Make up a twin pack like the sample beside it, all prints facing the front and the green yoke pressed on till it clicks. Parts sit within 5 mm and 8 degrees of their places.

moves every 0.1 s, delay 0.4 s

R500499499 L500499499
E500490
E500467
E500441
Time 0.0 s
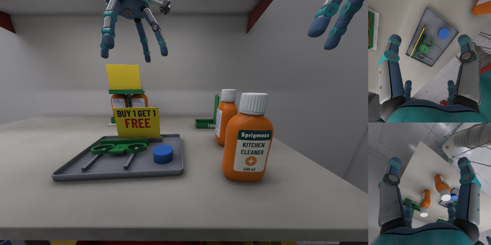C518 R559483290499600500402499517126t500427623i572500623m500572623r428500623e607413238 L473482327500600500598500482126t500573623i573500623m500427623r427500623e407442298 E510518

E500428
E500439
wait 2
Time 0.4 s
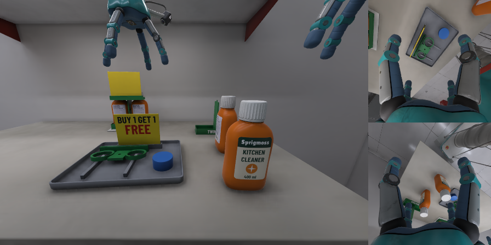C512 R559485290499600500401499517126t500427623i572500623m500572623r428500623e607415238 L473485327500600500598500482126t500573623i573500623m500427623r427500623e407445298 E510511

hold
hold
hold
hold
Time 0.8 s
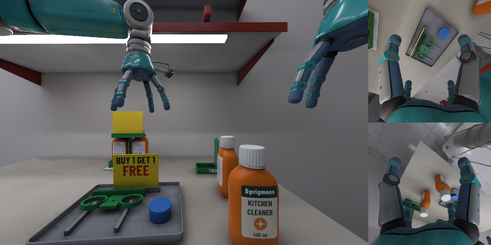C500 R559490291499600500401499517126t500427623i572500623m500572623r428500623e607420239 L473490328500600500598500482126t500573623i573500623m500427623r427500623e407450299 E510499

hold
L493497495
L485495489
L474494481
L465492474
L459491470
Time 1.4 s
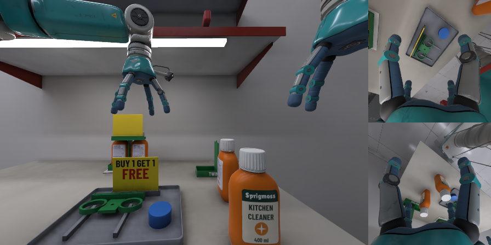C499 R559491291499600500401499517126t500427623i572500623m500572623r428500623e607420239 L471490327500600500598500482126t500573623i573500623m500427623r427500623e405450298 E510499

L456490468
L456490468
L456491468
L455491468
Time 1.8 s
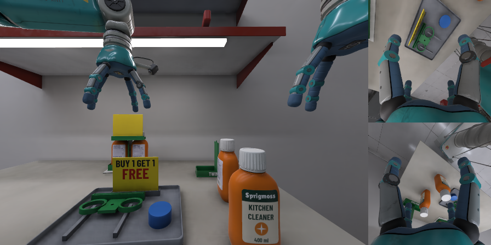C499 R559490291499600500401499517126t500427623i572500623m500572623r428500623e607420239 L458487317500600500598500482126t500573623i573500623m500427623r427500623e391449290 E510499

L456490469
L458491470
L462492473
L472493479
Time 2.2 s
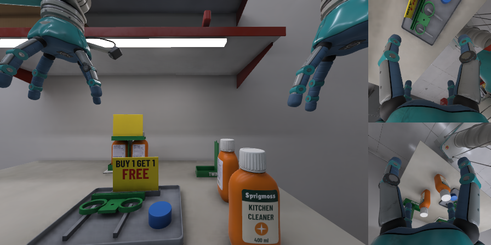C499 R559490291499600500401499517126t500427623i572500623m500572623r428500623e607420239 L438484304500600500598500482126t500573623i573500623m500427623r427500623e374450275 E510499

L482495487
L492497494
hold
hold
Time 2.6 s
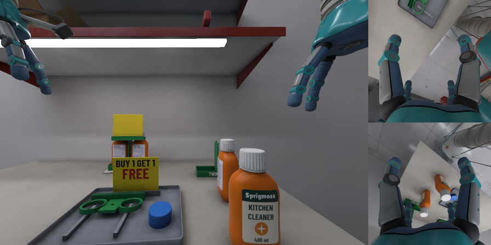C499 R559490291499600500401499517126t500427623i572500623m500572623r428500623e607420239 L423481293501600500598499482126t500573623i573500623m500427623r427500623e364452258 E510499

hold
hold
L500498499
hold
L500498499
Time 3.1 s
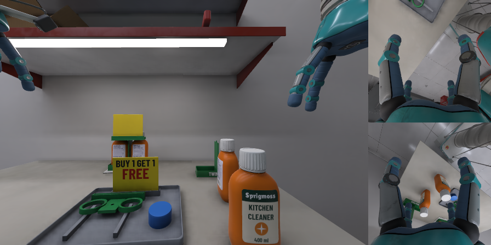C499 R559490291499600500401499517126t500427623i572500623m500572623r428500623e607420239 L421480292500600500598500482126t500573623i573500623m500427623r427500623e363453255 E510499

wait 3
R499499500500499499500
R497501501500497498500e498503507
R493504503499494497500e497507514
R490507505498491496500e495510521
R487510507498487495500e494514526
R483512507498485494500e493519531
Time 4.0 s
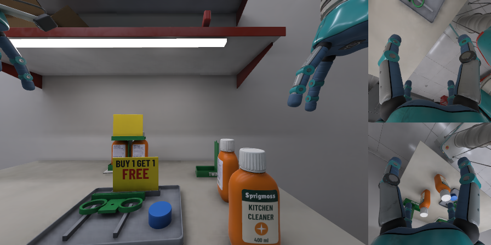C499 R559491292500600500401500516126t500427623i572500623m500572623r428500623e606421240 L421480292500600500598500482126t500573623i573500623m500427623r427500623e363453255 E510499

R479513508499484495500e492524535
R476513509499483497500e493530536
R475514509499483498500e493535536
R474513509499485500500e493539534
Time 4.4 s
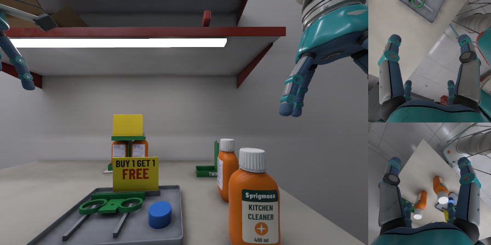C499 R554494294507600498400507500126t500427623i572500623m500572623r428500623e604427251 L421480292500600500598500482126t500573623i573500623m500427623r427500623e363453255 E510499

R474511509500487503500e493541531
R477510507500489504500e495543526
R480508506500491505500e495542522
R483506506500493505500e496538517
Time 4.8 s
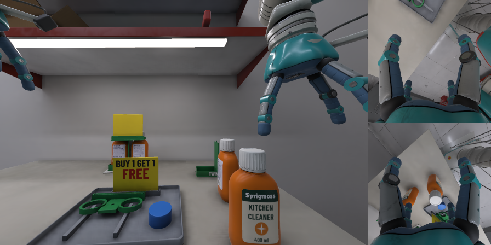C499 R544501298512599499404512476126t500427623i572500623m500572623r428500623e600441266 L421480292500600500598500482126t500573623i573500623m500427623r427500623e363453255 E510499

R487504506500495505500e495532513
R491503504500497505500e499527508 L499499499
R495501503500499504500e499518505
R497500501e499511503 L500498499
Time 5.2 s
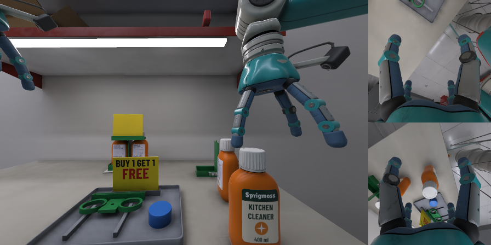C499 R534505302506600500408506461126t500427623i572500623m500572623r428500623e598458276 L421480292500600500598500482126t500573623i573500623m500427623r427500623e363453255 E510499

hold
hold
hold
hold
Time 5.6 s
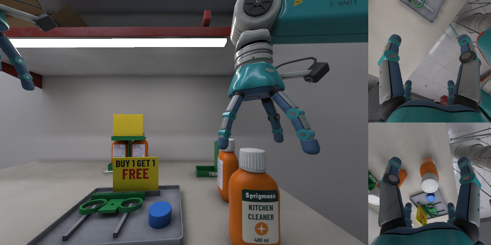C499 R531506304500600500409500458126t500427623i572500623m500572623r428500623e597467278 L420480292500600500598500482126t500573623i573500623m500427623r427500623e362453255 E510499

hold
R500498498
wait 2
R500498499
hold
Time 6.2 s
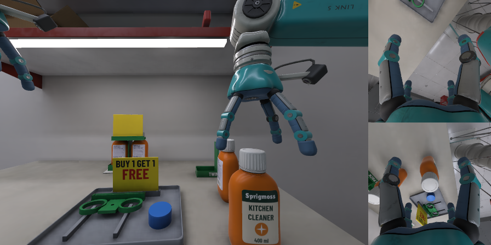C499 R531507304500600500409500458126t500427623i572500623m500572623r428500623e597467278 L420480292500600500598500482126t500573623i573500623m500427623r427500623e363453255 E510499

hold
R499502500500499500500
R498507500501499500500
R498513500501499500500
R499515499
R500514499
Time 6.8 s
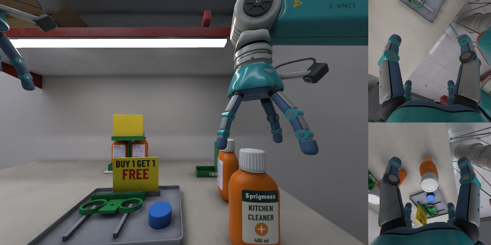C499 R531507304500600500410500457126t500427623i572500623m500572623r428500623e597467279 L420480292500600500598500482126t500573623i573500623m500427623r427500623e363453255 E510499

R500510499
R499505499
hold
hold
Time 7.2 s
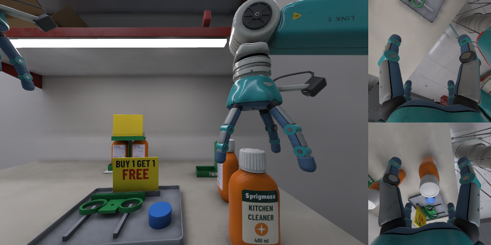C499 R530513304500600501410501457126t500427623i572500623m500572623r428500623e598471279 L420480292500600500598500482126t500573623i573500623m500427623r427500623e363453255 E510499

Rt500505500i495500500m500495500r505500500
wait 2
Rt500503500i496500500m500496500r504500500
Rt500503500i496500500m500496500r504500500
Rt500503500i496500500m500496500r504500500
Rt500503500i496500500m500496500r504500500
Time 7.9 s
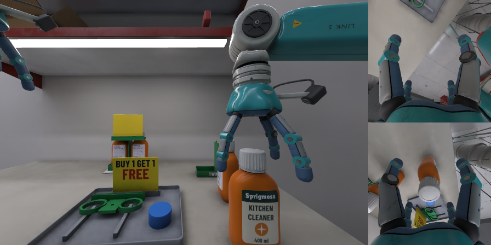C499 R530515304500600501410501457119t500434623i566500624m500566624r434500624e597471279 L420480292500600500598500482126t500573623i573500623m500427623r427500623e363453255 E510499

Rt500503500i496500500m500496500r504500500
Rt500503500i496500500m500496500r504500500
Rt500503500i496500500m500496500r504500500
Rt500503500i496500500m500496500r504500500
Rt500503500i496500500m500496500r504500500
Rt500503500i496500500m500496500r504500500
Rt500503500i496500500m500496500r504500500
Rt500503500i496500500m500496500r504500500
Rt500504500i496500500m500496500r504500500
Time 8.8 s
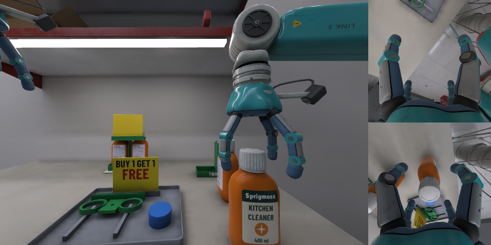C499 R530514304500600501410501457101t500441624i556500624m500556624r444500624e598471279 L420480292500600500598500482126t500573623i573500623m500427623r427500623e363453255 E510499

R500499499t500504500i496500500m500496500r504500500
Rt500504500i496500500m500496500r504500500
Rt500503500i496500500m500496500r504500500
Rt500503500i496500500m500496500r504500500
Rt500503500i496500500m500496500r504500500
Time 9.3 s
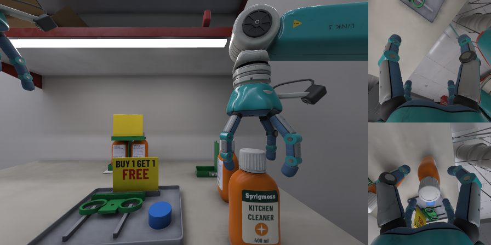C499 R530515304500600501410501457092t500446623i551500623m500551623r449500623e598471279 L420480292500600500598500482126t500573623i573500623m500427623r427500623e363453255 E510499

Rt500504500i495500500m500495500r505500500
Ri495500500m500495500r505500500
Rt500504500i495500500m500495500r505500500
Rt500504500i495500500m500495500r505500500
Rt500504500i495500500m500495500r505500500
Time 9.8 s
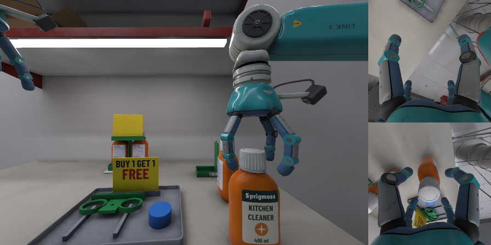C499 R530515304500600501410501457081t500451623i546500623m500546623r454500623e598471279 L420480292500600500598500482126t500573623i573500623m500427623r427500623e363453255 E510499

Rt500505500i495500500m500495500r505500500
Rt500505500i495500500m500495500r505500500
Rt500505500i494500500m500494500r506500500
Rt500505500i494500500m500494500r506500500
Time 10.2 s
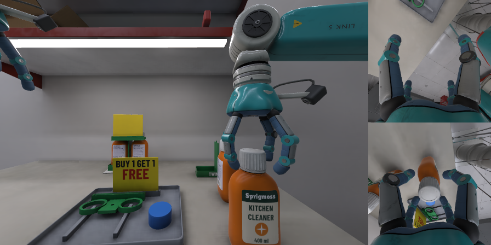C499 R530515304500600501410501457071t500456623i540500623m500540623r460500623e598471279 L420480292500600500598500482126t500573623i573500623m500427623r427500623e363453255 E510499

Rt500505500i494500500m500494500r506500500
Rt500506500i494500500m500494500r506500500
Rt500506500i494500500m500494500r506500500
Rt500506500i494500500m500494500r506500500
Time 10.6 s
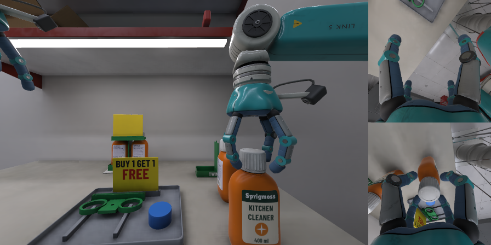C499 R530515304500600501410501457059t500462623i534500624m500534624r466500624e598471279 L420480292500600500598500482126t500573623i573500623m500427623r427500623e363453255 E510499

Rt500506500i494500500m500494500r506500500
Rt500506500i494500500m500494500r506500500
Rt500506500i497500500m500494500r501500500
Rt500506499i499500499m500499499r501500499
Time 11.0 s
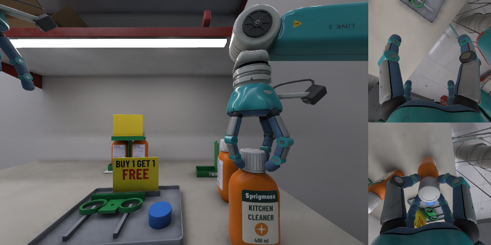C499 R530515304500600501410501457045t500469623i527500624m500527624r473500624e598471279 L420480292500600500598500482126t500573623i573500623m500427623r427500623e363453255 E510499

Rt500508497i487500495m500488495r514500495
Rt500518491i472500485m500473485r529500485
Rt500526485i462500475m500462475r539500475
Rt500527484i461500473m500462473r539500473
hold
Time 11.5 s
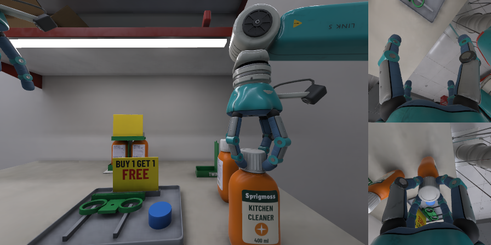C499 R530515304500600501410501457035t500475623i524500623m500523623r476500623e598471279 L420480292500600500598500482126t500573623i573500623m500427623r427500623e363453255 E510499

Rt500526485i462500474
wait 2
R502491499
R506484497500501500500
R520481489500505500500
R536482481500509500500
R546484477500512500500e544487471
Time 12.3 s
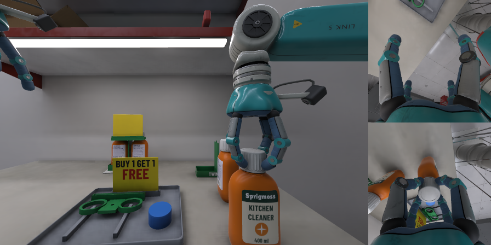C499 R531514303500600501410500457033t500476623i523500623m500523623r476500623e598471279 L420480292500600500598500482126t500573623i573500623m500427623r427500623e363453255 E510499

R548486476500512500500e545482464
R548486475500512500500e542484460
R548485475500512500500
R549485475499512500500
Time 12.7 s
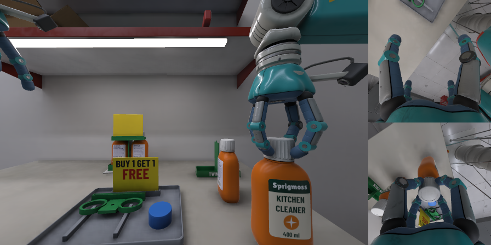C499 R544508297500600501405500467033t500476623i523500623m500523623r476500623e610467271 L420480292500600500598500482126t500573623i573500623m500427623r427500623e362453255 E510499

R549485476499512500500
R548486476500512500500
R548486476500512499500
R547486476499512499500
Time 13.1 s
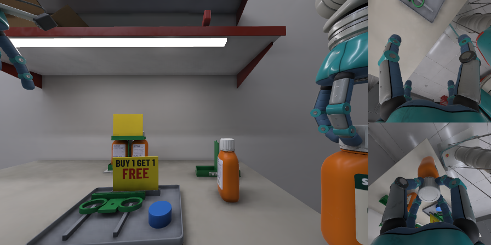C499 R565502287500600501401500485033t500476623i523500623m500523623r476500623e628461253 L420480292500600500598500482126t500573623i573500623m500427623r427500623e363453255 E510499

R542487478499511500500
R531490484500508500500
R520492490500505500500
R509495495
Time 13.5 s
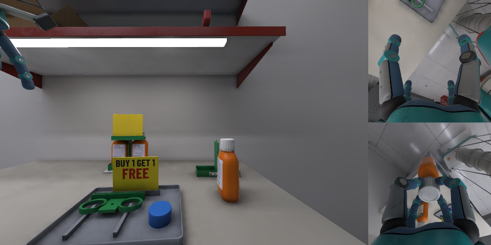C499 R586497277500600500400500503033t500476623i523500623m500523623r476500623e639459230 L420480292500600500598500482126t500573623i573500623m500427623r427500623e363453255 E510499

R503497498
R500497499500500499500
hold
R499497500i462501474r538501474
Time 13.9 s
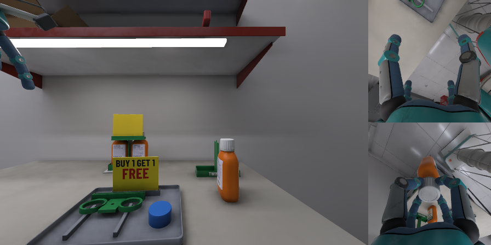C499 R595495272500600500401499511033t500476623i523500623m500523623r476500623e641458218 L420480292500600500598500482126t500573623i573500623m500427623r427500623e363453256 E510499

Ri462501474r538501474
Ri462501474r538501474
Ri462501474r538501474 B500500502
Ri462501474r538501474 B499500505
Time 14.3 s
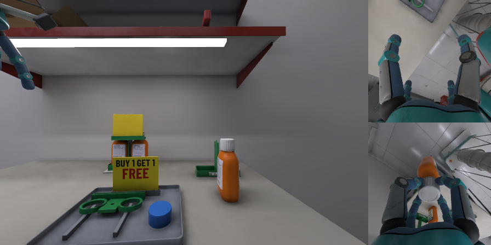C499 R596495272500600500401500511033t500476623i523500623m500523623r476500623e641458218 L420480292500600500598500482126t500573623i573500623m500427623r427500623e363453255 E510499

Ri462501474r538501474 B499500508
Ri462502474r538502474 B499500512
Ri462502474r538502474 B498500514
Ri462502474r538502474 B498501516
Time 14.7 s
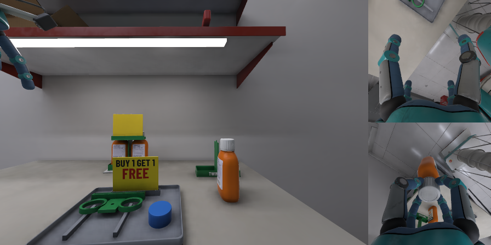C499 R596495272500600500401500511033t500476623i523500623m500523623r476500623e641458218 L420480292500600500598500482126t500573623i573500623m500427623r427500623e363453255 E510499

Ri462502474r538502474 B498501517
Ri462502474r538502474 B498502518
Ri462502474r538502474 B497503518
Ri462502474r538502474 B497503518
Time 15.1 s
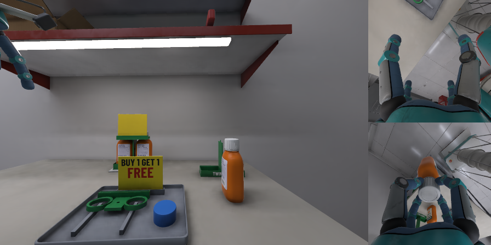C499 R596495272500600500401500511033t500476623i523500623m500523623r476500623e641458218 L420480291500600500598500482126t500573623i573500623m500427623r427500623e363453255 E510499

Ri462502474r538502474 B498504520
R499498499i462502474r538502474 B498505519
Ri462502474r538502474 B498505517
Ri462502474r538502474 B498506517
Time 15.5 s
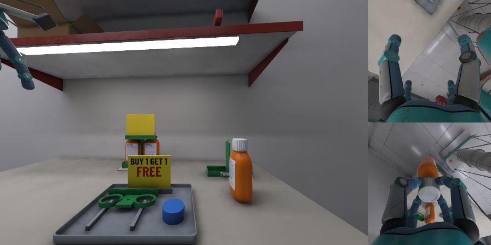C499 R596495272500600500401500511033t500476623i523500623m500523623r476500623e641458218 L420480292500600500598500482126t500573623i573500623m500427623r427500623e362453255 E510499

Ri462502474r538502474 B498506515
Ri462502474r538502474 B498507512
Ri462502474r538502474 B498507510
Ri462502474r538502474 B499508508
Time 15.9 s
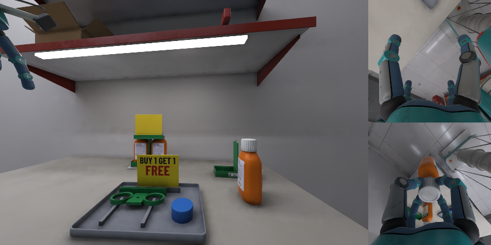C499 R595495272500600500401500511033t500476623i523500623m500523623r476500623e641458218 L420480292500600500598500482126t500573623i573500623m500427623r427500623e362453255 E510499

R500497498i462502474r538502474
Ri462502474r538502474 B499509505
R500497499i462502474r538502474 B498509511
Ri462502474r538502474 B497509522
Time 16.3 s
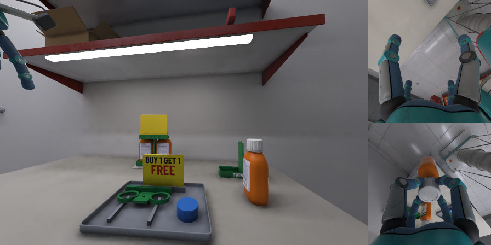C499 R595495272500600500401500511033t500476623i523500623m500523623r476500623e641458218 L420480291500600500598500482126t500573623i573500623m500427623r427500623e362453255 E510499

R499497499i462502474r538502474 L499499498 B496509532
Ri462502474r538502474 B494510541
R499497500i462502474r538502474 L499499499 B493511551
Ri462503474r538502474 B493511562
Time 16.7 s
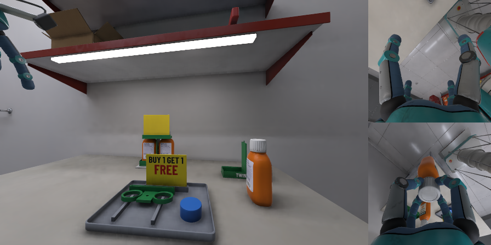C499 R596495272500600500401500511033t500476623i523500623m500523623r476500623e641458218 L420480292500600500598500482126t500573623i573500623m500427623r427500623e362453255 E510499

R499498501i462503474r538503474 L498499500 B492512572
R499498501i462503474r538503474 B491513577
Ri462503474r538503474 B490515585
Ri462503474r538503474 B490516592
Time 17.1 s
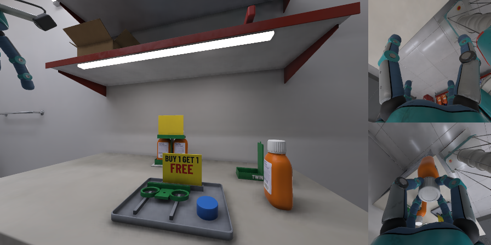C499 R595495272500600500401500511033t500476623i523500623m500523623r476500623e641458219 L420480291500600500598500482126t500573623i573500623m500427623r427500623e362453255 E510499

Ri462503474r538503474 L499499499500499500500 B490518599
R499497500t500526484i462503474r538503474 B491519605
Ri462503474r538503474 B492521608
R499498501i462503474r538503474 B492522609
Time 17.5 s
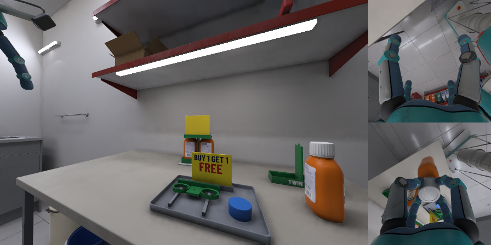C499 R595495272500600500401500511033t500476623i523500623m500523623r476500623e641458219 L420480291500600500598500482126t500573623i573500623m500427623r427500623e362453255 E510499

R499498501t500526485i462503474r538503474 B493523607
Ri462503474r538503474 B493525604
Ri462503474r538503474 B494527597
Ri462503474r538503474 B494529588
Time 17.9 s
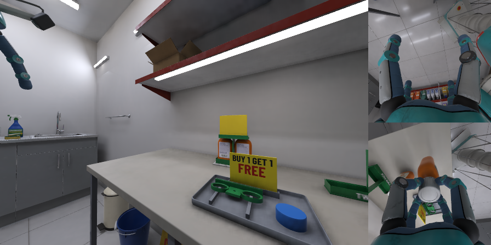C499 R595495273500600500401500511033t500476622i523500623m500523623r476500623e641458219 L420480291500600500599500483126t500573623i573500623m500427623r427500623e362453255 E510499

Ri462503474r538503474 L500499500 B494530584
Ri462503474r538503474 B494532575
R500497499i462503474r538503474 B494534570
Ri462503474r538503474 B495535562
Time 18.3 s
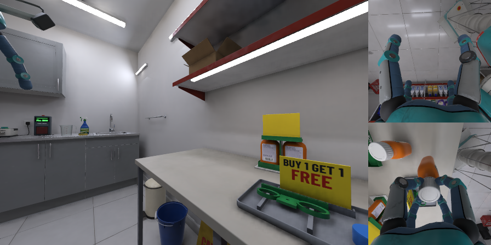C499 R595495273500600500401500511033t500476622i523500623m500523623r476500623e641458220 L420480291500600500599500483126t500573623i573500623m500427623r427500623e362453255 E510499

Ri462503474r538503474 L500499501 B495537552
R500498499i462503474r538503474 B496538540
Ri462503474m500462473r538503474 L501499500500501500500 B497540529
Ri462503474r538503474 B498541518
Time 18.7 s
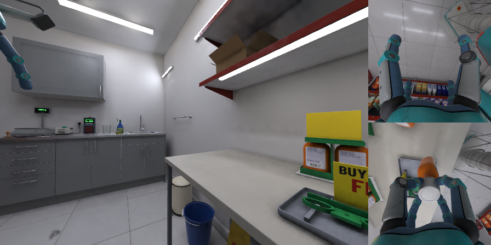C499 R595495272500600500401500511033t500476622i523500623m500523623r476500623e641458219 L420480291500600500599500483126t500573623i573500623m500427623r427500623e362453255 E510499

R500498500i462503474r538503474 L500499501
Ri462503474r538503474
Ri462503474r538503474
Ri462503474r538503474
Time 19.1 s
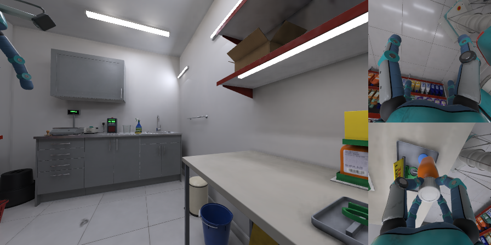C499 R595495272500600500401500511033t500476622i523500623m500523623r476500623e641458219 L420480291500600500598500482126t500573623i573500623m500427623r427500623e362453255 E510499

Ri462503474r538503474
R500497499t500525485i462503474r538503474
Ri462503474r538503474
Ri462503474r538503474
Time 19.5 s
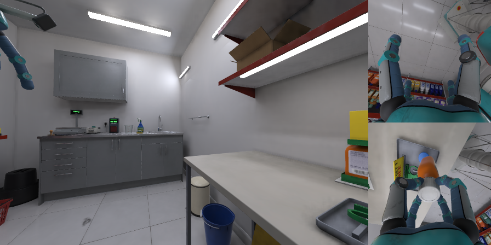C499 R595495272500600500401500511033t500476622i523500623m500523623r476500623e641458219 L420480292500600500598500482126t500573623i573500623m500427623r427500623e362453255 E510499

Ri462503474r538503474
Ri462503474r538503474
Ri462504474r538503474 B500500500
Ri462504475r538504474
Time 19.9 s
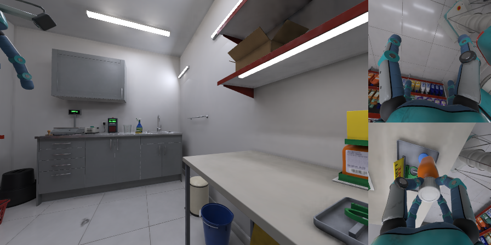C499 R595495272500600500401500511033t500476622i523500623m500523623r476500623e641458219 L420480292500600500598500482126t500573623i573500623m500427623r427500623e362453255 E510499

Ri462504474r538504474
R499497501i462504475r538504474 L498499498
R498496499i462504474r538504474 L497498495 E489503
R499497498i462504474r538504474 E464511
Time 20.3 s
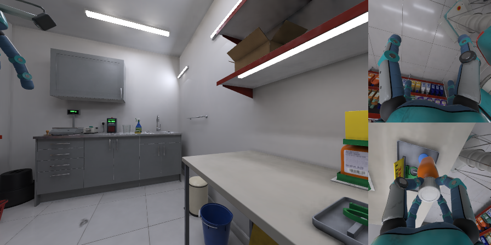C499 R595495272500600500401500511033t500476622i523500623m500523623r476500623e641458219 L420480292500600500598500482126t500573623i573500623m500427623r427500623e362453255 E510499

Rt500525486i462504475r538504474 L501499500 E430521
Ri462504475r538504474 L501499501 E398530
Ri462504475r538504474 E376537
Ri462504475r538504474 E368539
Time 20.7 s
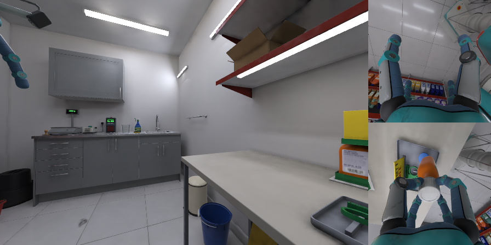C500 R593494277500600500400500507033t500476622i523500623m500523623r476500623e641458226 L417479287500600500599500486126t500573623i573500623m500427623r427500623e361453248 E507500

R501497498i462504475r538504474 L501499500 E375537
Ri462504474r538504474 E398530
Ri462504474r538504474 L500499500 E432520
Ri462504474m500461472r538504474
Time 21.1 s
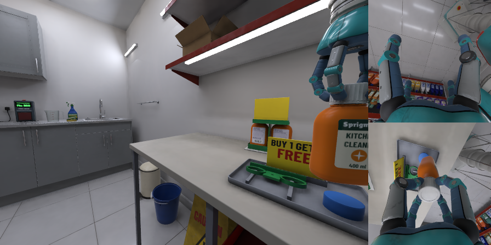C508 R560491313500600500408500460033t500476622i523500623m500523623r476500623e626455289 L398476242500600500594500533126t500573623i573500623m500427623r427500623e366449182 E480508

Ri462504474r538504474
Ri462504474r538504474
Ri462504475r538504474
Ri462504475r538504474
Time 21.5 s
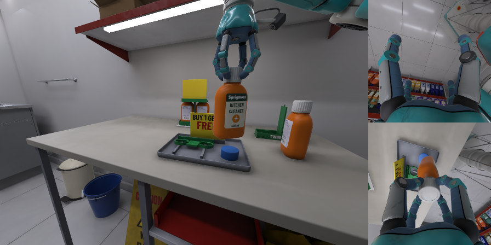C514 R526488328500600500428500431033t500476622i523500623m500523623r476500623e596452329 L399473205500600500577500564126t500573623i573500623m500427623r427500623e390446138 E460514

Ri462504474r538504474
Ri462504474r538504473
R505497501500501500500i462504474r538504473
R512497504500503500500i462504474r538504473
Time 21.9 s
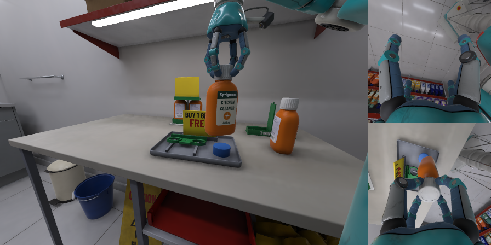C515 R524488328500600500429500430033t500476622i523500623m500523623r476500623e594452330 L399473204500600500576500566126t500573623i573500623m500427623r427500623e392446136 E459514

R524498510500505500500i462504474m500462473r538504474
R534498515500508500500i462504474r538504474
R540499521500510500500i462504474m500462472r538504474
R542500527500511500500i462504474m500461472r538504474
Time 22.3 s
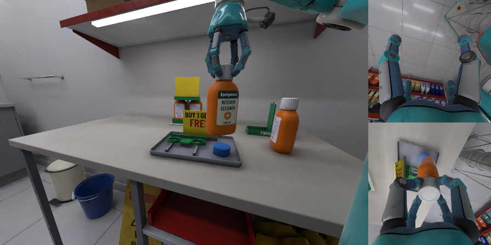C515 R526488329500600500428500431033t500476622i523500623m500523623r476500623e597452329 L399473204500600500576500566126t500573623i573500623m500427623r427500623e392446136 E459514

R540502532500511500500i462504474r538504474
R537504535500511499500i462504474r538504474
R535505537501512499500i462504474r538504473
R533505538501512500500i462504474r538504473
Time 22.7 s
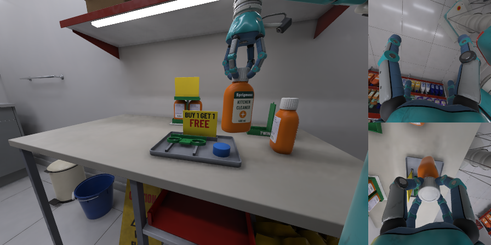C514 R542489338500600500419500441033t500476622i523500623m500523623r476500623e610450318 L399473204500600500575500566126t500573623i573500623m500427623r427500623e392446136 E459514

R532505539500511500500i462504474r538504473
R532506539500511500500i462504474m500462473r538504474
R532506539501511500500i462504474r538504474
R532506539501511499500i462504474m500462472r538504474
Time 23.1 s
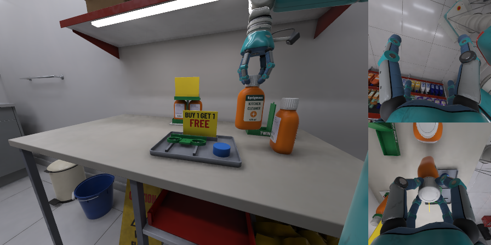C515 R557492354500600500410500456033t500476622i523500623m500522623r476500623e615449311 L399473204500600500576500566126t500573623i573500623m500427623r427500623e392446136 E459514

R530505537500511499500i462504474r538504474
R527505534500510500500i462504474r538504474
R521503526501507500500i462504474r538504474
R515501517501505499500i462504474r538504473
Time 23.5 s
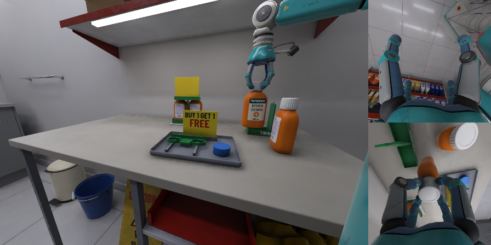C514 R571496371500600500404500472033t500476622i523500623m500523623r476500623e613450313 L399473204500600500576500566126t500573623i573500623m500427623r427500623e392446136 E459514

R508499509i462504474r538504474
R503498503500501500500i462504474r538504474
Ri462504474r538504473
Ri462504474r538504473
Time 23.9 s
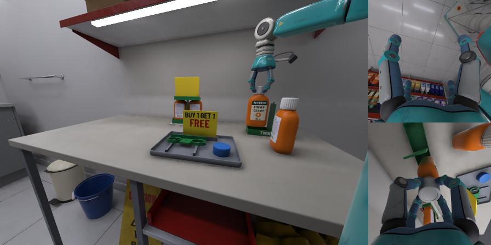C515 R580498383500600500401500483033t500476622i523500623m500523623r476500623e610453318 L399473204500600500576500566126t500573623i573500623m500427623r427500623e392446136 E459514

Ri462504474r538504473
Rt500524486i462504474r538504473
Ri462504474r538504473
R499496499i462504474r538504474
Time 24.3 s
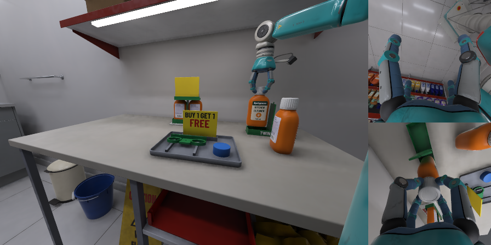C515 R581498384500600500401500484033t500476622i523500623m500523623r476500623e610453319 L399473204500600500575500566126t500573623i573500623m500427623r427500623e392446136 E459514

Ri462504474m500461471r538504473
Ri462504474r538504473
Ri462504475r538504474
Ri462504474m500462472r538504474
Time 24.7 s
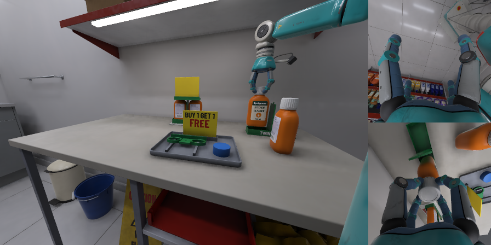C515 R581498384500600500401500484033t500476622i523500623m500522623r476500623e610453319 L399473204500600500576500566126t500573623i573500623m500427623r427500623e392446136 E459514

R502498499i462504474r538504474
R506501498501498500500i462504474r538504474
R510505497i462504474r538504474
R508510497500498500500i462504474r538504474
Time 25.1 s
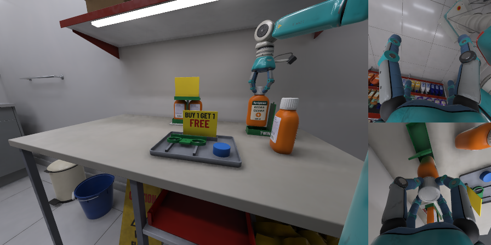C515 R581498384500600500401500484033t500476622i523500623m500522623r476500623e610453319 L399473204500600500576500566126t500573623i573500623m500427623r427500623e392446136 E459514

R505512498500499500500i462504475r538504474
R502510499i462504475r538504474
R501507499i462504474r538504474
R500506499i462504474r538504474
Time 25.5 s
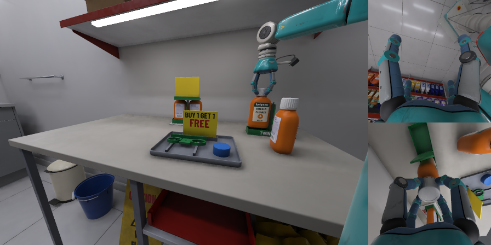C514 R584501384500600500402500481033t500476622i523500623m500522623r476500623e611453317 L399473204500600500576500566126t500573623i573500623m500427623r427500623e392446136 E459514

R500504500i462504474r538504474
Ri462504474r538504474
Ri462504474r538504474
Ri462504474r538504474
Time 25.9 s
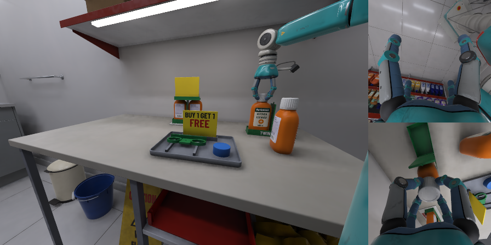C515 R584506384500600500402500481033t500476622i523500623m500522623r476500623e612453316 L399473204500600500576500566126t500573623i573500623m500427623r427500623e392446136 E459514

Ri462504474r538504474
R500500499t500517492i473502485m500472484r528502485
Rt500504499i493501498m500493498r507501498
Rt500499500i501500500m500501500r499500500
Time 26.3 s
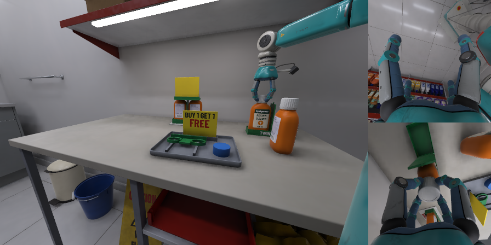C514 R584507384500600500402500481033t500476622i523500623m500522623r476500623e612453317 L399473204500600500576500566126t500573623i573500623m500427623r427500623e392446136 E459514

Rt500498500i502500500m500502500r498500500
Rt500497500i503500500m500503500r497500500
Rt500495500i506500500m500507500r494500500
Rt500491500i509500500m500510500r491500500
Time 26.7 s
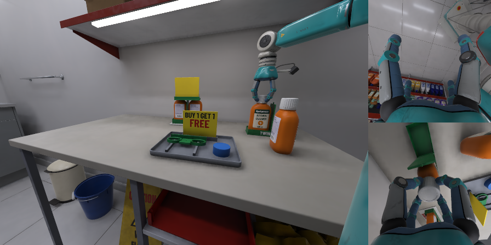C514 R584507384500600501402500481036t500474623i525500623m500523623r475500623e612453317 L399473204500600500576500566126t500573623i573500623m500427623r427500623e392446136 E459514

Rt500493500r493500500
Rt500497500
hold
Rt500501500
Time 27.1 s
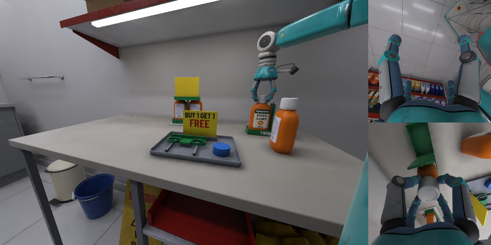C514 R584507384500600500402500481048t500468623i530500623m500529623r469500624e612453317 L399473204500600500575500566126t500573623i573500623m500427623r427500623e392446136 E459514

hold
hold
R501492500
R501484499
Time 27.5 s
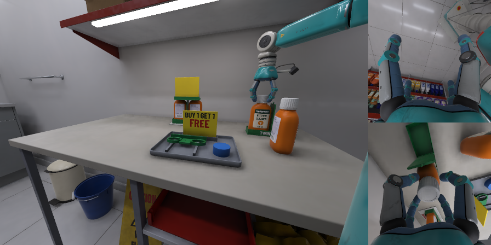C514 R584507384500600500402500481056t500465623i535500623m500534623r465500624e612453317 L399473204500600500575500566126t500573623i573500623m500427623r427500623e392446136 E459514

R500478496500499500500
R499476491500497500500t500496500i504500500m500505500r496500500
R498480476500491501500t500495500i505500500r495500500
R498486461500486501500e518490472
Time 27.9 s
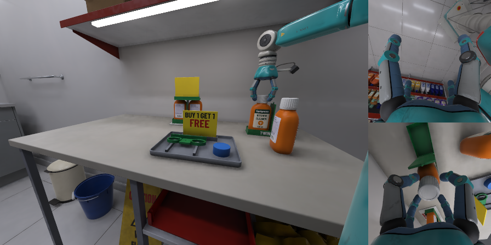C514 R584504383500600500402500481056t500465623i535500623m500534623r465500624e612453316 L399473204500600500576500566126t500573623i573500623m500427623r427500623e392446136 E459514

R498490453500484500500
R497492452500483500500
R497495452499482500500
R497497454499483501500
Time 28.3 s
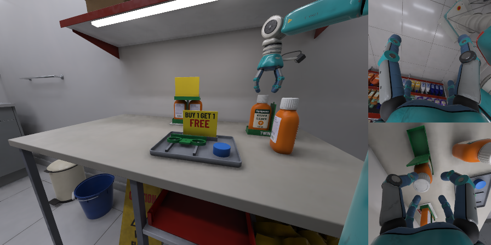C515 R583497374500600501405500470064t500461623i539500623m500538623r461500624e616449309 L399473204500600500576500566126t500573623i573500623m500427623r427500623e392446136 E459514

R497502458499484501500
R498508465500486500500
R498510476500490500500
R499509486499493500500
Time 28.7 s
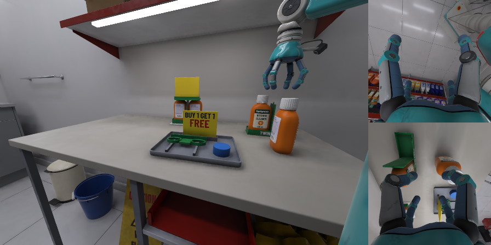C514 R582495354500600501416500446065t500460623i540500623m500539623r460500623e623446294 L399473204500600500576500566126t500573623i573500623m500427623r427500623e392446136 E459514

R500505494
hold
hold
hold
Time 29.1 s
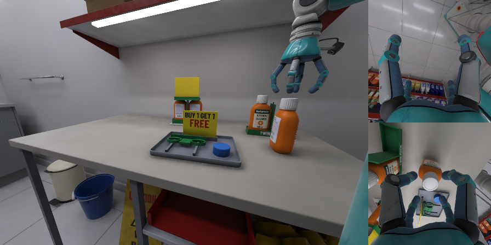C514 R581499342500600500426500433065t500460623i540500623m500539623r460500623e626445285 L399473204500600500576500566126t500573623i573500623m500427623r427500623e392446136 E459514

hold
hold
R500499501
Re502504501
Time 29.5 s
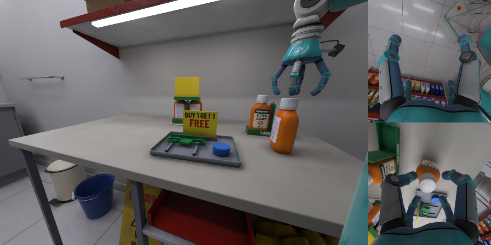C514 R581499342500600500426500433065t500460623i540500623m500539623r460500623e626445285 L399473204500600500576500566126t500573623i573500623m500427623r427500623e392446136 E459514

hold
hold
hold
R498504501501500500500
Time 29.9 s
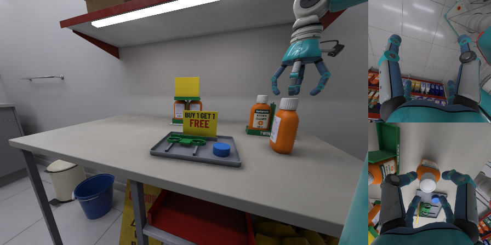C514 R581499342500600500426500433065t500460623i540500623m500539623r460500623e626445286 L399473204500600500576500566126t500573623i573500623m500427623r427500623e392446136 E459514

R496510503501500501500
R497515503
R499517501
R500515500
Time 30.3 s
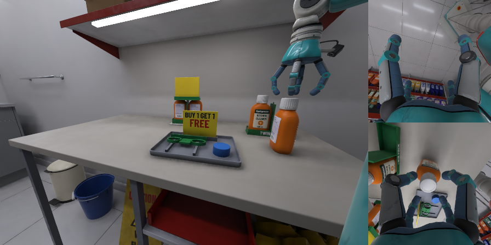C514 R581500343500600501426500433065t500460623i540500623m500539623r460500623e626446286 L399473204500600500575500566126t500573623i573500623m500427623r427500623e392446136 E459514

R500510500
R500505500
hold
hold
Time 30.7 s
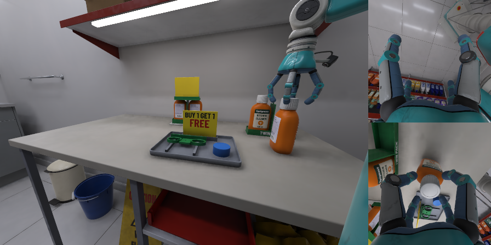C514 R580507343499600501426500433065t500460623i540500623m500539623r460500623e626446287 L399473204500600500576500566126t500573623i573500623m500427623r427500623e392446136 E459514

Rt500504500i495500500m500496500r505500500
Rt500505500m500495500
Ri495500500m500495500r506500500
Rt500505500i494500500m500495500r506500500
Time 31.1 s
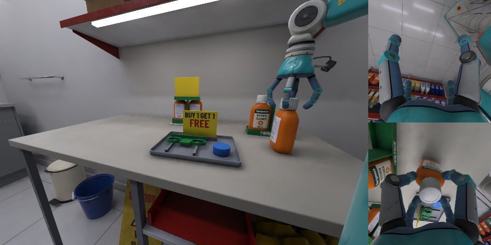C514 R580509343499600501426500433065t500460623i540500623m500539623r460500623e626446287 L399473204500600500576500566126t500573623i573500623m500427623r427500623e392446136 E459514

Rt500505500i494500500m500495500r506500500
Rt500505500i494500500m500495500r506500500
Rt500505500i494500500m500495500r506500500
Rt500505500i494500500m500495500r506500500
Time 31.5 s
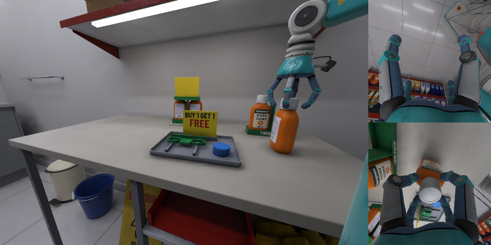C514 R580509343499600501426500433055t500465623i534500624m500534623r466500624e626446287 L399473204500600500576500566126t500573623i573500623m500427623r427500623e392446136 E459514

Rt500505500i494500500m500495500r506500500
Rt500505500i494500500m500495500r506500500
Rt500505500i499500499m500495500r501500499
Rt500501500i496500499m500498500r503500499
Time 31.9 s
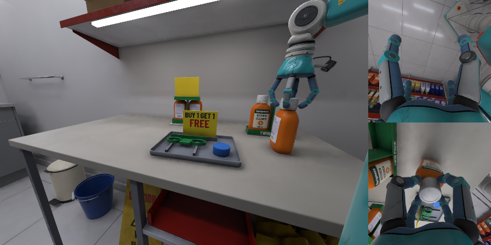C514 R580509343499600501426500433043t500472623i527500624m500529623r473500624e626446287 L399473204500600500576500566126t500573623i573500623m500427623r427500623e392446136 E459514

Rt500510496i481500492m500484493r518500492
Rt500520489i468500482m500470483r532500482
Rt500527484i460500473m500462474r539500473
hold
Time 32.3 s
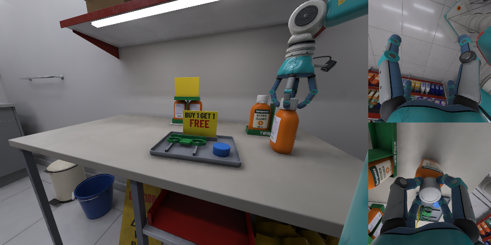C514 R580508343499600501426500433037t500475624i526500624m500526624r475500624e626446287 L399473204500600500576500566126t500573623i573500623m500427623r427500623e392446136 E459514

Rt500525485i462500474m500464476r537500474
hold
hold
R501491500500501500500
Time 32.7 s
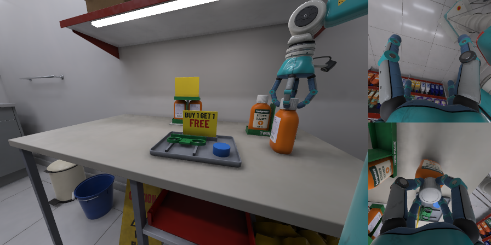C514 R580509343499600501426500433033t500477622i524500623m500524623r477500623e626446287 L399473204500600500575500566126t500573623i573500623m500427623r427500623e392446136 E459514

R503484501500503500500
R507483504501508500500
R512484507501513500500
R516486510500517500500
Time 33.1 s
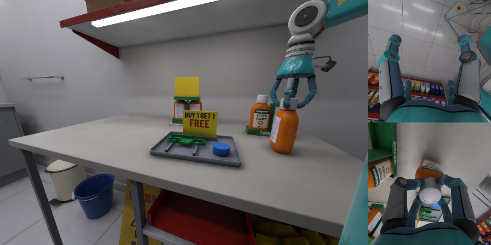C515 R580508343499600501426500433033t500478622i524500623m500524623r477500623e626445287 L399473204500600500576500566126t500573623i573500623m500427623r427500623e392446136 E459514

R517487510500518499500e500500500
R517488510500518499500e500501501
R517487511500518500500
R517488511500519500500
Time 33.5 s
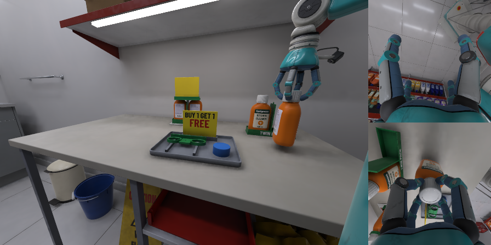C514 R585502347499600501415500447033t500478622i524500623m500524623r477500623e625444286 L399473204500600500576500566126t500573623i573500623m500427623r427500623e392446136 E459514

R516488510500519500500
R516488510500518500500
R517488511500518500500
R516489511500518500500
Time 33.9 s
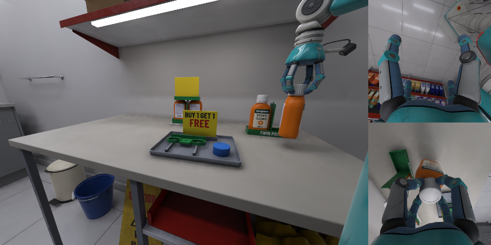C514 R592498351500600501404500472033t500478622i524500623m500524623r477500623e625444286 L399473204500600500575500566126t500573623i573500623m500427623r427500623e392446136 E459514

R515490511500518499500
R514491511500518499500
R514493512500519500500e499503508
R513494513501519500500
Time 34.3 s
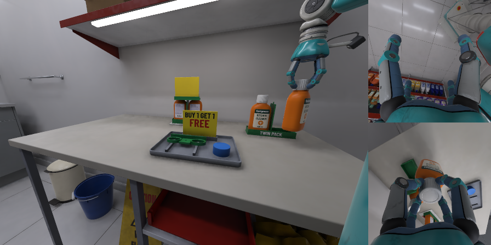C514 R599494356499600501400499499033t500478622i524500623m500524623r477500623e624443288 L399473204500600500576500566126t500573623i573500623m500427623r427500623e392446136 E459514

R512496513501518500500
R511498513500518500500
R509501514500518500500
R507505515500518500500
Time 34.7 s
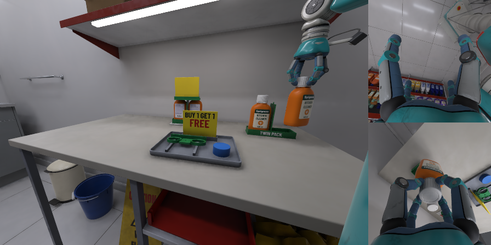C515 R605492362500600501404500527033t500478622i524500623m500524623r477500623e623443291 L399473204500600500576500566126t500573623i573500623m500427623r427500623e392446136 E459514

R505508516500518500500
R503509516500518500500
R502508514500516499500
R502506510501511500500
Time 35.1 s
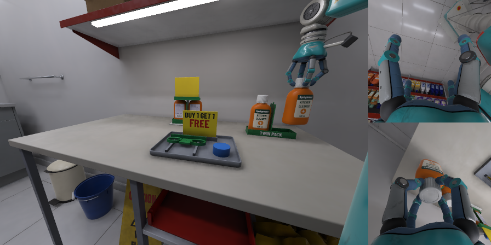C515 R609493368500600501414499552033t500478622i524500623m500524623r477500623e621444296 L399473204500600500576500566126t500573623i573500623m500427623r427500623e392446136 E459514

R502502506501507500500
R501499503500504500500
R500498500
Rt500524486i462501475m500463475r537501475
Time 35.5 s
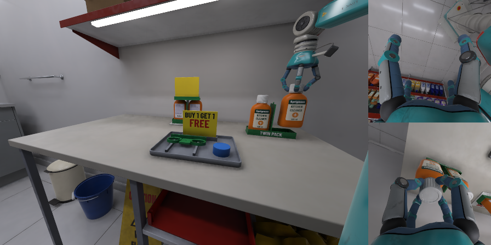C515 R610498374500600501428499570033t500478622i524500623m500524623r477500623e619446302 L399473204500600500575500566126t500573623i573500623m500427623r427500623e392446136 E459514

R500497499i462501475r537501475
Ri462501475r537501475
Ri462501474r537501475
Ri462501474r537501475
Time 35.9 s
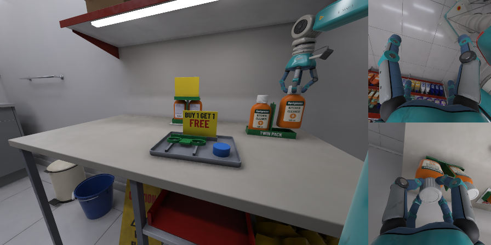C515 R610498375500600501431500572033t500478622i524500623m500524623r477500623e619446303 L399473204500600500575500566126t500573623i573500623m500427623r427500623e392446136 E459514

R499497499i462501475r537501475
Ri462501475r537501475
R500497499i462501475r537501475
Ri462501475r537501475
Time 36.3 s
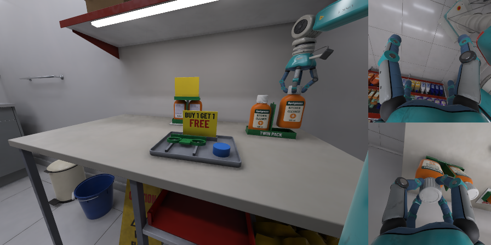C515 R610498375500600501431500572033t500477622i524500623m500524623r477500623e619446303 L399473204500600500576500566126t500573623i573500623m500427623r427500623e392446136 E459514

Ri462501475r537501475
R497499500i462502475r537502475
R492502503501500501500i462502475r537502475
R490506505i462502475r537502475 L500499499
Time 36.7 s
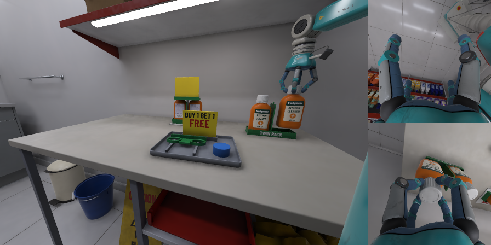C515 R610498375500600501431500572033t500477622i524500623m500524623r477500623e619446303 L399473204500600500576500566126t500573623i573500623m500427623r427500623e392446136 E459514

R492512504i462502475r537502475
R495514502i462502475r537502475
R498511500i462502475r537502475
R499507499i462502475r537502475
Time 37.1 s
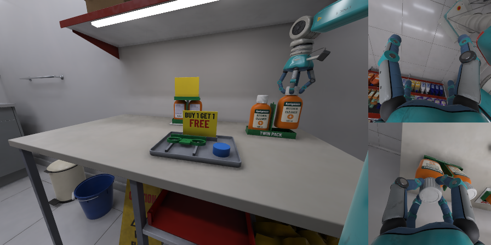C515 R607500376499600501431498572033t500477622i524500623m500524623r477500623e618446304 L399473204500600500575500566126t500573623i573500623m500427623r427500623e392446136 E459514

R500506499i462502475r537502475
R500504499i462502475r537502475
Ri462502475r537502475
Ri462502475r537502475
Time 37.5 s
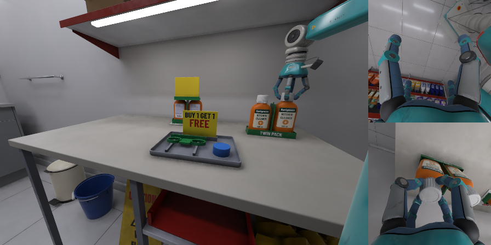C515 R606506377499600501431498572033t500477622i524500623m500524623r477500623e618447305 L399473203500600500576500566126t500573623i573500623m500427623r427500623e392446136 E459514

Ri462502475r537502475
Ri462502475r537502475
R500499499t500513494i478501490m500479490r521501490
Rt500500499i499500500m500499500r501500500
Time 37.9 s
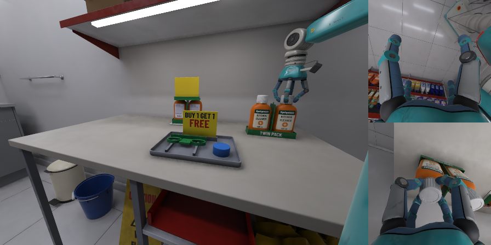C514 R606508377499600501431498572033t500477622i524500623m500524623r477500623e618447305 L399473203500600500576500566126t500573623i573500623m500427623r427500623e392446136 E459514

Rt500499500i501500500m500501500r499500500
Rt500498500i502500500m500502500r498500500
Rt500497500i503500500m500503500r497500500
Rt500492500i508500500m500508500r491500500
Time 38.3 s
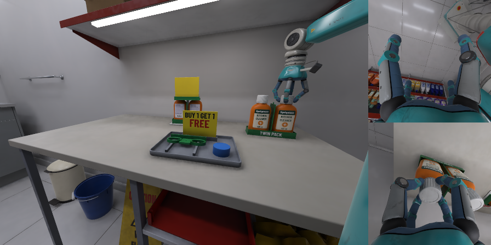C514 R606508377499600502431498572035t500476622i525500623m500525623r476500623e618447305 L399473203500600500575500566126t500573623i573500623m500427623r427500623e392446136 E459514

Rt500491501i508500500m500508500r490500500
Rt500494501m500506500r493500500
hold
Rt500499500
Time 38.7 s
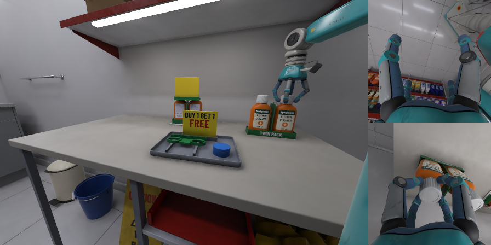C514 R606508377499600502431498572044t500472622i529500624m500529623r472500623e618447305 L399473203500600500576500566126t500573623i573500623m500427623r427500623e392446136 E459514

hold
hold
R501494500
R501489500
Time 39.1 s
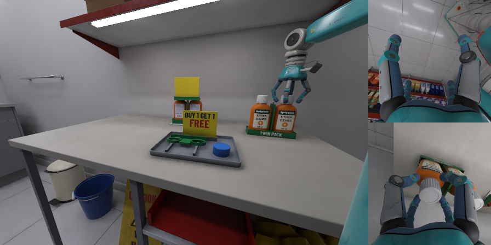C514 R606508377499600501431498572055t500466623i535500624m500535623r465500623e618447305 L399473203500600500575500566126t500573623i573500623m500427623r427500623e392446136 E459514

R500483500
R500480500
R500482500
R500487500
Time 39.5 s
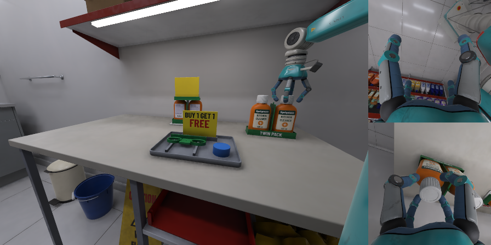C514 R606506377499600501431498572056t500466623i535500624m500535623r465500623e618447305 L399473203500600500576500566126t500573623i573500623m500427623r427500623e392446136 E459514

R501493499
hold
hold
R500499500
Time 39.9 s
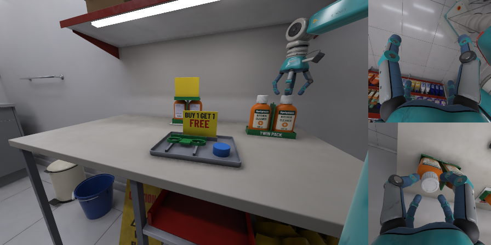C514 R606499377499600502431498572056t500466623i535500624m500535623r465500623e618446305 L399473203500600500576500566126t500573623i573500623m500427623r427500623e392446136 E459514

hold
Rt500494502i509500501m500505502r491500501
Rt500482503i524500502m500518503r476500503
Rt500470502i546500494m500530502r454500494
Rt500472499i547500488m500532498r453500488
Rt500479497i534500487
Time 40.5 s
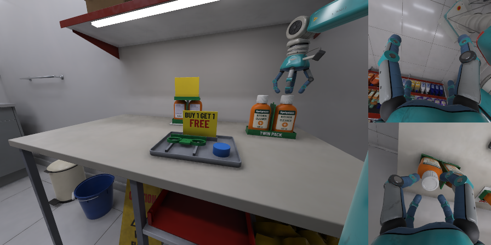C514 R606498377499600501431498572058t500464624i537500624m500536624r464500624e618446305 L399473203500600500576500566126t500573623i573500623m500427623r427500623e392446136 E459514

Rt500489497r483500491
Ri511500492r490500492
Rr493500494
Rt500504500m500497500
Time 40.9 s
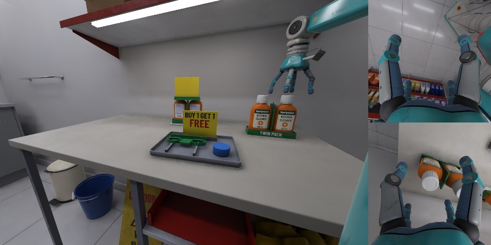C514 R606498377499600501431498572122t500432625i585500617m500568625r415500617e618446305 L399473203500600500576500566126t500573623i573500623m500427623r427500623e392446136 E459514

R495498499500497501500t500513500m500488500
R489497498500494501500r498500499
R481495497499490501500t500510499m500490499e500504503
R474494495499486501500t500506499m500490499e500505504
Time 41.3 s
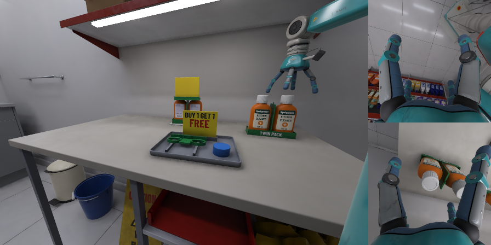C514 R606499377499600501431498572126t500428623i595500609m500571623r405500610e618446305 L399473203500600500576500566126t500573623i573500623m500427623r427500623e392446136 E459514

R469494495499483501500t500505500m500490500
R467493494499482501500t500505500m500495500
R466493494499482501500t500506500m500495500
R466493494499482501500t500499501m500494500
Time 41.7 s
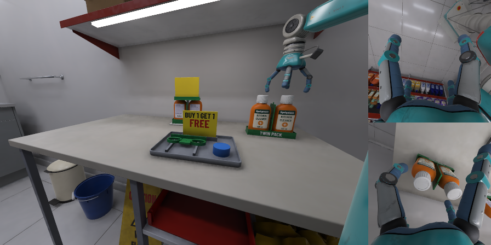C514 R598497376498600500421498562101t500442623i596500609m500557623r403500608e618447306 L399473203500600500575500566126t500573623i573500623m500427623r427500623e392446136 E459514

R466493495499482501500t500509501i498500501m500479498r502500502
R466492495499482502500t500502500i500500499m500499500r501500500
R466493494499481501500i501500499m500503500
R467494494498481501500t500499499m500510500r499500499
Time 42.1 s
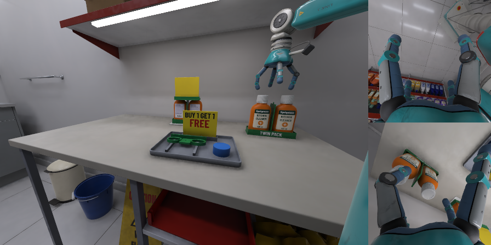C514 R584495373497600498408498538088t500448623i596500609m500550623r404500608e616449309 L399473203500600500575500566126t500573623i573500623m500427623r427500623e392446136 E459514

R467495494498482501500m500505500r497500497
R467496494499482501500r497500497
R467498494499482501500r497500497
R468500495498482500500
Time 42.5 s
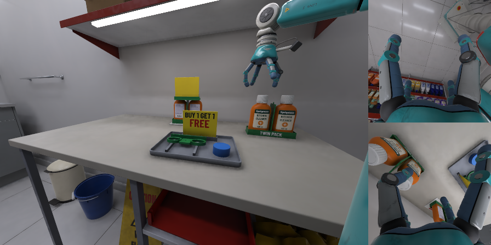C514 R569492371497600496401497511083t500450623i596500608m500547623r407500611e612451315 L399473203500600500576500566126t500573623i573500623m500427623r427500623e392446136 E459514

R468503495498482500500
R469505495499482500500
R470507494499482501500
R470509494498482500500
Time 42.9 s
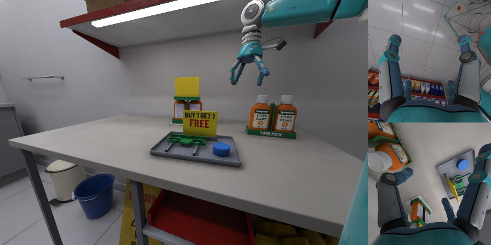C514 R555491368498600493401496484084t500451623i597500608m500549623r407500611e606454323 L399473203500600500576500566126t500573623i573500623m500427623r427500623e392446136 E459514

R470511495498482500500
R470513495499482500500e481506513
R471515495499482500500
R472517495499482500500
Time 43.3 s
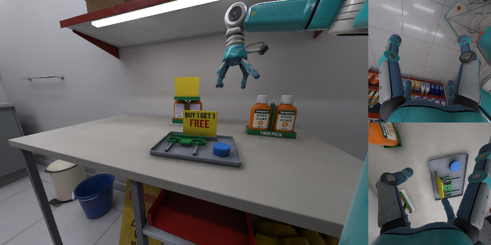C514 R541495366500599490409496459084t500451623i597500608m500549623r407500611e598458330 L399473203500600500576500566126t500573623i573500623m500427623r427500623e392446136 E459514

R472519495499482500500
R472520495499482499500
R472519495499481499500
R472519495499481499500
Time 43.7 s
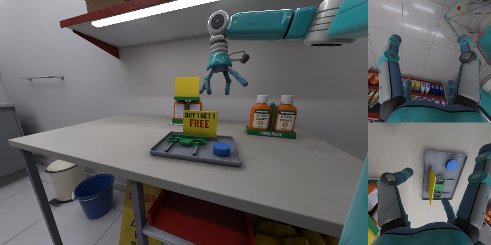C514 R529502364503599489424495436084t500451623i597500608m500549623r407500611e589461336 L399473203500600500576500566126t500573623i573500623m500427623r427500623e392446136 E459514

R472519494499482500500
R472519494499482500500
R472518495499482499500
R472518495499482499500
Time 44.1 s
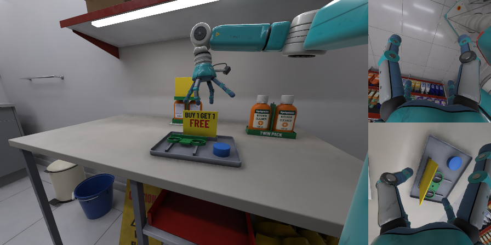C514 R516511362508599489444495417084t500451623i597500608m500549623r407500611e579466341 L399473203500600500576500566126t500573623i573500623m500427623r427500623e392446136 E459514

R472519495499482499500
R473519494500482499500
R474518494500483499500
R476515495500485499500
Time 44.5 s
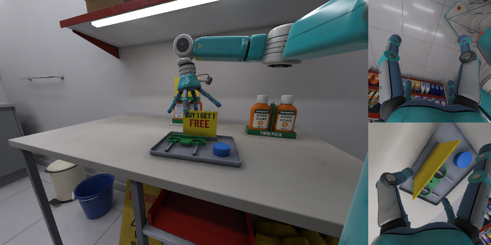C514 R504519360513599490468494405084t500451623i597500608m500549623r407500611e566472344 L399473203500600500576500566126t500573623i573500623m500427623r427500623e392446136 E459514

R482511497500489499500
R489507498500493500500
R495502498500496500500
hold
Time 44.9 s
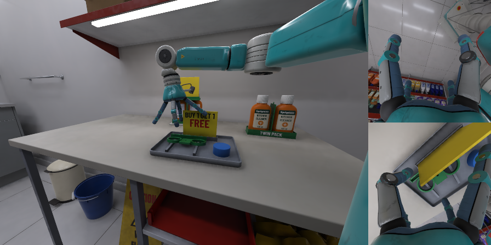C514 R493527358517598493493494400084t500451623i597500608m500549623r407500611e554477344 L399473203500600500576500566126t500573623i573500623m500427623r427500623e392446136 E459514

hold
R501499500
R501500500
R501504500500500501500
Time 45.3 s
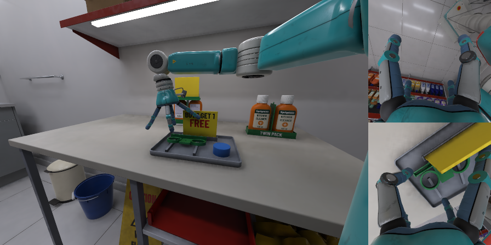C514 R490529357518598494500494400084t500451623i597500608m500549623r407500611e551478344 L399473203500600500576500566126t500573623i573500623m500427623r427500623e392446136 E459514

R500509499
R501514499500499501500
R501517499
R502516499500499500500
R502513499
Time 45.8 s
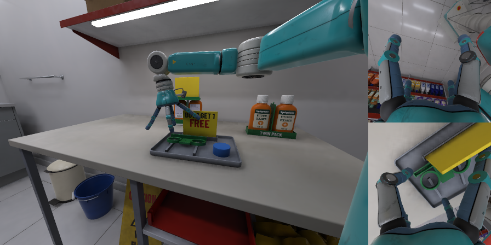C514 R490531358517598494500494400084t500451623i597500608m500549623r407500611e551479344 L399473203500600500576500566126t500573623i573500623m500427623r427500623e392446136 E459514

R502510499
R502507499
hold
hold
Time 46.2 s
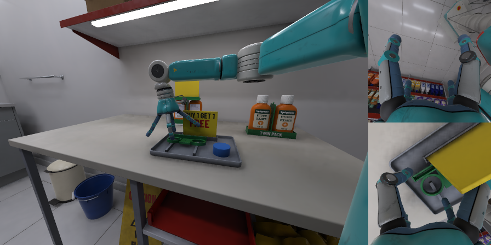C514 R490538357517598494502493400084t500451623i597500608m500549623r407500611e551482344 L399473203500600500576500566126t500573623i573500623m500427623r427500623e392446136 E459514

Rt500504500m500496500r497500497
Rt500505500m500495500
Rm500495500
Rt500505500m500495500
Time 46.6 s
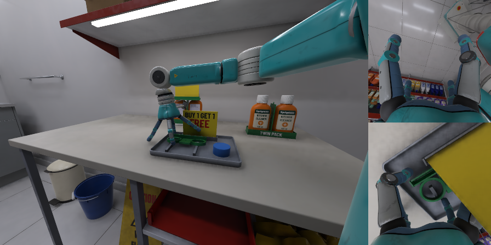C514 R490541357517598494502493400084t500451623i597500608m500549623r407500611e552483344 L399473203500600500576500566126t500573623i573500623m500427623r427500623e392446136 E459514

Rt500505500m500495500r497500497
Rt500505500m500495500
Rt500505500m500495500
Rt500502500
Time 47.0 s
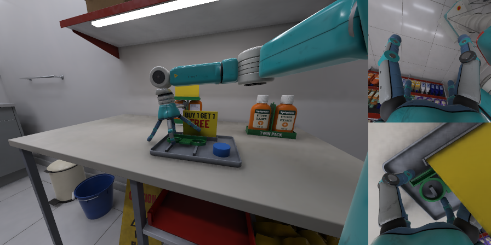C514 R490541357517598494502493400074t500456623i597500608m500544623r407500611e552483344 L399473203500600500576500566126t500573623i573500623m500427623r427500623e392446136 E459514

Rt500508499i496500503m500487498r498500499
Rt500513497i495500504m500479495r501500501
R501498499t500515496i495500504m500478494r504500503
R500492498t500516496i495500504m500478494r506500505
R500486497i495500504
R500482497i495500504r506500504
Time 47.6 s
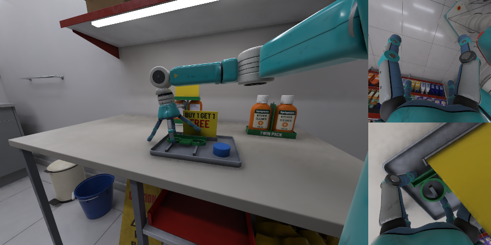C514 R490541357517598494502493400067t500460623i595500610m500540623r407500611e552483344 L399473203500600500576500566126t500573623i573500623m500427623r427500623e392446136 E459514

R500483498i494500504r504500502
R500489498
Ri494500503r504500502
Ri494500503r506500503
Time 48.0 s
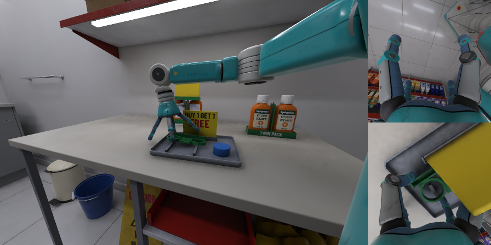C514 R491538356517598494502494400065t500461623i589500614m500539623r412500615e552481344 L399473203500600500575500566126t500573623i573500623m500427623r427500623e392446136 E459514

Ri494500503
R500497499i494500503r506500503
R497491497
R494483494
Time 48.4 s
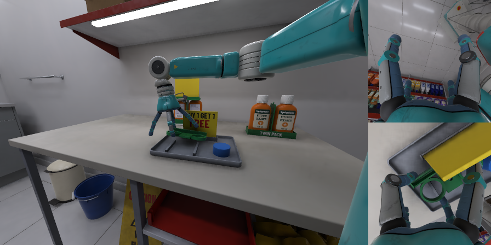C514 R490534356517598494502493400065t500461623i583500618m500539623r417500618e552480344 L399473203500600500576500566126t500573623i573500623m500427623r427500623e392446136 E459514

R489471489501501499500
R487460485e487473498 Le500500500
R494452487502501499500e492461497
R507449493502502498500e505454495
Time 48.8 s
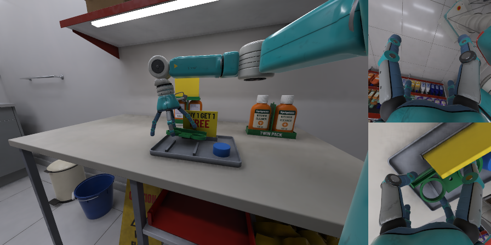C515 R489532355517598494502493400065t500461623i577500621m500539623r423500621e551479344 L399473203500600500576500566126t500573623i573500623m500427623r427500623e392446136 E459514

R523454501502502498500e518459495
R535461508501501498500e530465494
R543469513501501498500e536475494
R547474516
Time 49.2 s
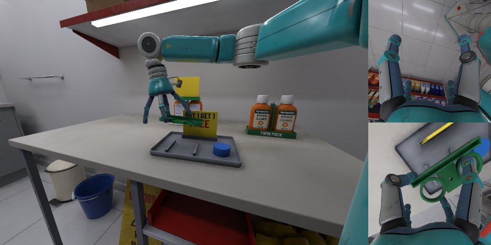C514 R486515350519598496500496400065t500461623i576500621m500539623r424500622e549464343 L399474204500600500576500566126t500573623i573500623m500427623r427500623e392447136 E459514

R548476517501501498500
R548477517502501498500e537489491
R549481517502501498500e537488488
R550485518e536493488
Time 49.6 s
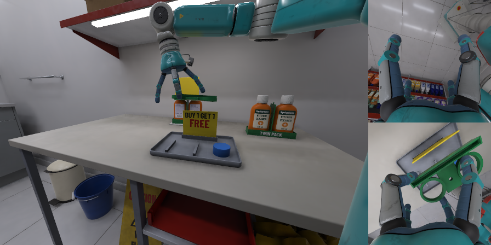C514 R502500354521598497498498400065t500461623i576500621m500539623r424500622e563452340 L399473203500600500575500566126t500573623i573500623m500427623r427500623e392446136 E459514

R551491519501501499500e535499488
R552495519502502498500
R552499519
R551503519501501498500
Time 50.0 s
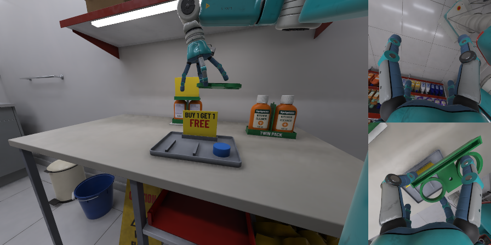C514 R523491362523597499497500400065t500461623i576500621m500539623r424500622e579449336 L399473203500600500576500566126t500573623i573500623m500427623r427500623e392446136 E459514

R551506519501501498500
R551507519502501498500
R551507519
R550508519502501498500
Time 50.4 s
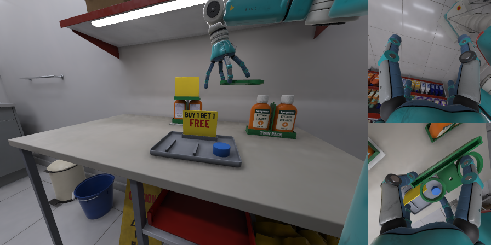C514 R545490370525597501495502400065t500461623i576500621m500539623r424500622e593450331 L399473203500600500575500566126t500573623i573500623m500427623r427500623e392446136 E459514

R548507518
R544506517501501499500
R533504512501501499500
R521503507501500499500
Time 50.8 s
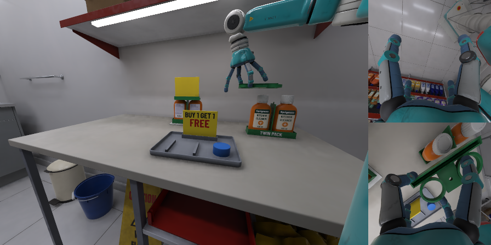C514 R567494379527596502493504400065t500461623i576500621m500539623r424500622e602452325 L399473203500600500576500566126t500573623i573500623m500427623r427500623e392446136 E459514

R510500504
R503499501
hold
hold
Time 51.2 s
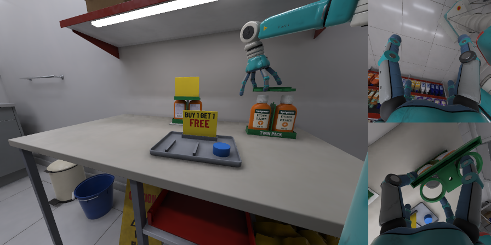C514 R583497385529596503492506400065t500461623i576500621m500539623r424500622e606453322 L399473203500600500576500566126t500573623i573500623m500427623r427500623e392446136 E459514

R500504500502500500500
R500508501
R501509500502500500500
R501509500
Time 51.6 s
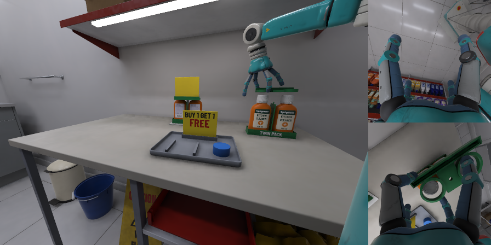C514 R585497386529596504493506400065t500461623i576500621m500539623r424500622e606453322 L399473203500600500576500566126t500573623i573500623m500427623r427500623e392446136 E459514

R501510500
R500512500
R500513500
R500512499
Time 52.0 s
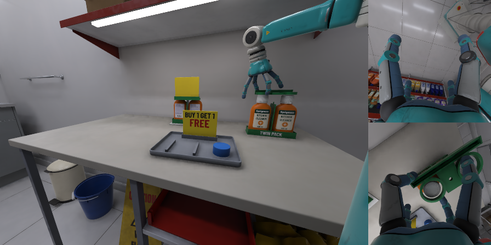C514 R585501386529596506493509401065t500461623i576500621m500539623r424500622e607453322 L399473203500600500576500566126t500573623i573500623m500427623r427500623e392446136 E459514

R501509499
R501506500
R501503500
hold
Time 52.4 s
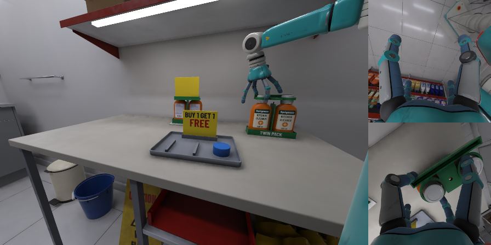C514 R584506387529596506493509401065t500461623i576500621m500540623r424500622e607454322 L399473203500600500576500566126t500573623i573500623m500427623r427500623e392446136 E459514

hold
Rt500512498m500483497
Rt500504499m500494499
Rt500499500m500501500
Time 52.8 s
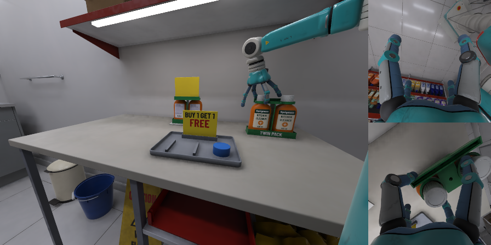C514 R585509387529596506492509401065t500461623i576500621m500539623r424500622e607454322 L399473203500600500576500566126t500573623i573500623m500427623r427500623e392446136 E459514

Rt500498500m500502500
Rt500497500m500503500
Rt500496500m500504500
Rt500492500i510500495m500509500r490500495
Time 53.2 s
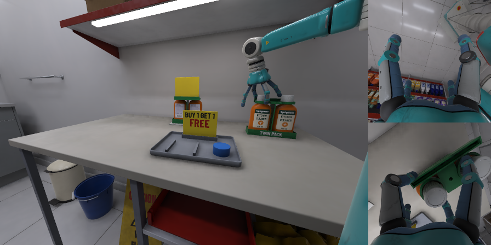C514 R585509386529596506492509401067t500460623i576500621m500540623r424500622e607454322 L399473203500600500576500566126t500573623i573500623m500427623r427500623e392446136 E459514

Rt500493500i514500492m500507500r488500493
Ri514500492r486500491
Ri511500492r490500493
Ri508500494r491500493
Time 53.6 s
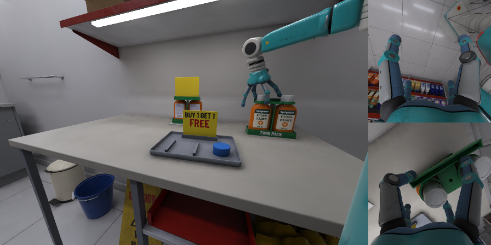C514 R585509386529596506493509401074t500456623i576500621m500544623r424500622e607454322 L399473203500600500576500566126t500573623i573500623m500427623r427500623e392446136 E459514

hold
R500498500r496500497
R500493500i502500498
R500486500t500504500m500496500r499500499
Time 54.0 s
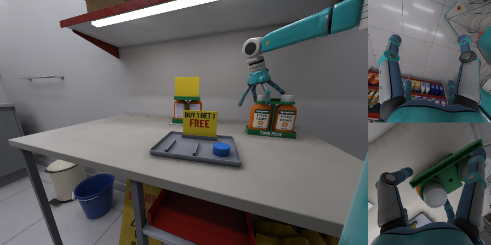C514 R585509386529596506493509401086t500450623i592500612m500550623r409500613e607454322 L399473203500600500576500566126t500573623i573500623m500427623r427500623e392446136 E459514

R500479499499501502500t500512500i501500499m500488500
R501476499499503504500m500488500
R506481497499506507500t500511500m500488500
R512488494499509510500t500511500m500488500
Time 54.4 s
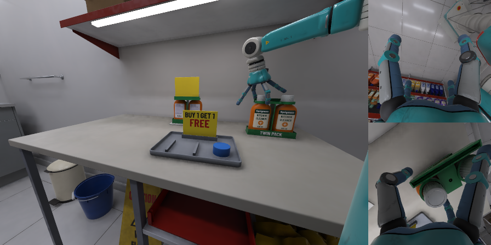C514 R585507387529596506493509401086t500450623i595500610m500550623r404500609e607454322 L399473203500600500576500566126t500573623i573500623m500427623r427500623e392446136 E459514

R517496492499510512500t500512500m500488500
R519501491500510513500t500512500m500488500
R518504491500509512500t500512500m500488500
R515505492500508510500t500512500m500488500
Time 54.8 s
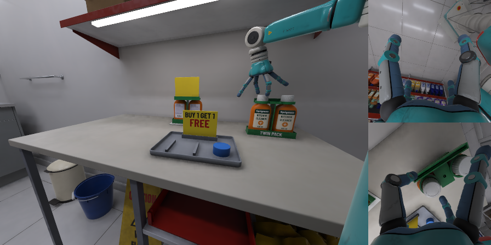C514 R586499386522598503486506401060t500463623i594500610m500537623r404500609e609453320 L399473203500600500576500566126t500573623i573500623m500427623r427500623e392446136 E459514

R511508494500505507500t500512500m500487500
R507509496500503504500t500503499m500495498
R503505498t500507497i499500500m500488495r503500503
Rt500502499i502500498m500497499r499500500
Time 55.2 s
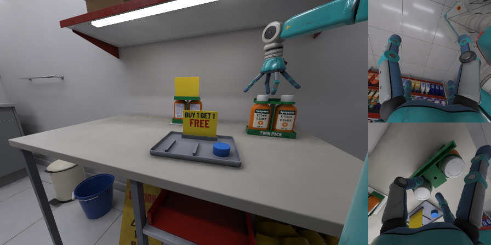C514 R593500382504600501471502404032t500478623i594500610m500523623r404500608e615452313 L399473203500600500576500566126t500573623i573500623m500427623r427500623e392446136 E459514

Rt500506498i501500499m500492497r502500502
Rt500509496i499500500m500488494r503500503
Rt500499502i503500497m500502502r499500499
Rt500499501m500501501r499500499
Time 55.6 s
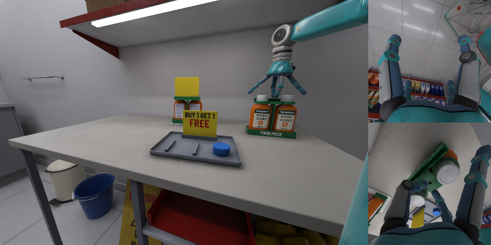C514 R595503381499600501467500405011t500487622i593500611m500512621r404500609e616452311 L399473203500600500576500566126t500573623i573500623m500427623r427500623e392446136 E459514

R500500499t500495503m500507504r497500498
R500505499499501500500i504500497
R500509499498501501500
R500510500i503500497m500502501
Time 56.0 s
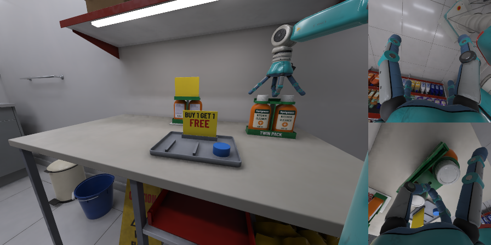C514 R595503381499600501467500405002t500491621i591500613m500507620r406500610e616452311 L399473203500600500576500566126t500573623i573500623m500427623r427500623e392446136 E459514

R499509500i503500498m500501501
R500508499
R500509499r498500498
R500512499t500499501
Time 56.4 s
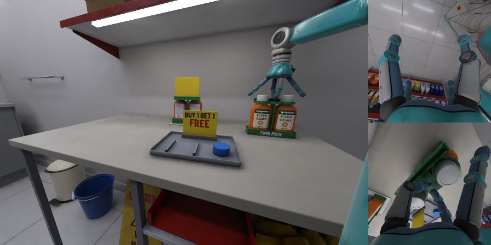C514 R595506380498600499467498406010t500488623i594500611m500512622r405500610e616453312 L399473203500600500576500566126t500573623i573500623m500427623r427500623e392446136 E459514

R500515499
R500517499
R500519499t500502499i501500499m500495498r499500499
Rt500508496i499500501m500487493r501500501
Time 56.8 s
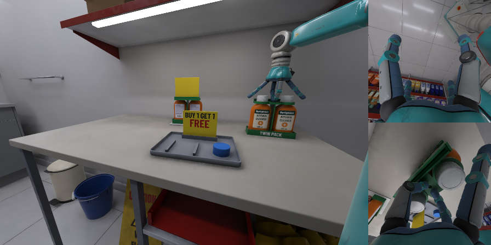C514 R595508381498600500466500406010t500488622i595500610m500512622r405500610e616453312 L399473203500600500576500566126t500573623i573500623m500427623r427500623e392446136 E459514

R501501503500500500500t500515492i496500503m500478487r504500503
Rt500516491i494500504m500478484r506500504
R501499501t500507496i494500504m500486491r506500504
Rt500508495i495500504m500487491r506500504
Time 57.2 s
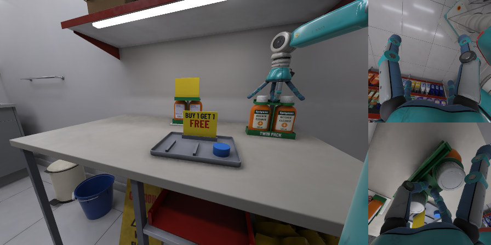C514 R595508382498600502466501406008t500489621i595500610m500510621r405500610e617453312 L399474203500600501576499566126t500573623i573500623m500427623r427500623e392447137 E459514

Ri494500504m500486490r506500504
Rt500493505i508500494m500509505r491500493
R500495500499500500500i508500494r490500493
R500490500498500500500t500492504
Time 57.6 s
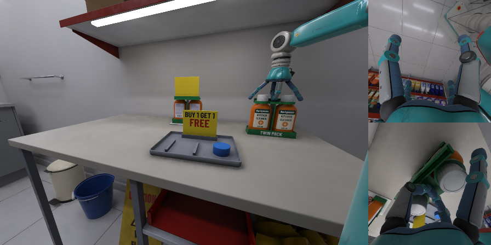C514 R595508381498600502466501406000t500495619i588500615m500503618r412500615e616453311 L399473203500600500575500566126t500573623i573500623m500427623r427500623e392446136 E459514

R500484500i504500496r496500497
R500480499499500500500t500499500
R500480497i502500498
R500484498i503500497
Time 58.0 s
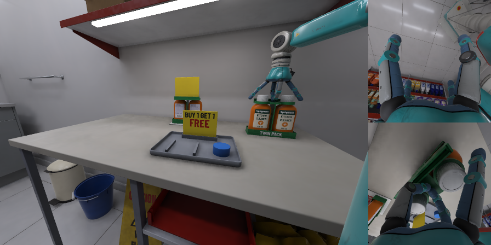C514 R595507381498600501466500406006t500490623i593500611m500509622r406500610e616453312 L399473203500600500576500566126t500573623i573500623m500427623r427500623e392446136 E459514

R501489499
hold
hold
hold
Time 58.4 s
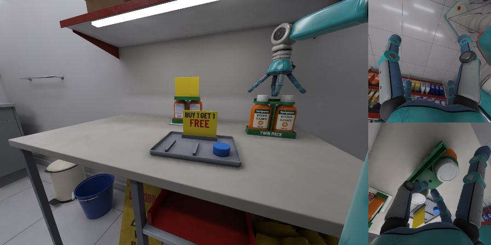C514 R595500381498600499466499406011t500488623i593500611m500512623r404500609e616452312 L399473203500600500576500566126t500573623i573500623m500427623r427500623e392446136 E459514

hold
hold
R500500500
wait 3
R500494500
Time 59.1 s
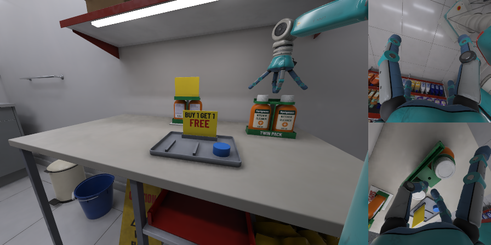C514 R595498381498600499466499406011t500488623i593500611m500512623r404500609e616452312 L399473203500600500576500566126t500573623i573500623m500427623r427500623e392446136 E459514

R501489500
R501487500
R500488499
R500492499
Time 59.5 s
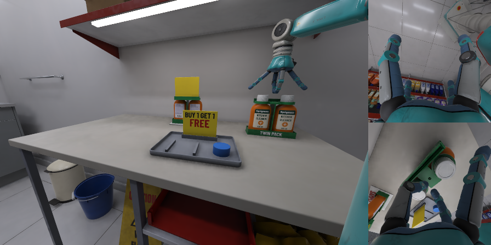C514 R595498381498600499466499406011t500488623i593500611m500512623r404500609e615452312 L399473203500600500576500566126t500573623i573500623m500427623r427500623e392446136 E459514

hold
hold
hold
Rt500497501i502500498m500503501r501500501
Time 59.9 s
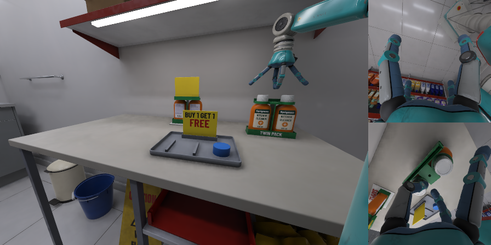C514 R595494381498600499466499406011t500488623i593500611m500512623r404500609e615452312 L399473203500600500576500566126t500573623i573500623m500427623r427500623e392446136 E459514

Rt500483505i497500502m500518505r506500505
Rt500461506i488500508m500539506r515500511
Rt500449500i483500510m500552500r520500512
Rt500457495i485500508m500545495r518500510
Ri492500503
Ri498500500
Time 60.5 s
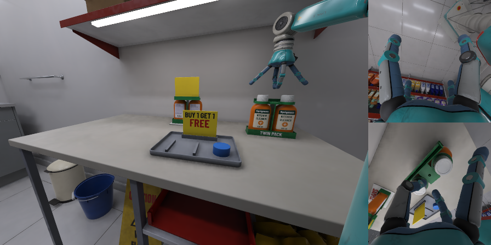C514 R595494381498600499466499406043t500471628i588500616m500528628r409500613e615452312 L399473203500600500576500566126t500573623i573500623m500427623r427500623e392446136 E459514

Ri502500498
Ri503500497
hold
R498499497t500510500i494500497m500492500r509500500
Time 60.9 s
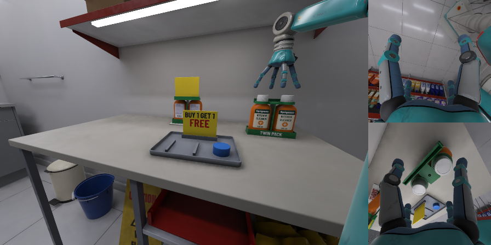C514 R595494381498600499466499406126t500429624i570500626m500570624r426500623e615452312 L399473203500600500576500566126t500573623i573500623m500427623r427500623e392446136 E459514

R494499491500502500500t500512500i491500498m500488500r512500500
R488498481500505500500t500511500i490500499m500489500r511500500
R480498470500507500500t500508499i490500499m500490499r510500499
R475499462500509499500t500506500i489500500m500489500r511500500
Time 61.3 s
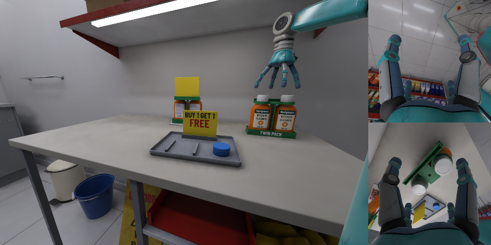C514 R595494380498600499466499406126t500430624i569500624m500570624r429500624e615452312 L399473203500600500576500566126t500573623i573500623m500427623r427500623e392446136 E459514

R472499457500510499500t500505500i488500500m500489500r511500500e513501480
R469501457500511500500t500505500i488500500m500488500r512500500
R467505459500512500500t500506500i488500500m500489500r512500500
R465510463500512500500t500507500i495500500m500490500r510500500
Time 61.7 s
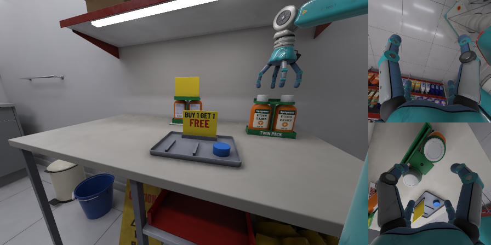C514 R587494369499600500457499410099t500443623i555500623m500556623r444500623e620451305 L399473203500600500576500566126t500573623i573500623m500427623r427500623e392446136 E459514

R462515467500512500500t500508500i495500500m500495500r505500500
R461521473499512500500t500509500i496500500m500496500r504500500
R461526478499512500500t500508500m500498500r502500500
R461529483500512500500t500510499i481500496m500481496r519500496
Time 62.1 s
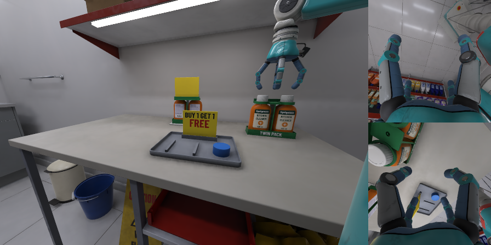C514 R573496351500600500443500418079t500450623i543500623m500543623r457500623e623451300 L399473203500600500576500566126t500573623i573500623m500427623r427500623e392446136 E459514

R461532487500511500500t500503500i499500500m500499500r501500500
R461533489500511500500m500503500
R462534490500511500500
R463533490500511500500
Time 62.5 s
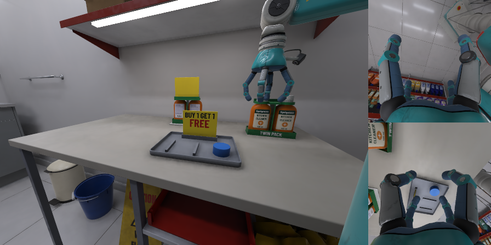C514 R556507341500600500429500429062t500461623i536500623m500536623r463500623e619450306 L399473203500600500576500566126t500573623i573500623m500427623r427500623e392446136 E459514

R465530490501510500500
R471524492501508501500
R480517494500506501500e482506516
R489509497
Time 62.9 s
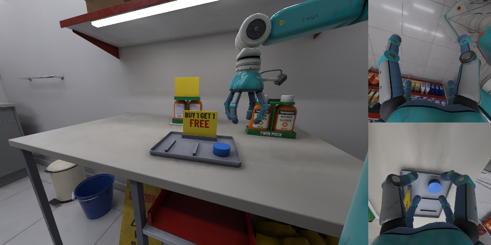C514 R539522337501600499419500442064t500461623i538500623m500538623r462500623e608454321 L399473203500600500576500566126t500573623i573500623m500427623r427500623e392446136 E459514

R496502499500501500500
hold
hold
hold
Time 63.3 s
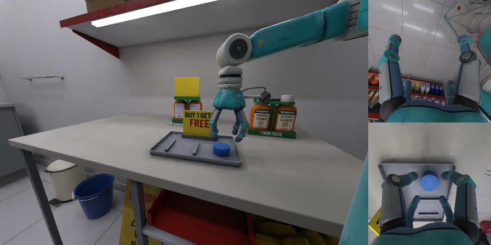C514 R530530334500600500414500449064t500461623i539500623m500539623r461500623e599457329 L399473203500600500575500566126t500573623i573500623m500427623r427500623e392446136 E459514

hold
R498506501501500500500
R496513503501501500500
R497517502
R500519500
R501516499
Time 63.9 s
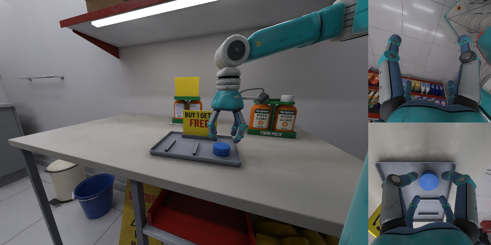C514 R530531334500600500414500449064t500461623i539500623m500539623r461500623e599458330 L399473203500600500576500566126t500573623i573500623m500427623r427500623e392446136 E459514

R500510499
R500504500
hold
hold
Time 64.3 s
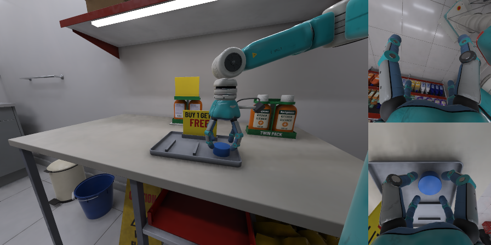C514 R529539335500600500413500450064t500461623i539500623m500539623r461500623e596461332 L399473203500600500576500566126t500573623i573500623m500427623r427500623e392446136 E459514

Rt500505500i496500500m500496500r504500500
Ri495500500m500495500r505500500
Rt500505500i495500500r505500500
Rt500506500i495500500m500495500r505500500
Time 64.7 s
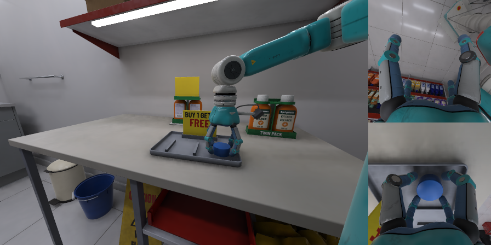C514 R529541335500600500413500450064t500461623i539500623m500539623r461500623e596461332 L399473203500600500576500566126t500573623i573500623m500427623r427500623e392446136 E459514

Rt500506500i495500500m500495500r505500500
Rt500506500i495500500m500495500r505500500
Rt500506500i495500500m500495500r505500500
Rt500501500i498500500m500501500r505500500
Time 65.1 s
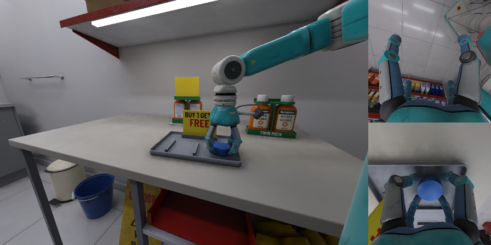C514 R529541335500600500413500450054t500467623i534500623m500534623r466500623e596461332 L399473203500600500576500566126t500573623i573500623m500427623r427500623e392446136 E459514

Rt500503499i497500499m500497499r503500499
Rt500506497i491500497m500491497r508500497
Rt500510496i486500495m500486495r513500495
Rt500511496i485500495m500485495r514500495
Rm500486496
Ri486500496
hold
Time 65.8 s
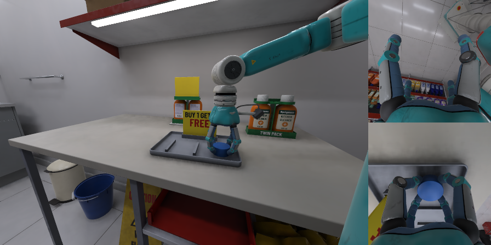C514 R529541335500600500413500450045t500473623i529500623m500531622r471500623e596461332 L399473203500600500576500566126t500573623i573500623m500427623r427500623e392446136 E459514

hold
R500492499
R502484500
R509477504
R517472509
R528471515
R536472519
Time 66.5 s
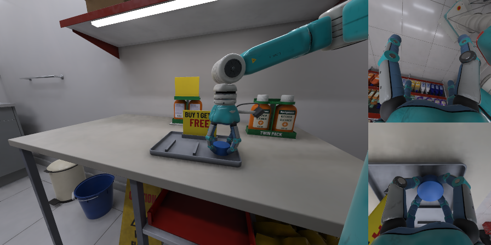C515 R529538335500600500413500450044t500473623i529500623m500531623r471500623e597460331 L399473203500600500576500566126t500573623i573500623m500427623r427500623e392446136 E459514

R541473521
R541472522
R541472522
R540473521
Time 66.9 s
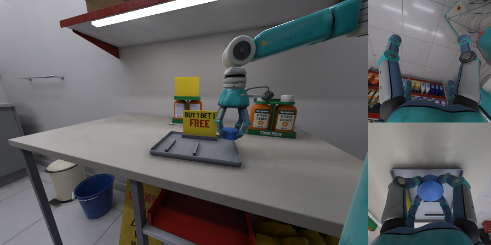C514 R540526341500600501413500450044t500473623i529500623m500531623r471500623e607455322 L399473203500600500576500566126t500573623i573500623m500427623r427500623e392446136 E459514

R540473521500501500500
R540473521
R541473522e509500487
R541472522
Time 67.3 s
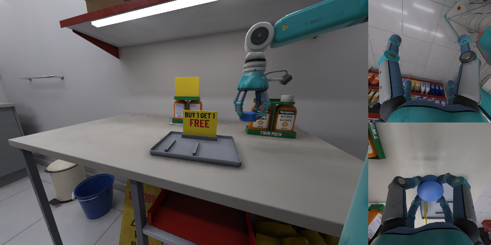C514 R557515351500600501413500450044t500473623i529500623m500531623r471500623e617451310 L399473203500600500576500566126t500573623i573500623m500427623r427500623e392446136 E459514

R541473522
R541475521
R542477522
R542481523
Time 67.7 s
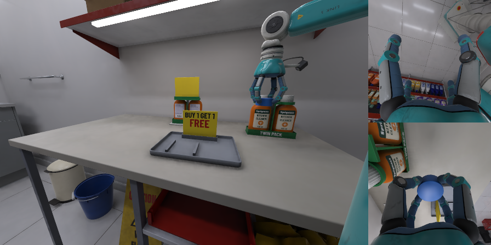C514 R575504360499600501413500451044t500473623i529500623m500531623r471500623e621451304 L399473203500600500576500566126t500573623i573500623m500427623r427500623e392446136 E459514

R541491522
R538500520
R529505515
R518505510
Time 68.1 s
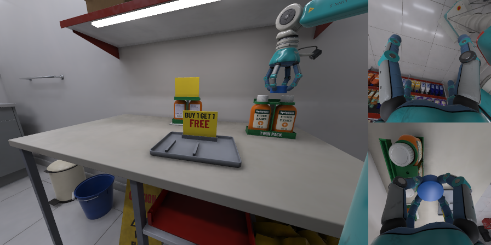C514 R593494370500600501413500451044t500473623i529500623m500531623r471500623e621450303 L399473203500600500576500566126t500573623i573500623m500427623r427500623e392446136 E459514

R508502504
hold
hold
R500499500500501500500
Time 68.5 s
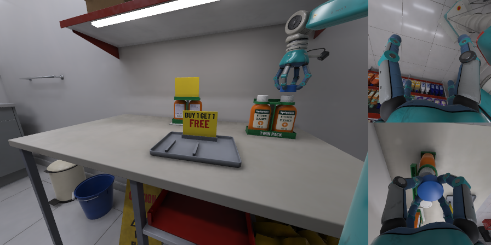C514 R605496377500600501413500451044t500473623i529500623m500531623r471500623e619450306 L399473203500600500575500566126t500573623i573500623m500427623r427500623e392446136 E459514

hold
hold
R500503500500500499500
R500507500
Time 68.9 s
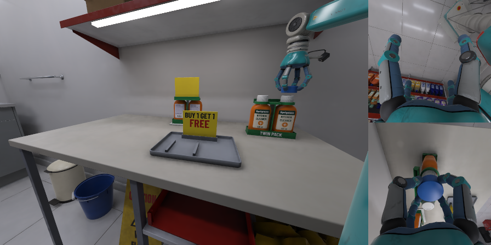C514 R606496377500600501413500451044t500473623i529500623m500531623r471500623e619450306 L399473203500600500575500566126t500573623i573500623m500427623r427500623e392446136 E459514

R500509500
R501508500
R501508500
R500508499t500510497i486501495m501486496r513501496
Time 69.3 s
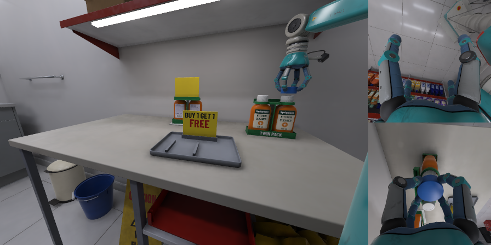C514 R606498377501600500413501451044t500473623i529500623m500531623r471500623e619450306 L399473203500600500576500566126t500573623i573500623m500427623r427500623e392446136 E459514

R500508499e502504499
R500507499
R500504500i486501495m501486496r513501495
Ri486501495m501486496r513501495
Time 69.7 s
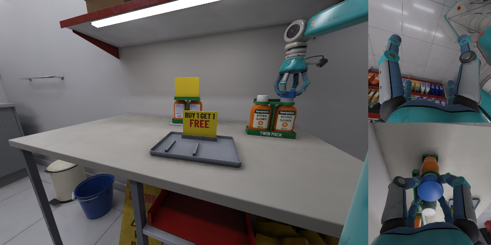C514 R606502377501600500413501451044t500473623i529500623m500531623r471500623e619450306 L399473203500600500576500566126t500573623i573500623m500427623r427500623e392446136 E459514

Ri486501495m501486496r513501495
Ri486501495m501486496r513501495
Rt500507497i489501496m501490497r510501497
Rt500502499i496500499m500496499r503500499
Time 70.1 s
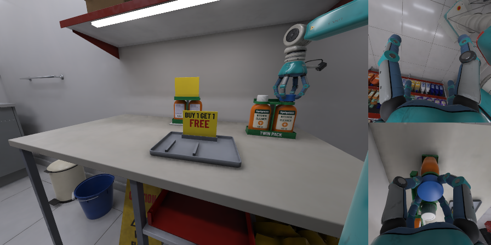C514 R606504377501600500413501451044t500473623i529500623m500531623r471500623e620451306 L399473203500600500575500566126t500573623i573500623m500427623r427500623e392446136 E459514

Rt500499500i501500500m500501500r499500500
Rt500498500i502500500m500502500r498500500
Rt500497500i503500500m500503500r497500500
Rt500496500i504500500m500504500r496500500
Rt500491500i507500500m500508500r492500500
Rm500505500
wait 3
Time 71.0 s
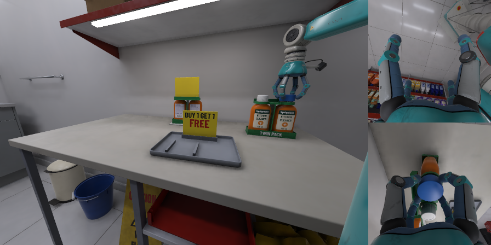C514 R606504377501600500413501451056t500467623i534500623m500536623r466500623e620451306 L399473203500600500576500566126t500573623i573500623m500427623r427500623e392446136 E459514

hold
R500492500
R499484499
R492479498
R482479497501500499500t500504500i496500500m500496500r504500500
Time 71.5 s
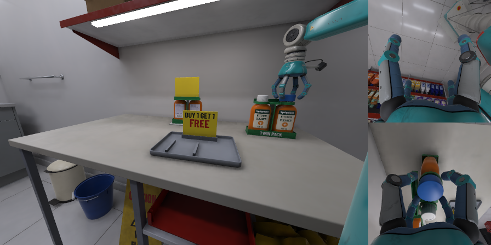C514 R606504377501600500413501451064t500461623i538500623m500539623r461500623e620451306 L399473203500600500576500566126t500573623i573500623m500427623r427500623e392446136 E459514

R467484494t500512500i488500500m500488500r512500500
R454491492t500512500i488500500
R448495491500499501500t500511500i489500500m500489500r511500500
R447496491t500504499i495500499m500495499r505500499
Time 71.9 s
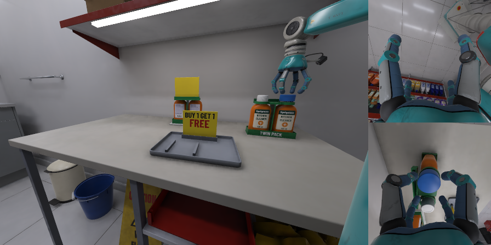C514 R602497377501600501413502451063t500462623i538500623m500538623r462500623e619451306 L399473203500600500575500566126t500573623i573500623m500427623r427500623e392446136 E459514

R448495490t500503500i497500500m500498500r502500500
R448495490501500500500t500502499i497500499m500498499r502500499
R448496490t500506498i492500498m500493498r507500498
R448497491t500501500i499500500m500499500r501500500
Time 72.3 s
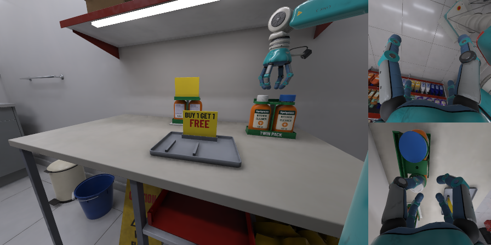C514 R581494373501600502413502451038t500475623i526500623m500526623r474500623e616451310 L399473203500600500576500566126t500573623i573500623m500427623r427500623e392446136 E459514

R448500491t500503499i495500499m500496499r505500499
R448504491501499501500t500497501i503500501m500502501r498500501
R449510491m500501501r499500501
R451515491e473503521
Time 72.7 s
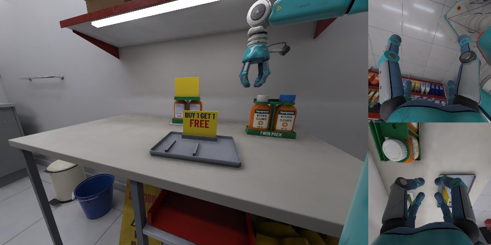C514 R559493369501600503413503451030t500479622i521500622m500522621r478500622e610452319 L399473203500600500576500566126t500573623i573500623m500427623r427500623e392446136 E459514

R454522491i502500501m500501501r499500501e471503520
R457526492501500500500
R461528493
R465526493
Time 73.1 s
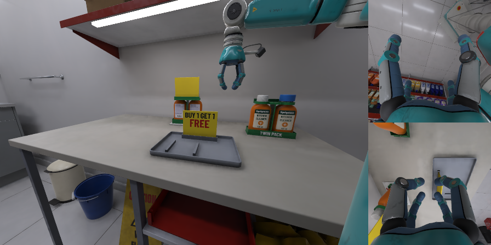C514 R536497365501600503413502450033t500476623i523500623m500523622r477500623e599454328 L399473203500600500576500566126t500573623i573500623m500427623r427500623e392446136 E459514

R474519495
R484512497
R493505498
R498501499
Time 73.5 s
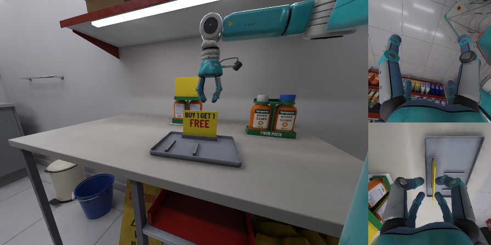C515 R519509362501600504413503450034t500476623i524500623m500524623r476500623e587457336 L399473203500600500575500566126t500573623i573500623m500427623r427500623e392446136 E459514

R500499500500499500500
hold
hold
R501498499
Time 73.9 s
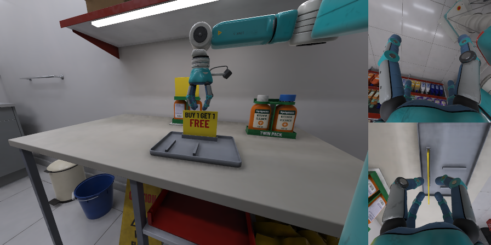C514 R514512361501600504413503450034t500476623i524500623m500524623r476500623e583458338 L399473203500600500576500566126t500573623i573500623m500427623r427500623e392446136 E459514

hold
R501502500
R500508502501500501500
R500519503
R501529502501500500500
R501533501
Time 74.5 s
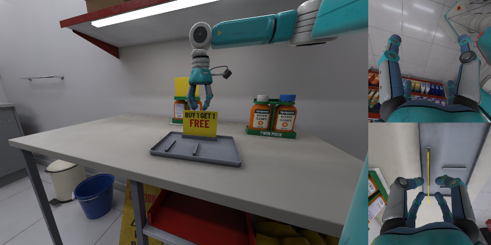C514 R514513361501600504414503449034t500476623i524500623m500524623r476500623e583459338 L399473203500600500576500566126t500573623i573500623m500427623r427500623e392446136 E459514

R501530501
R501522500
R501514500
R500507500
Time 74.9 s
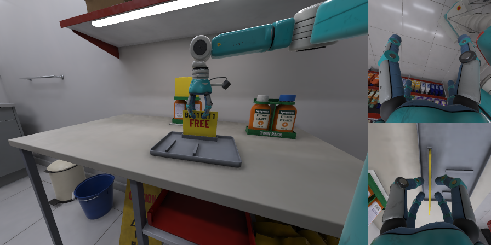C514 R514524362501600505414503449034t500476623i524500623m500524623r476500623e583462339 L399473203500600500576500566126t500573623i573500623m500427623r427500623e392446136 E459514

hold
hold
Rt500503500i495500500m500496500r504500500
Rt500504500m500495500r505500500
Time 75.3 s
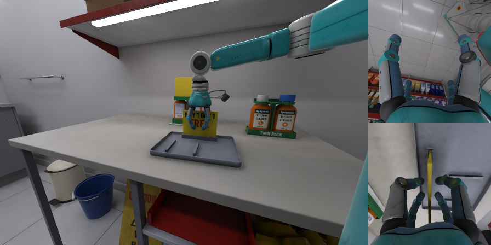C514 R514532363501600505414503449034t500476623i524500623m500524623r476500623e582465339 L399473203500600500576500566126t500573623i573500623m500427623r427500623e392446136 E459514

Rt500504500i494500500m500495500r505500500
Rt500504501i494500500m500495500r505500500
Rt500504501i494500500m500495500r505500500
Rt500505500i494500500m500495500r505500500
Rt500506500i494500500m500495500r506500500
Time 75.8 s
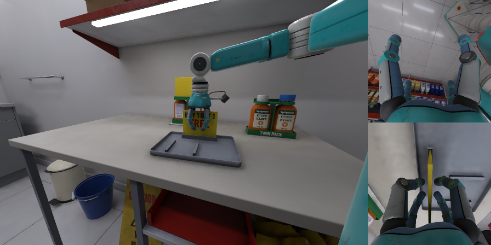C514 R514532363501600505414503449027t500480623i520500623m500520623r480500623e582465339 L399473203500600500576500566126t500573623i573500623m500427623r427500623e392446136 E459514

Rt500506500i494500500m500495500r506500500
Rt500505500i494500500m500495500r506500500
Rt500506500i494500500m500494500r506500500
Rt500506499i497500499m500494499r506500499
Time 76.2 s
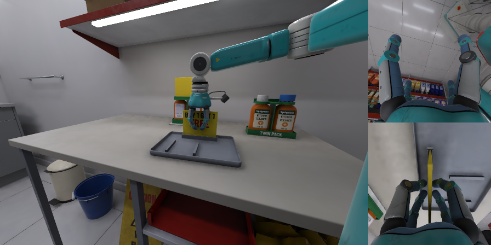C514 R514532363501600505414503449016t500485623i513500624m500515623r486500624e582465339 L399473203500600500576500566126t500573623i573500623m500427623r427500623e392446136 E459514

Rt500501499i499500498m500494499r501500499
Rt500504497i492500496m500495497r507500496
Rt500508496i486500493m500490494r512500494
Rt500512493i481500490m500485490r517500490
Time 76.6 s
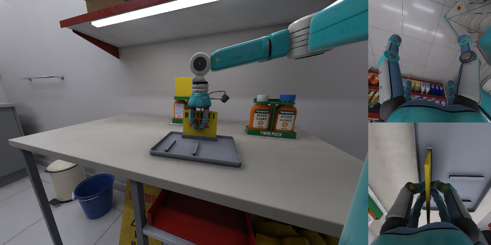C514 R514532363501600505414503449006t500491624i509500625m500510624r490500624e582465339 L399473203500600500576500566126t500573623i573500623m500427623r427500623e392446136 E459514

Rt500511494
Ri483500490
Rm500486492
hold
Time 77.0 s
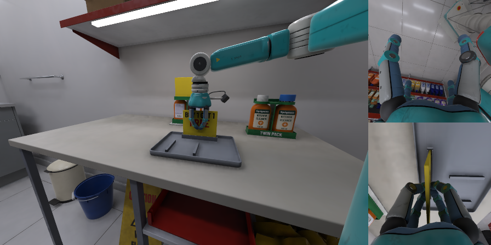C514 R514532363501600505414503449003t500492623i508500624m500508623r492500624e582465339 L399473203500600500576500566126t500573623i573500623m500427623r427500623e392446136 E459514

hold
R500491499
R500482501
R498471507
R495463514500501501500
R491457522e486487502
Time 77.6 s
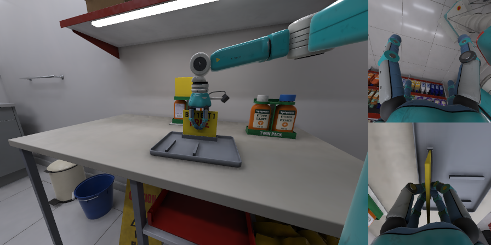C514 R514531363501600505414503449003t500492623i508500624m500508623r492500623e582465339 L399473203500600500576500566126t500573623i573500623m500427623r427500623e392446136 E459514

R490454527499501501500
R493452529
R499453530500501501500
R512458530500501501500
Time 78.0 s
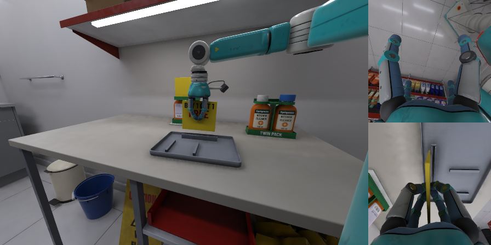C514 R513519367500600505413502450003t500492623i508500624m500508623r492500623e580461339 L399473203500600500576500566126t500573623i573500623m500427623r427500623e392446136 E459514

R526465529500501502500
R540475526
R548484522500501501500
R552490518500501501500
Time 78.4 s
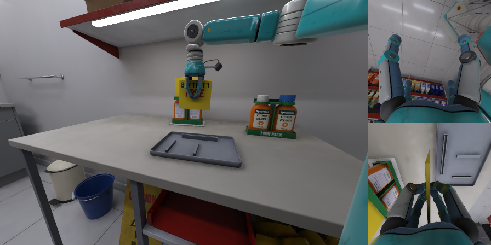C515 R511499380498600504413501451003t500492623i508500624m500508623r492500623e573456340 L399473203500600500576500566126t500573623i573500623m500427623r427500623e392446136 E459514

R554494515500501501500
R554495515500501501500
R554495515500501501500
R554496513500501501500
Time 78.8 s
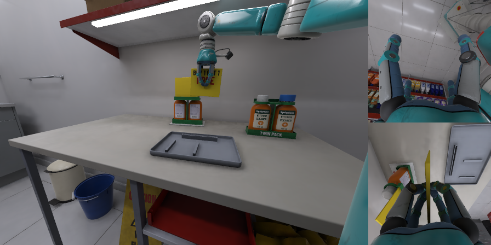C514 R528490391496600504412498452003t500492623i508500624m500508623r492500623e580454338 L399473203500600500576500566126t500573623i573500623m500427623r427500623e392446136 E459514

R554496511500501501500
R555497506500501501500
R556498501500501501500
R555499493500501501500
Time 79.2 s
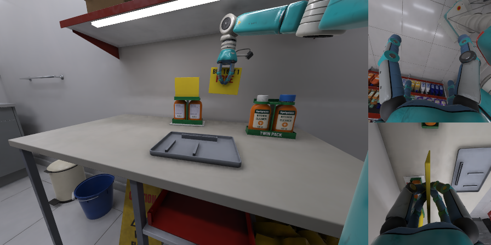C514 R551488397495600503412497453003t500492623i508500624m500508623r492500623e589455334 L399473203500600500575500566126t500573623i573500623m500427623r427500623e392446136 E459514

R553501486500501501500
R549502480500501501500
R544503478
R533502482500501500500
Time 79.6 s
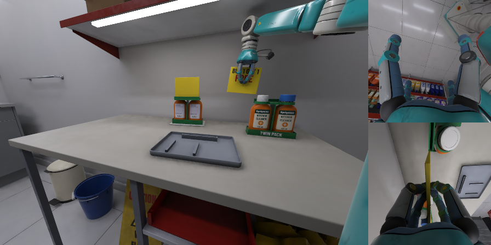C514 R575488399493600503411495455003t500492623i508500624m500508623r492500623e598454329 L399473203500600500576500566126t500573623i573500623m500427623r427500623e392446136 E459514

R520501489
R509500495
hold
hold
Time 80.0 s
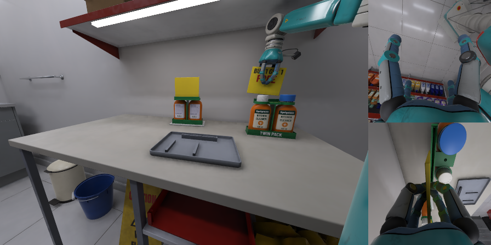C514 R595489391492600503411494456003t500492623i508500624m500508623r492500623e610453319 L399473203500600500576500566126t500573623i573500623m500427623r427500623e392446136 E459514

hold
R500502499500502500500
R499505498499503500500
R500505498
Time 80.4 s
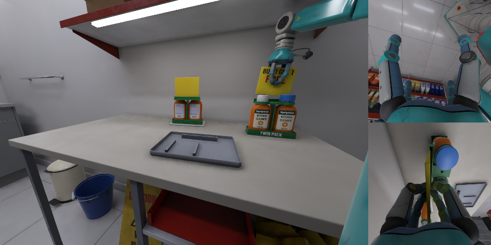C514 R599490389492600503410494456003t500492623i508500624m500508623r492500623e611452317 L399473203500600500576500566126t500573623i573500623m500427623r427500623e392446136 E459514

R500504500500501500500
R500504500
R500504499
R500502499
hold
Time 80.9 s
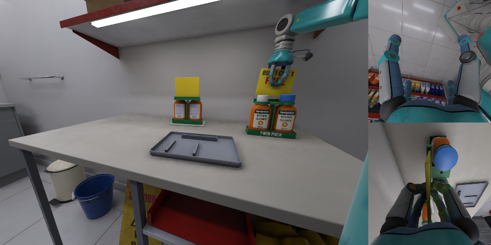C514 R598492389492600503409494459003t500492623i508500624m500508623r492500623e611453317 L399473203500600500576500566126t500573623i573500623m500427623r427500623e392446136 E459514

R501499500
R501499500
hold
hold
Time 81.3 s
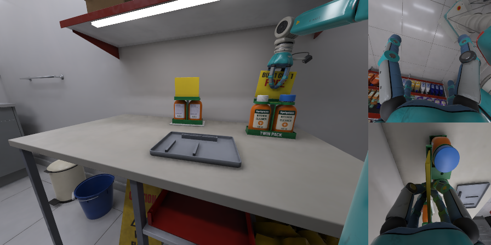C514 R598494389492600503409494459003t500492623i508500624m500508623r492500623e612453317 L399473203500600500575500566126t500573623i573500623m500427623r427500623e392446136 E459514

R501501499t500508496i487499493m501489494r512499494
R502503499500499499500t500506497i489499494m501491495r510499495
R501504499499499497500t500505497i490499495m501493496r508499496
R500504500499499496500t500505497i492499496m501495497r507499496
R498505501499500496500t500504498i492499497m501495498r506499497
R498505501498500496500i493499497m501496498r506499497
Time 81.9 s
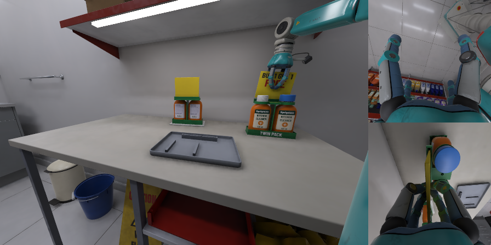C514 R599495389492600503409494459003t500491623i508500624m500508623r492500624e612453316 L399473203500600500576500566126t500573623i573500623m500427623r427500623e392446136 E459514

R498504500498500496500i493499496m501496498r505499497
R498502500t500504498i493499496m501496498r505499497
R499500500500500499500t500503498i494499496m501496498r505499497
Ri494499497m501497498r505499498
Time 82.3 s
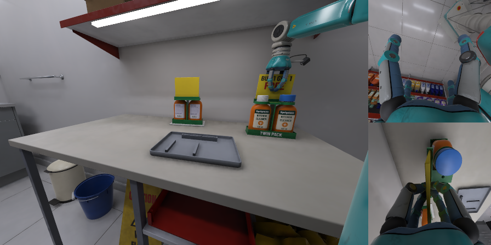C514 R598497389498600501409499458005t500491623i508500624m500509623r491500624e611453318 L399473203500600500576500566126t500573623i573500623m500427623r427500623e392446136 E459514

Ri494499497m501497498r505499498
Ri494499497r504499498
Rt500502499i496499498m500498499r503499499
Rt500501500i498500500m500499500r501500500
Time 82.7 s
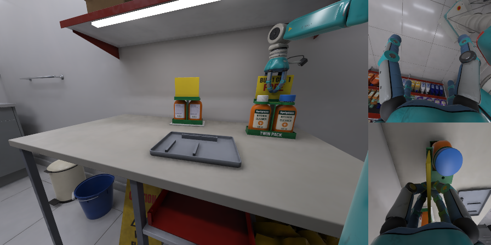C514 R598498389501600500409501458005t500491623i508500624m500509623r491500623e610453319 L399473203500600500576500566126t500573623i573500623m500427623r427500623e392446136 E459514

Rt500499500i501500500m500501500r499500500
Rt500498500i502500500m500502500r498500500
Rt500496500i503500500m500504500r496500500
Rt500495500i504500500m500505500r495500500
Rt500494500i508500499m500506500r493500499
Rt500496500i506500499m500504500r495500500
Rt500498500i504500499r497500500
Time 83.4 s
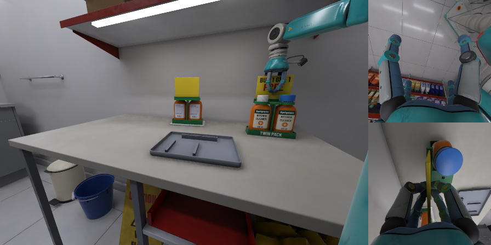C514 R598498389501600500409501458009t500488623i511500624m500511623r489500624e610453319 L399473203500600500576500566126t500573623i573500623m500427623r427500623e392446136 E459514

Rr499500500
Rt500497500i504500500m500504500r496500500
R501498499t500493500i507500500m500507500r493500500
R500496500
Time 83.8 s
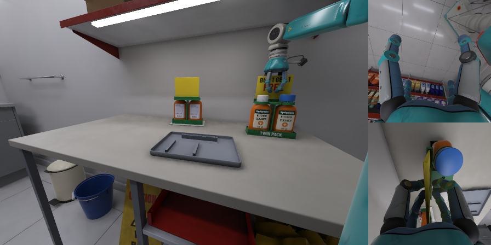C514 R598498389501600500409501458020t500483623i517500623m500516623r483500623e610453319 L399473203500600500576500566126t500573623i573500623m500427623r427500623e392446136 E459514

R500491500
R500487499
R500485499
R500485500500500501500
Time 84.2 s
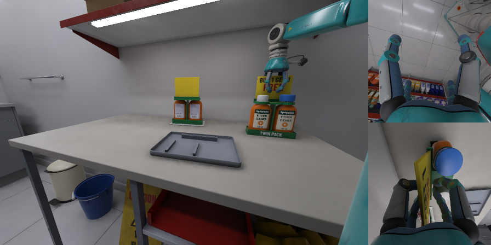C514 R598498389501600500409501458030t500477623i522500623m500521623r478500623e610453319 L399473203500600500576500566126t500573623i573500623m500427623r427500623e392446136 E459514

R500489500
R501493500
hold
hold
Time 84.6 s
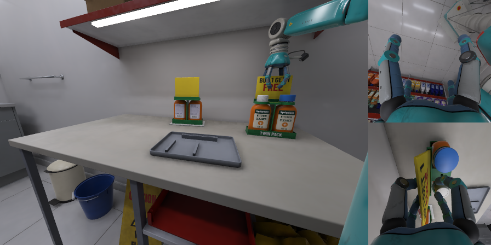C514 R598492389500600500409500458034t500476623i524500623m500523623r476500623e609453319 L399473203500600500576500566126t500573623i573500623m500427623r427500623e392446136 E459514

R500499499
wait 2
R500499499
R500499498
R499499497
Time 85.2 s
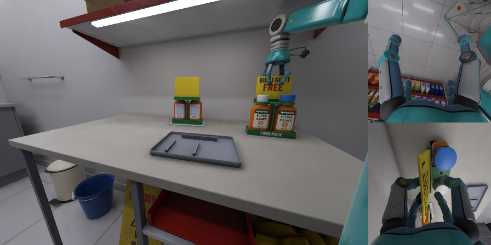C514 R598491389500600500409500458034t500476623i524500623m500523623r476500623e609453320 L399473203500600500576500566126t500573623i573500623m500427623r427500623e392446136 E459514

R499499496
hold
R500499498
R500499498
R500499498
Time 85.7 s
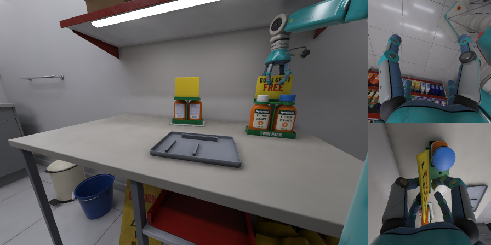C514 R597491388500600500409500458034t500476623i524500623m500523623r476500623e610453319 L399473203500600500576500566126t500573623i573500623m500427623r427500623e392446136 E459514

hold
hold
hold
hold
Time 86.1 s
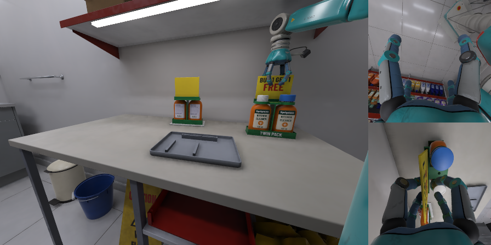C514 R597491387500600500409500458034t500476623i524500623m500523623r476500623e610453318 L399473203500600500576500566126t500573623i573500623m500427623r427500623e392446136 E459514

hold
hold
hold
hold
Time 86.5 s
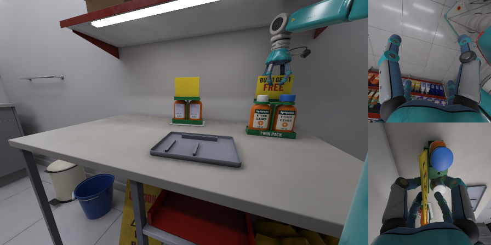C514 R597491387500600500409500458034t500476623i524500623m500523623r476500623e610453318 L399473203500600500576500566126t500573623i573500623m500427623r427500623e392446136 E459514

R501498501
hold
R500499501
R500499502
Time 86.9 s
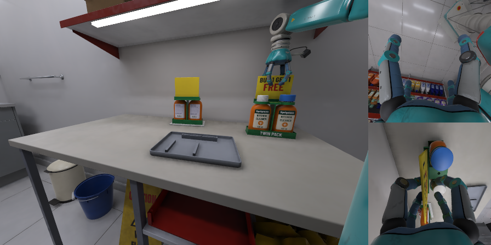C514 R597491387500600500409500458034t500476623i524500623m500523623r476500623e610453318 L399473203500600500576500566126t500573623i573500623m500427623r427500623e392446136 E459514

R501499503
R502499504
hold
hold
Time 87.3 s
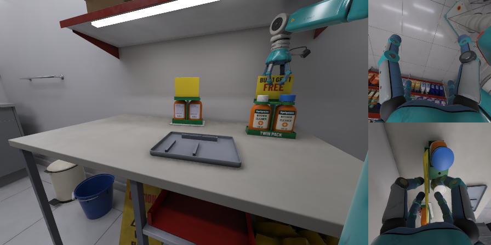C514 R597491388500600500409500458034t500476623i524500623m500523623r476500623e610453319 L399473203500600500576500566126t500573623i573500623m500427623r427500623e392446136 E459514

hold
hold
R493499502
R485499505
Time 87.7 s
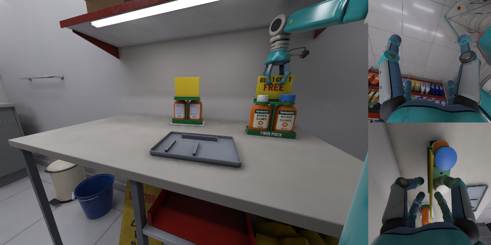C514 R598491389500600500409500458034t500476623i524500623m500523623r476500623e609453320 L399473203500600500576500566126t500573623i573500623m500427623r427500623e392446136 E459514

R475499509
R469499511
R467499512e481501515
R466499512
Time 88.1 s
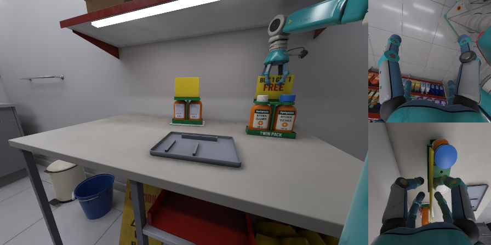C514 R595491390500600500409500458034t500476623i524500623m500523623r476500623e608453321 L399473203500600500575500566126t500573623i573500623m500427623r427500623e392446136 E459514

R465499510
R465501504
R466504487
R469507468t500496500i504500500m500504500r496500500
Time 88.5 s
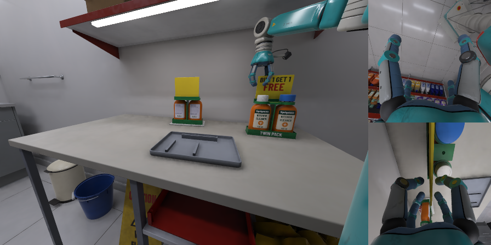C514 R581490395500600500409500458034t500476623i524500623m500523623r476500623e600454328 L399473203500600500576500566126t500573623i573500623m500427623r427500623e392446136 E459514

R477507454t500488500i512500500m500513500r488500500
R483505450500500500500t500480500i520500500m500520500r480500500 L501499499
R494499448t500476500i525500500m500526500r475500500
R505494448t500481500i521500500m500521500r479500500
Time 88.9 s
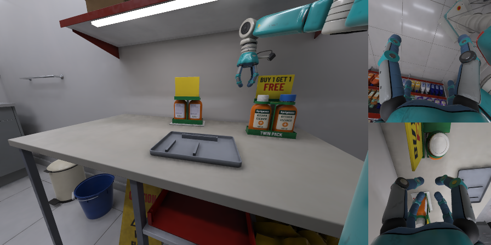C515 R566493390500600500409500458035t500475623i524500623m500524623r476500623e600454328 L399473204500600500576500566126t500573623i573500623m500427623r427500623e392446136 E459514

R513490451r487500499
R516489457t500495499
R513491468
R508494480e511502485
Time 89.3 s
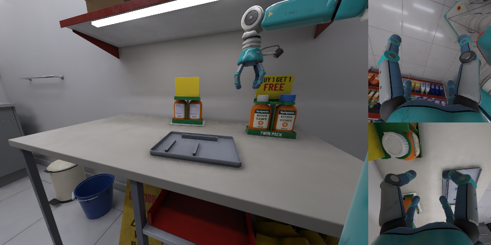C515 R563493369501600501409501458084t500451624i548500624m500548624r452500624e612451316 L399473204500600500576500566126t500573623i573500623m500427623r427500623e392446136 E459514

R504496491r499500500
hold
hold
hold
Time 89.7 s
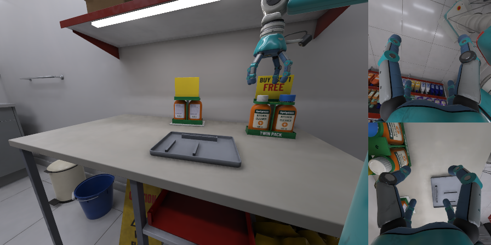C514 R568490355500600500409500458095t500446623i554500623m500554623r446500623e619450306 L399473204500600500575500566126t500573623i573500623m500427623r427500623e392446136 E459514

hold
hold
hold
hold
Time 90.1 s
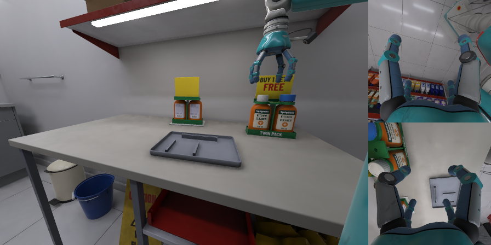C514 R568490354500600500409500458095t500446623i554500623m500554623r446500623e620450305 L399473204500600500576500566126t500573623i573500623m500427623r427500623e392446136 E459514

hold
hold
hold
hold
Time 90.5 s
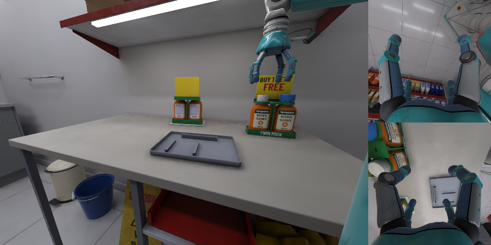C514 R568490354500600500409500458095t500446623i554500623m500554623r446500623e620450305 L399473204500600500576500566126t500573623i573500623m500427623r427500623e392446136 E459514

hold
hold
hold
hold
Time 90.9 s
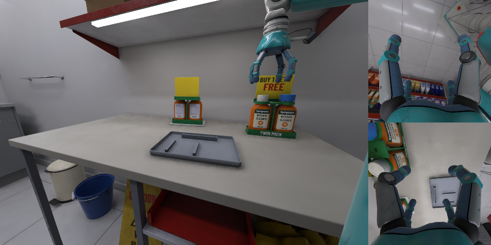C514 R568490354500600500409500458095t500446623i554500623m500554623r446500623e620450305 L399473204500600500576500566126t500573623i573500623m500427623r427500623e392446136 E459514

done
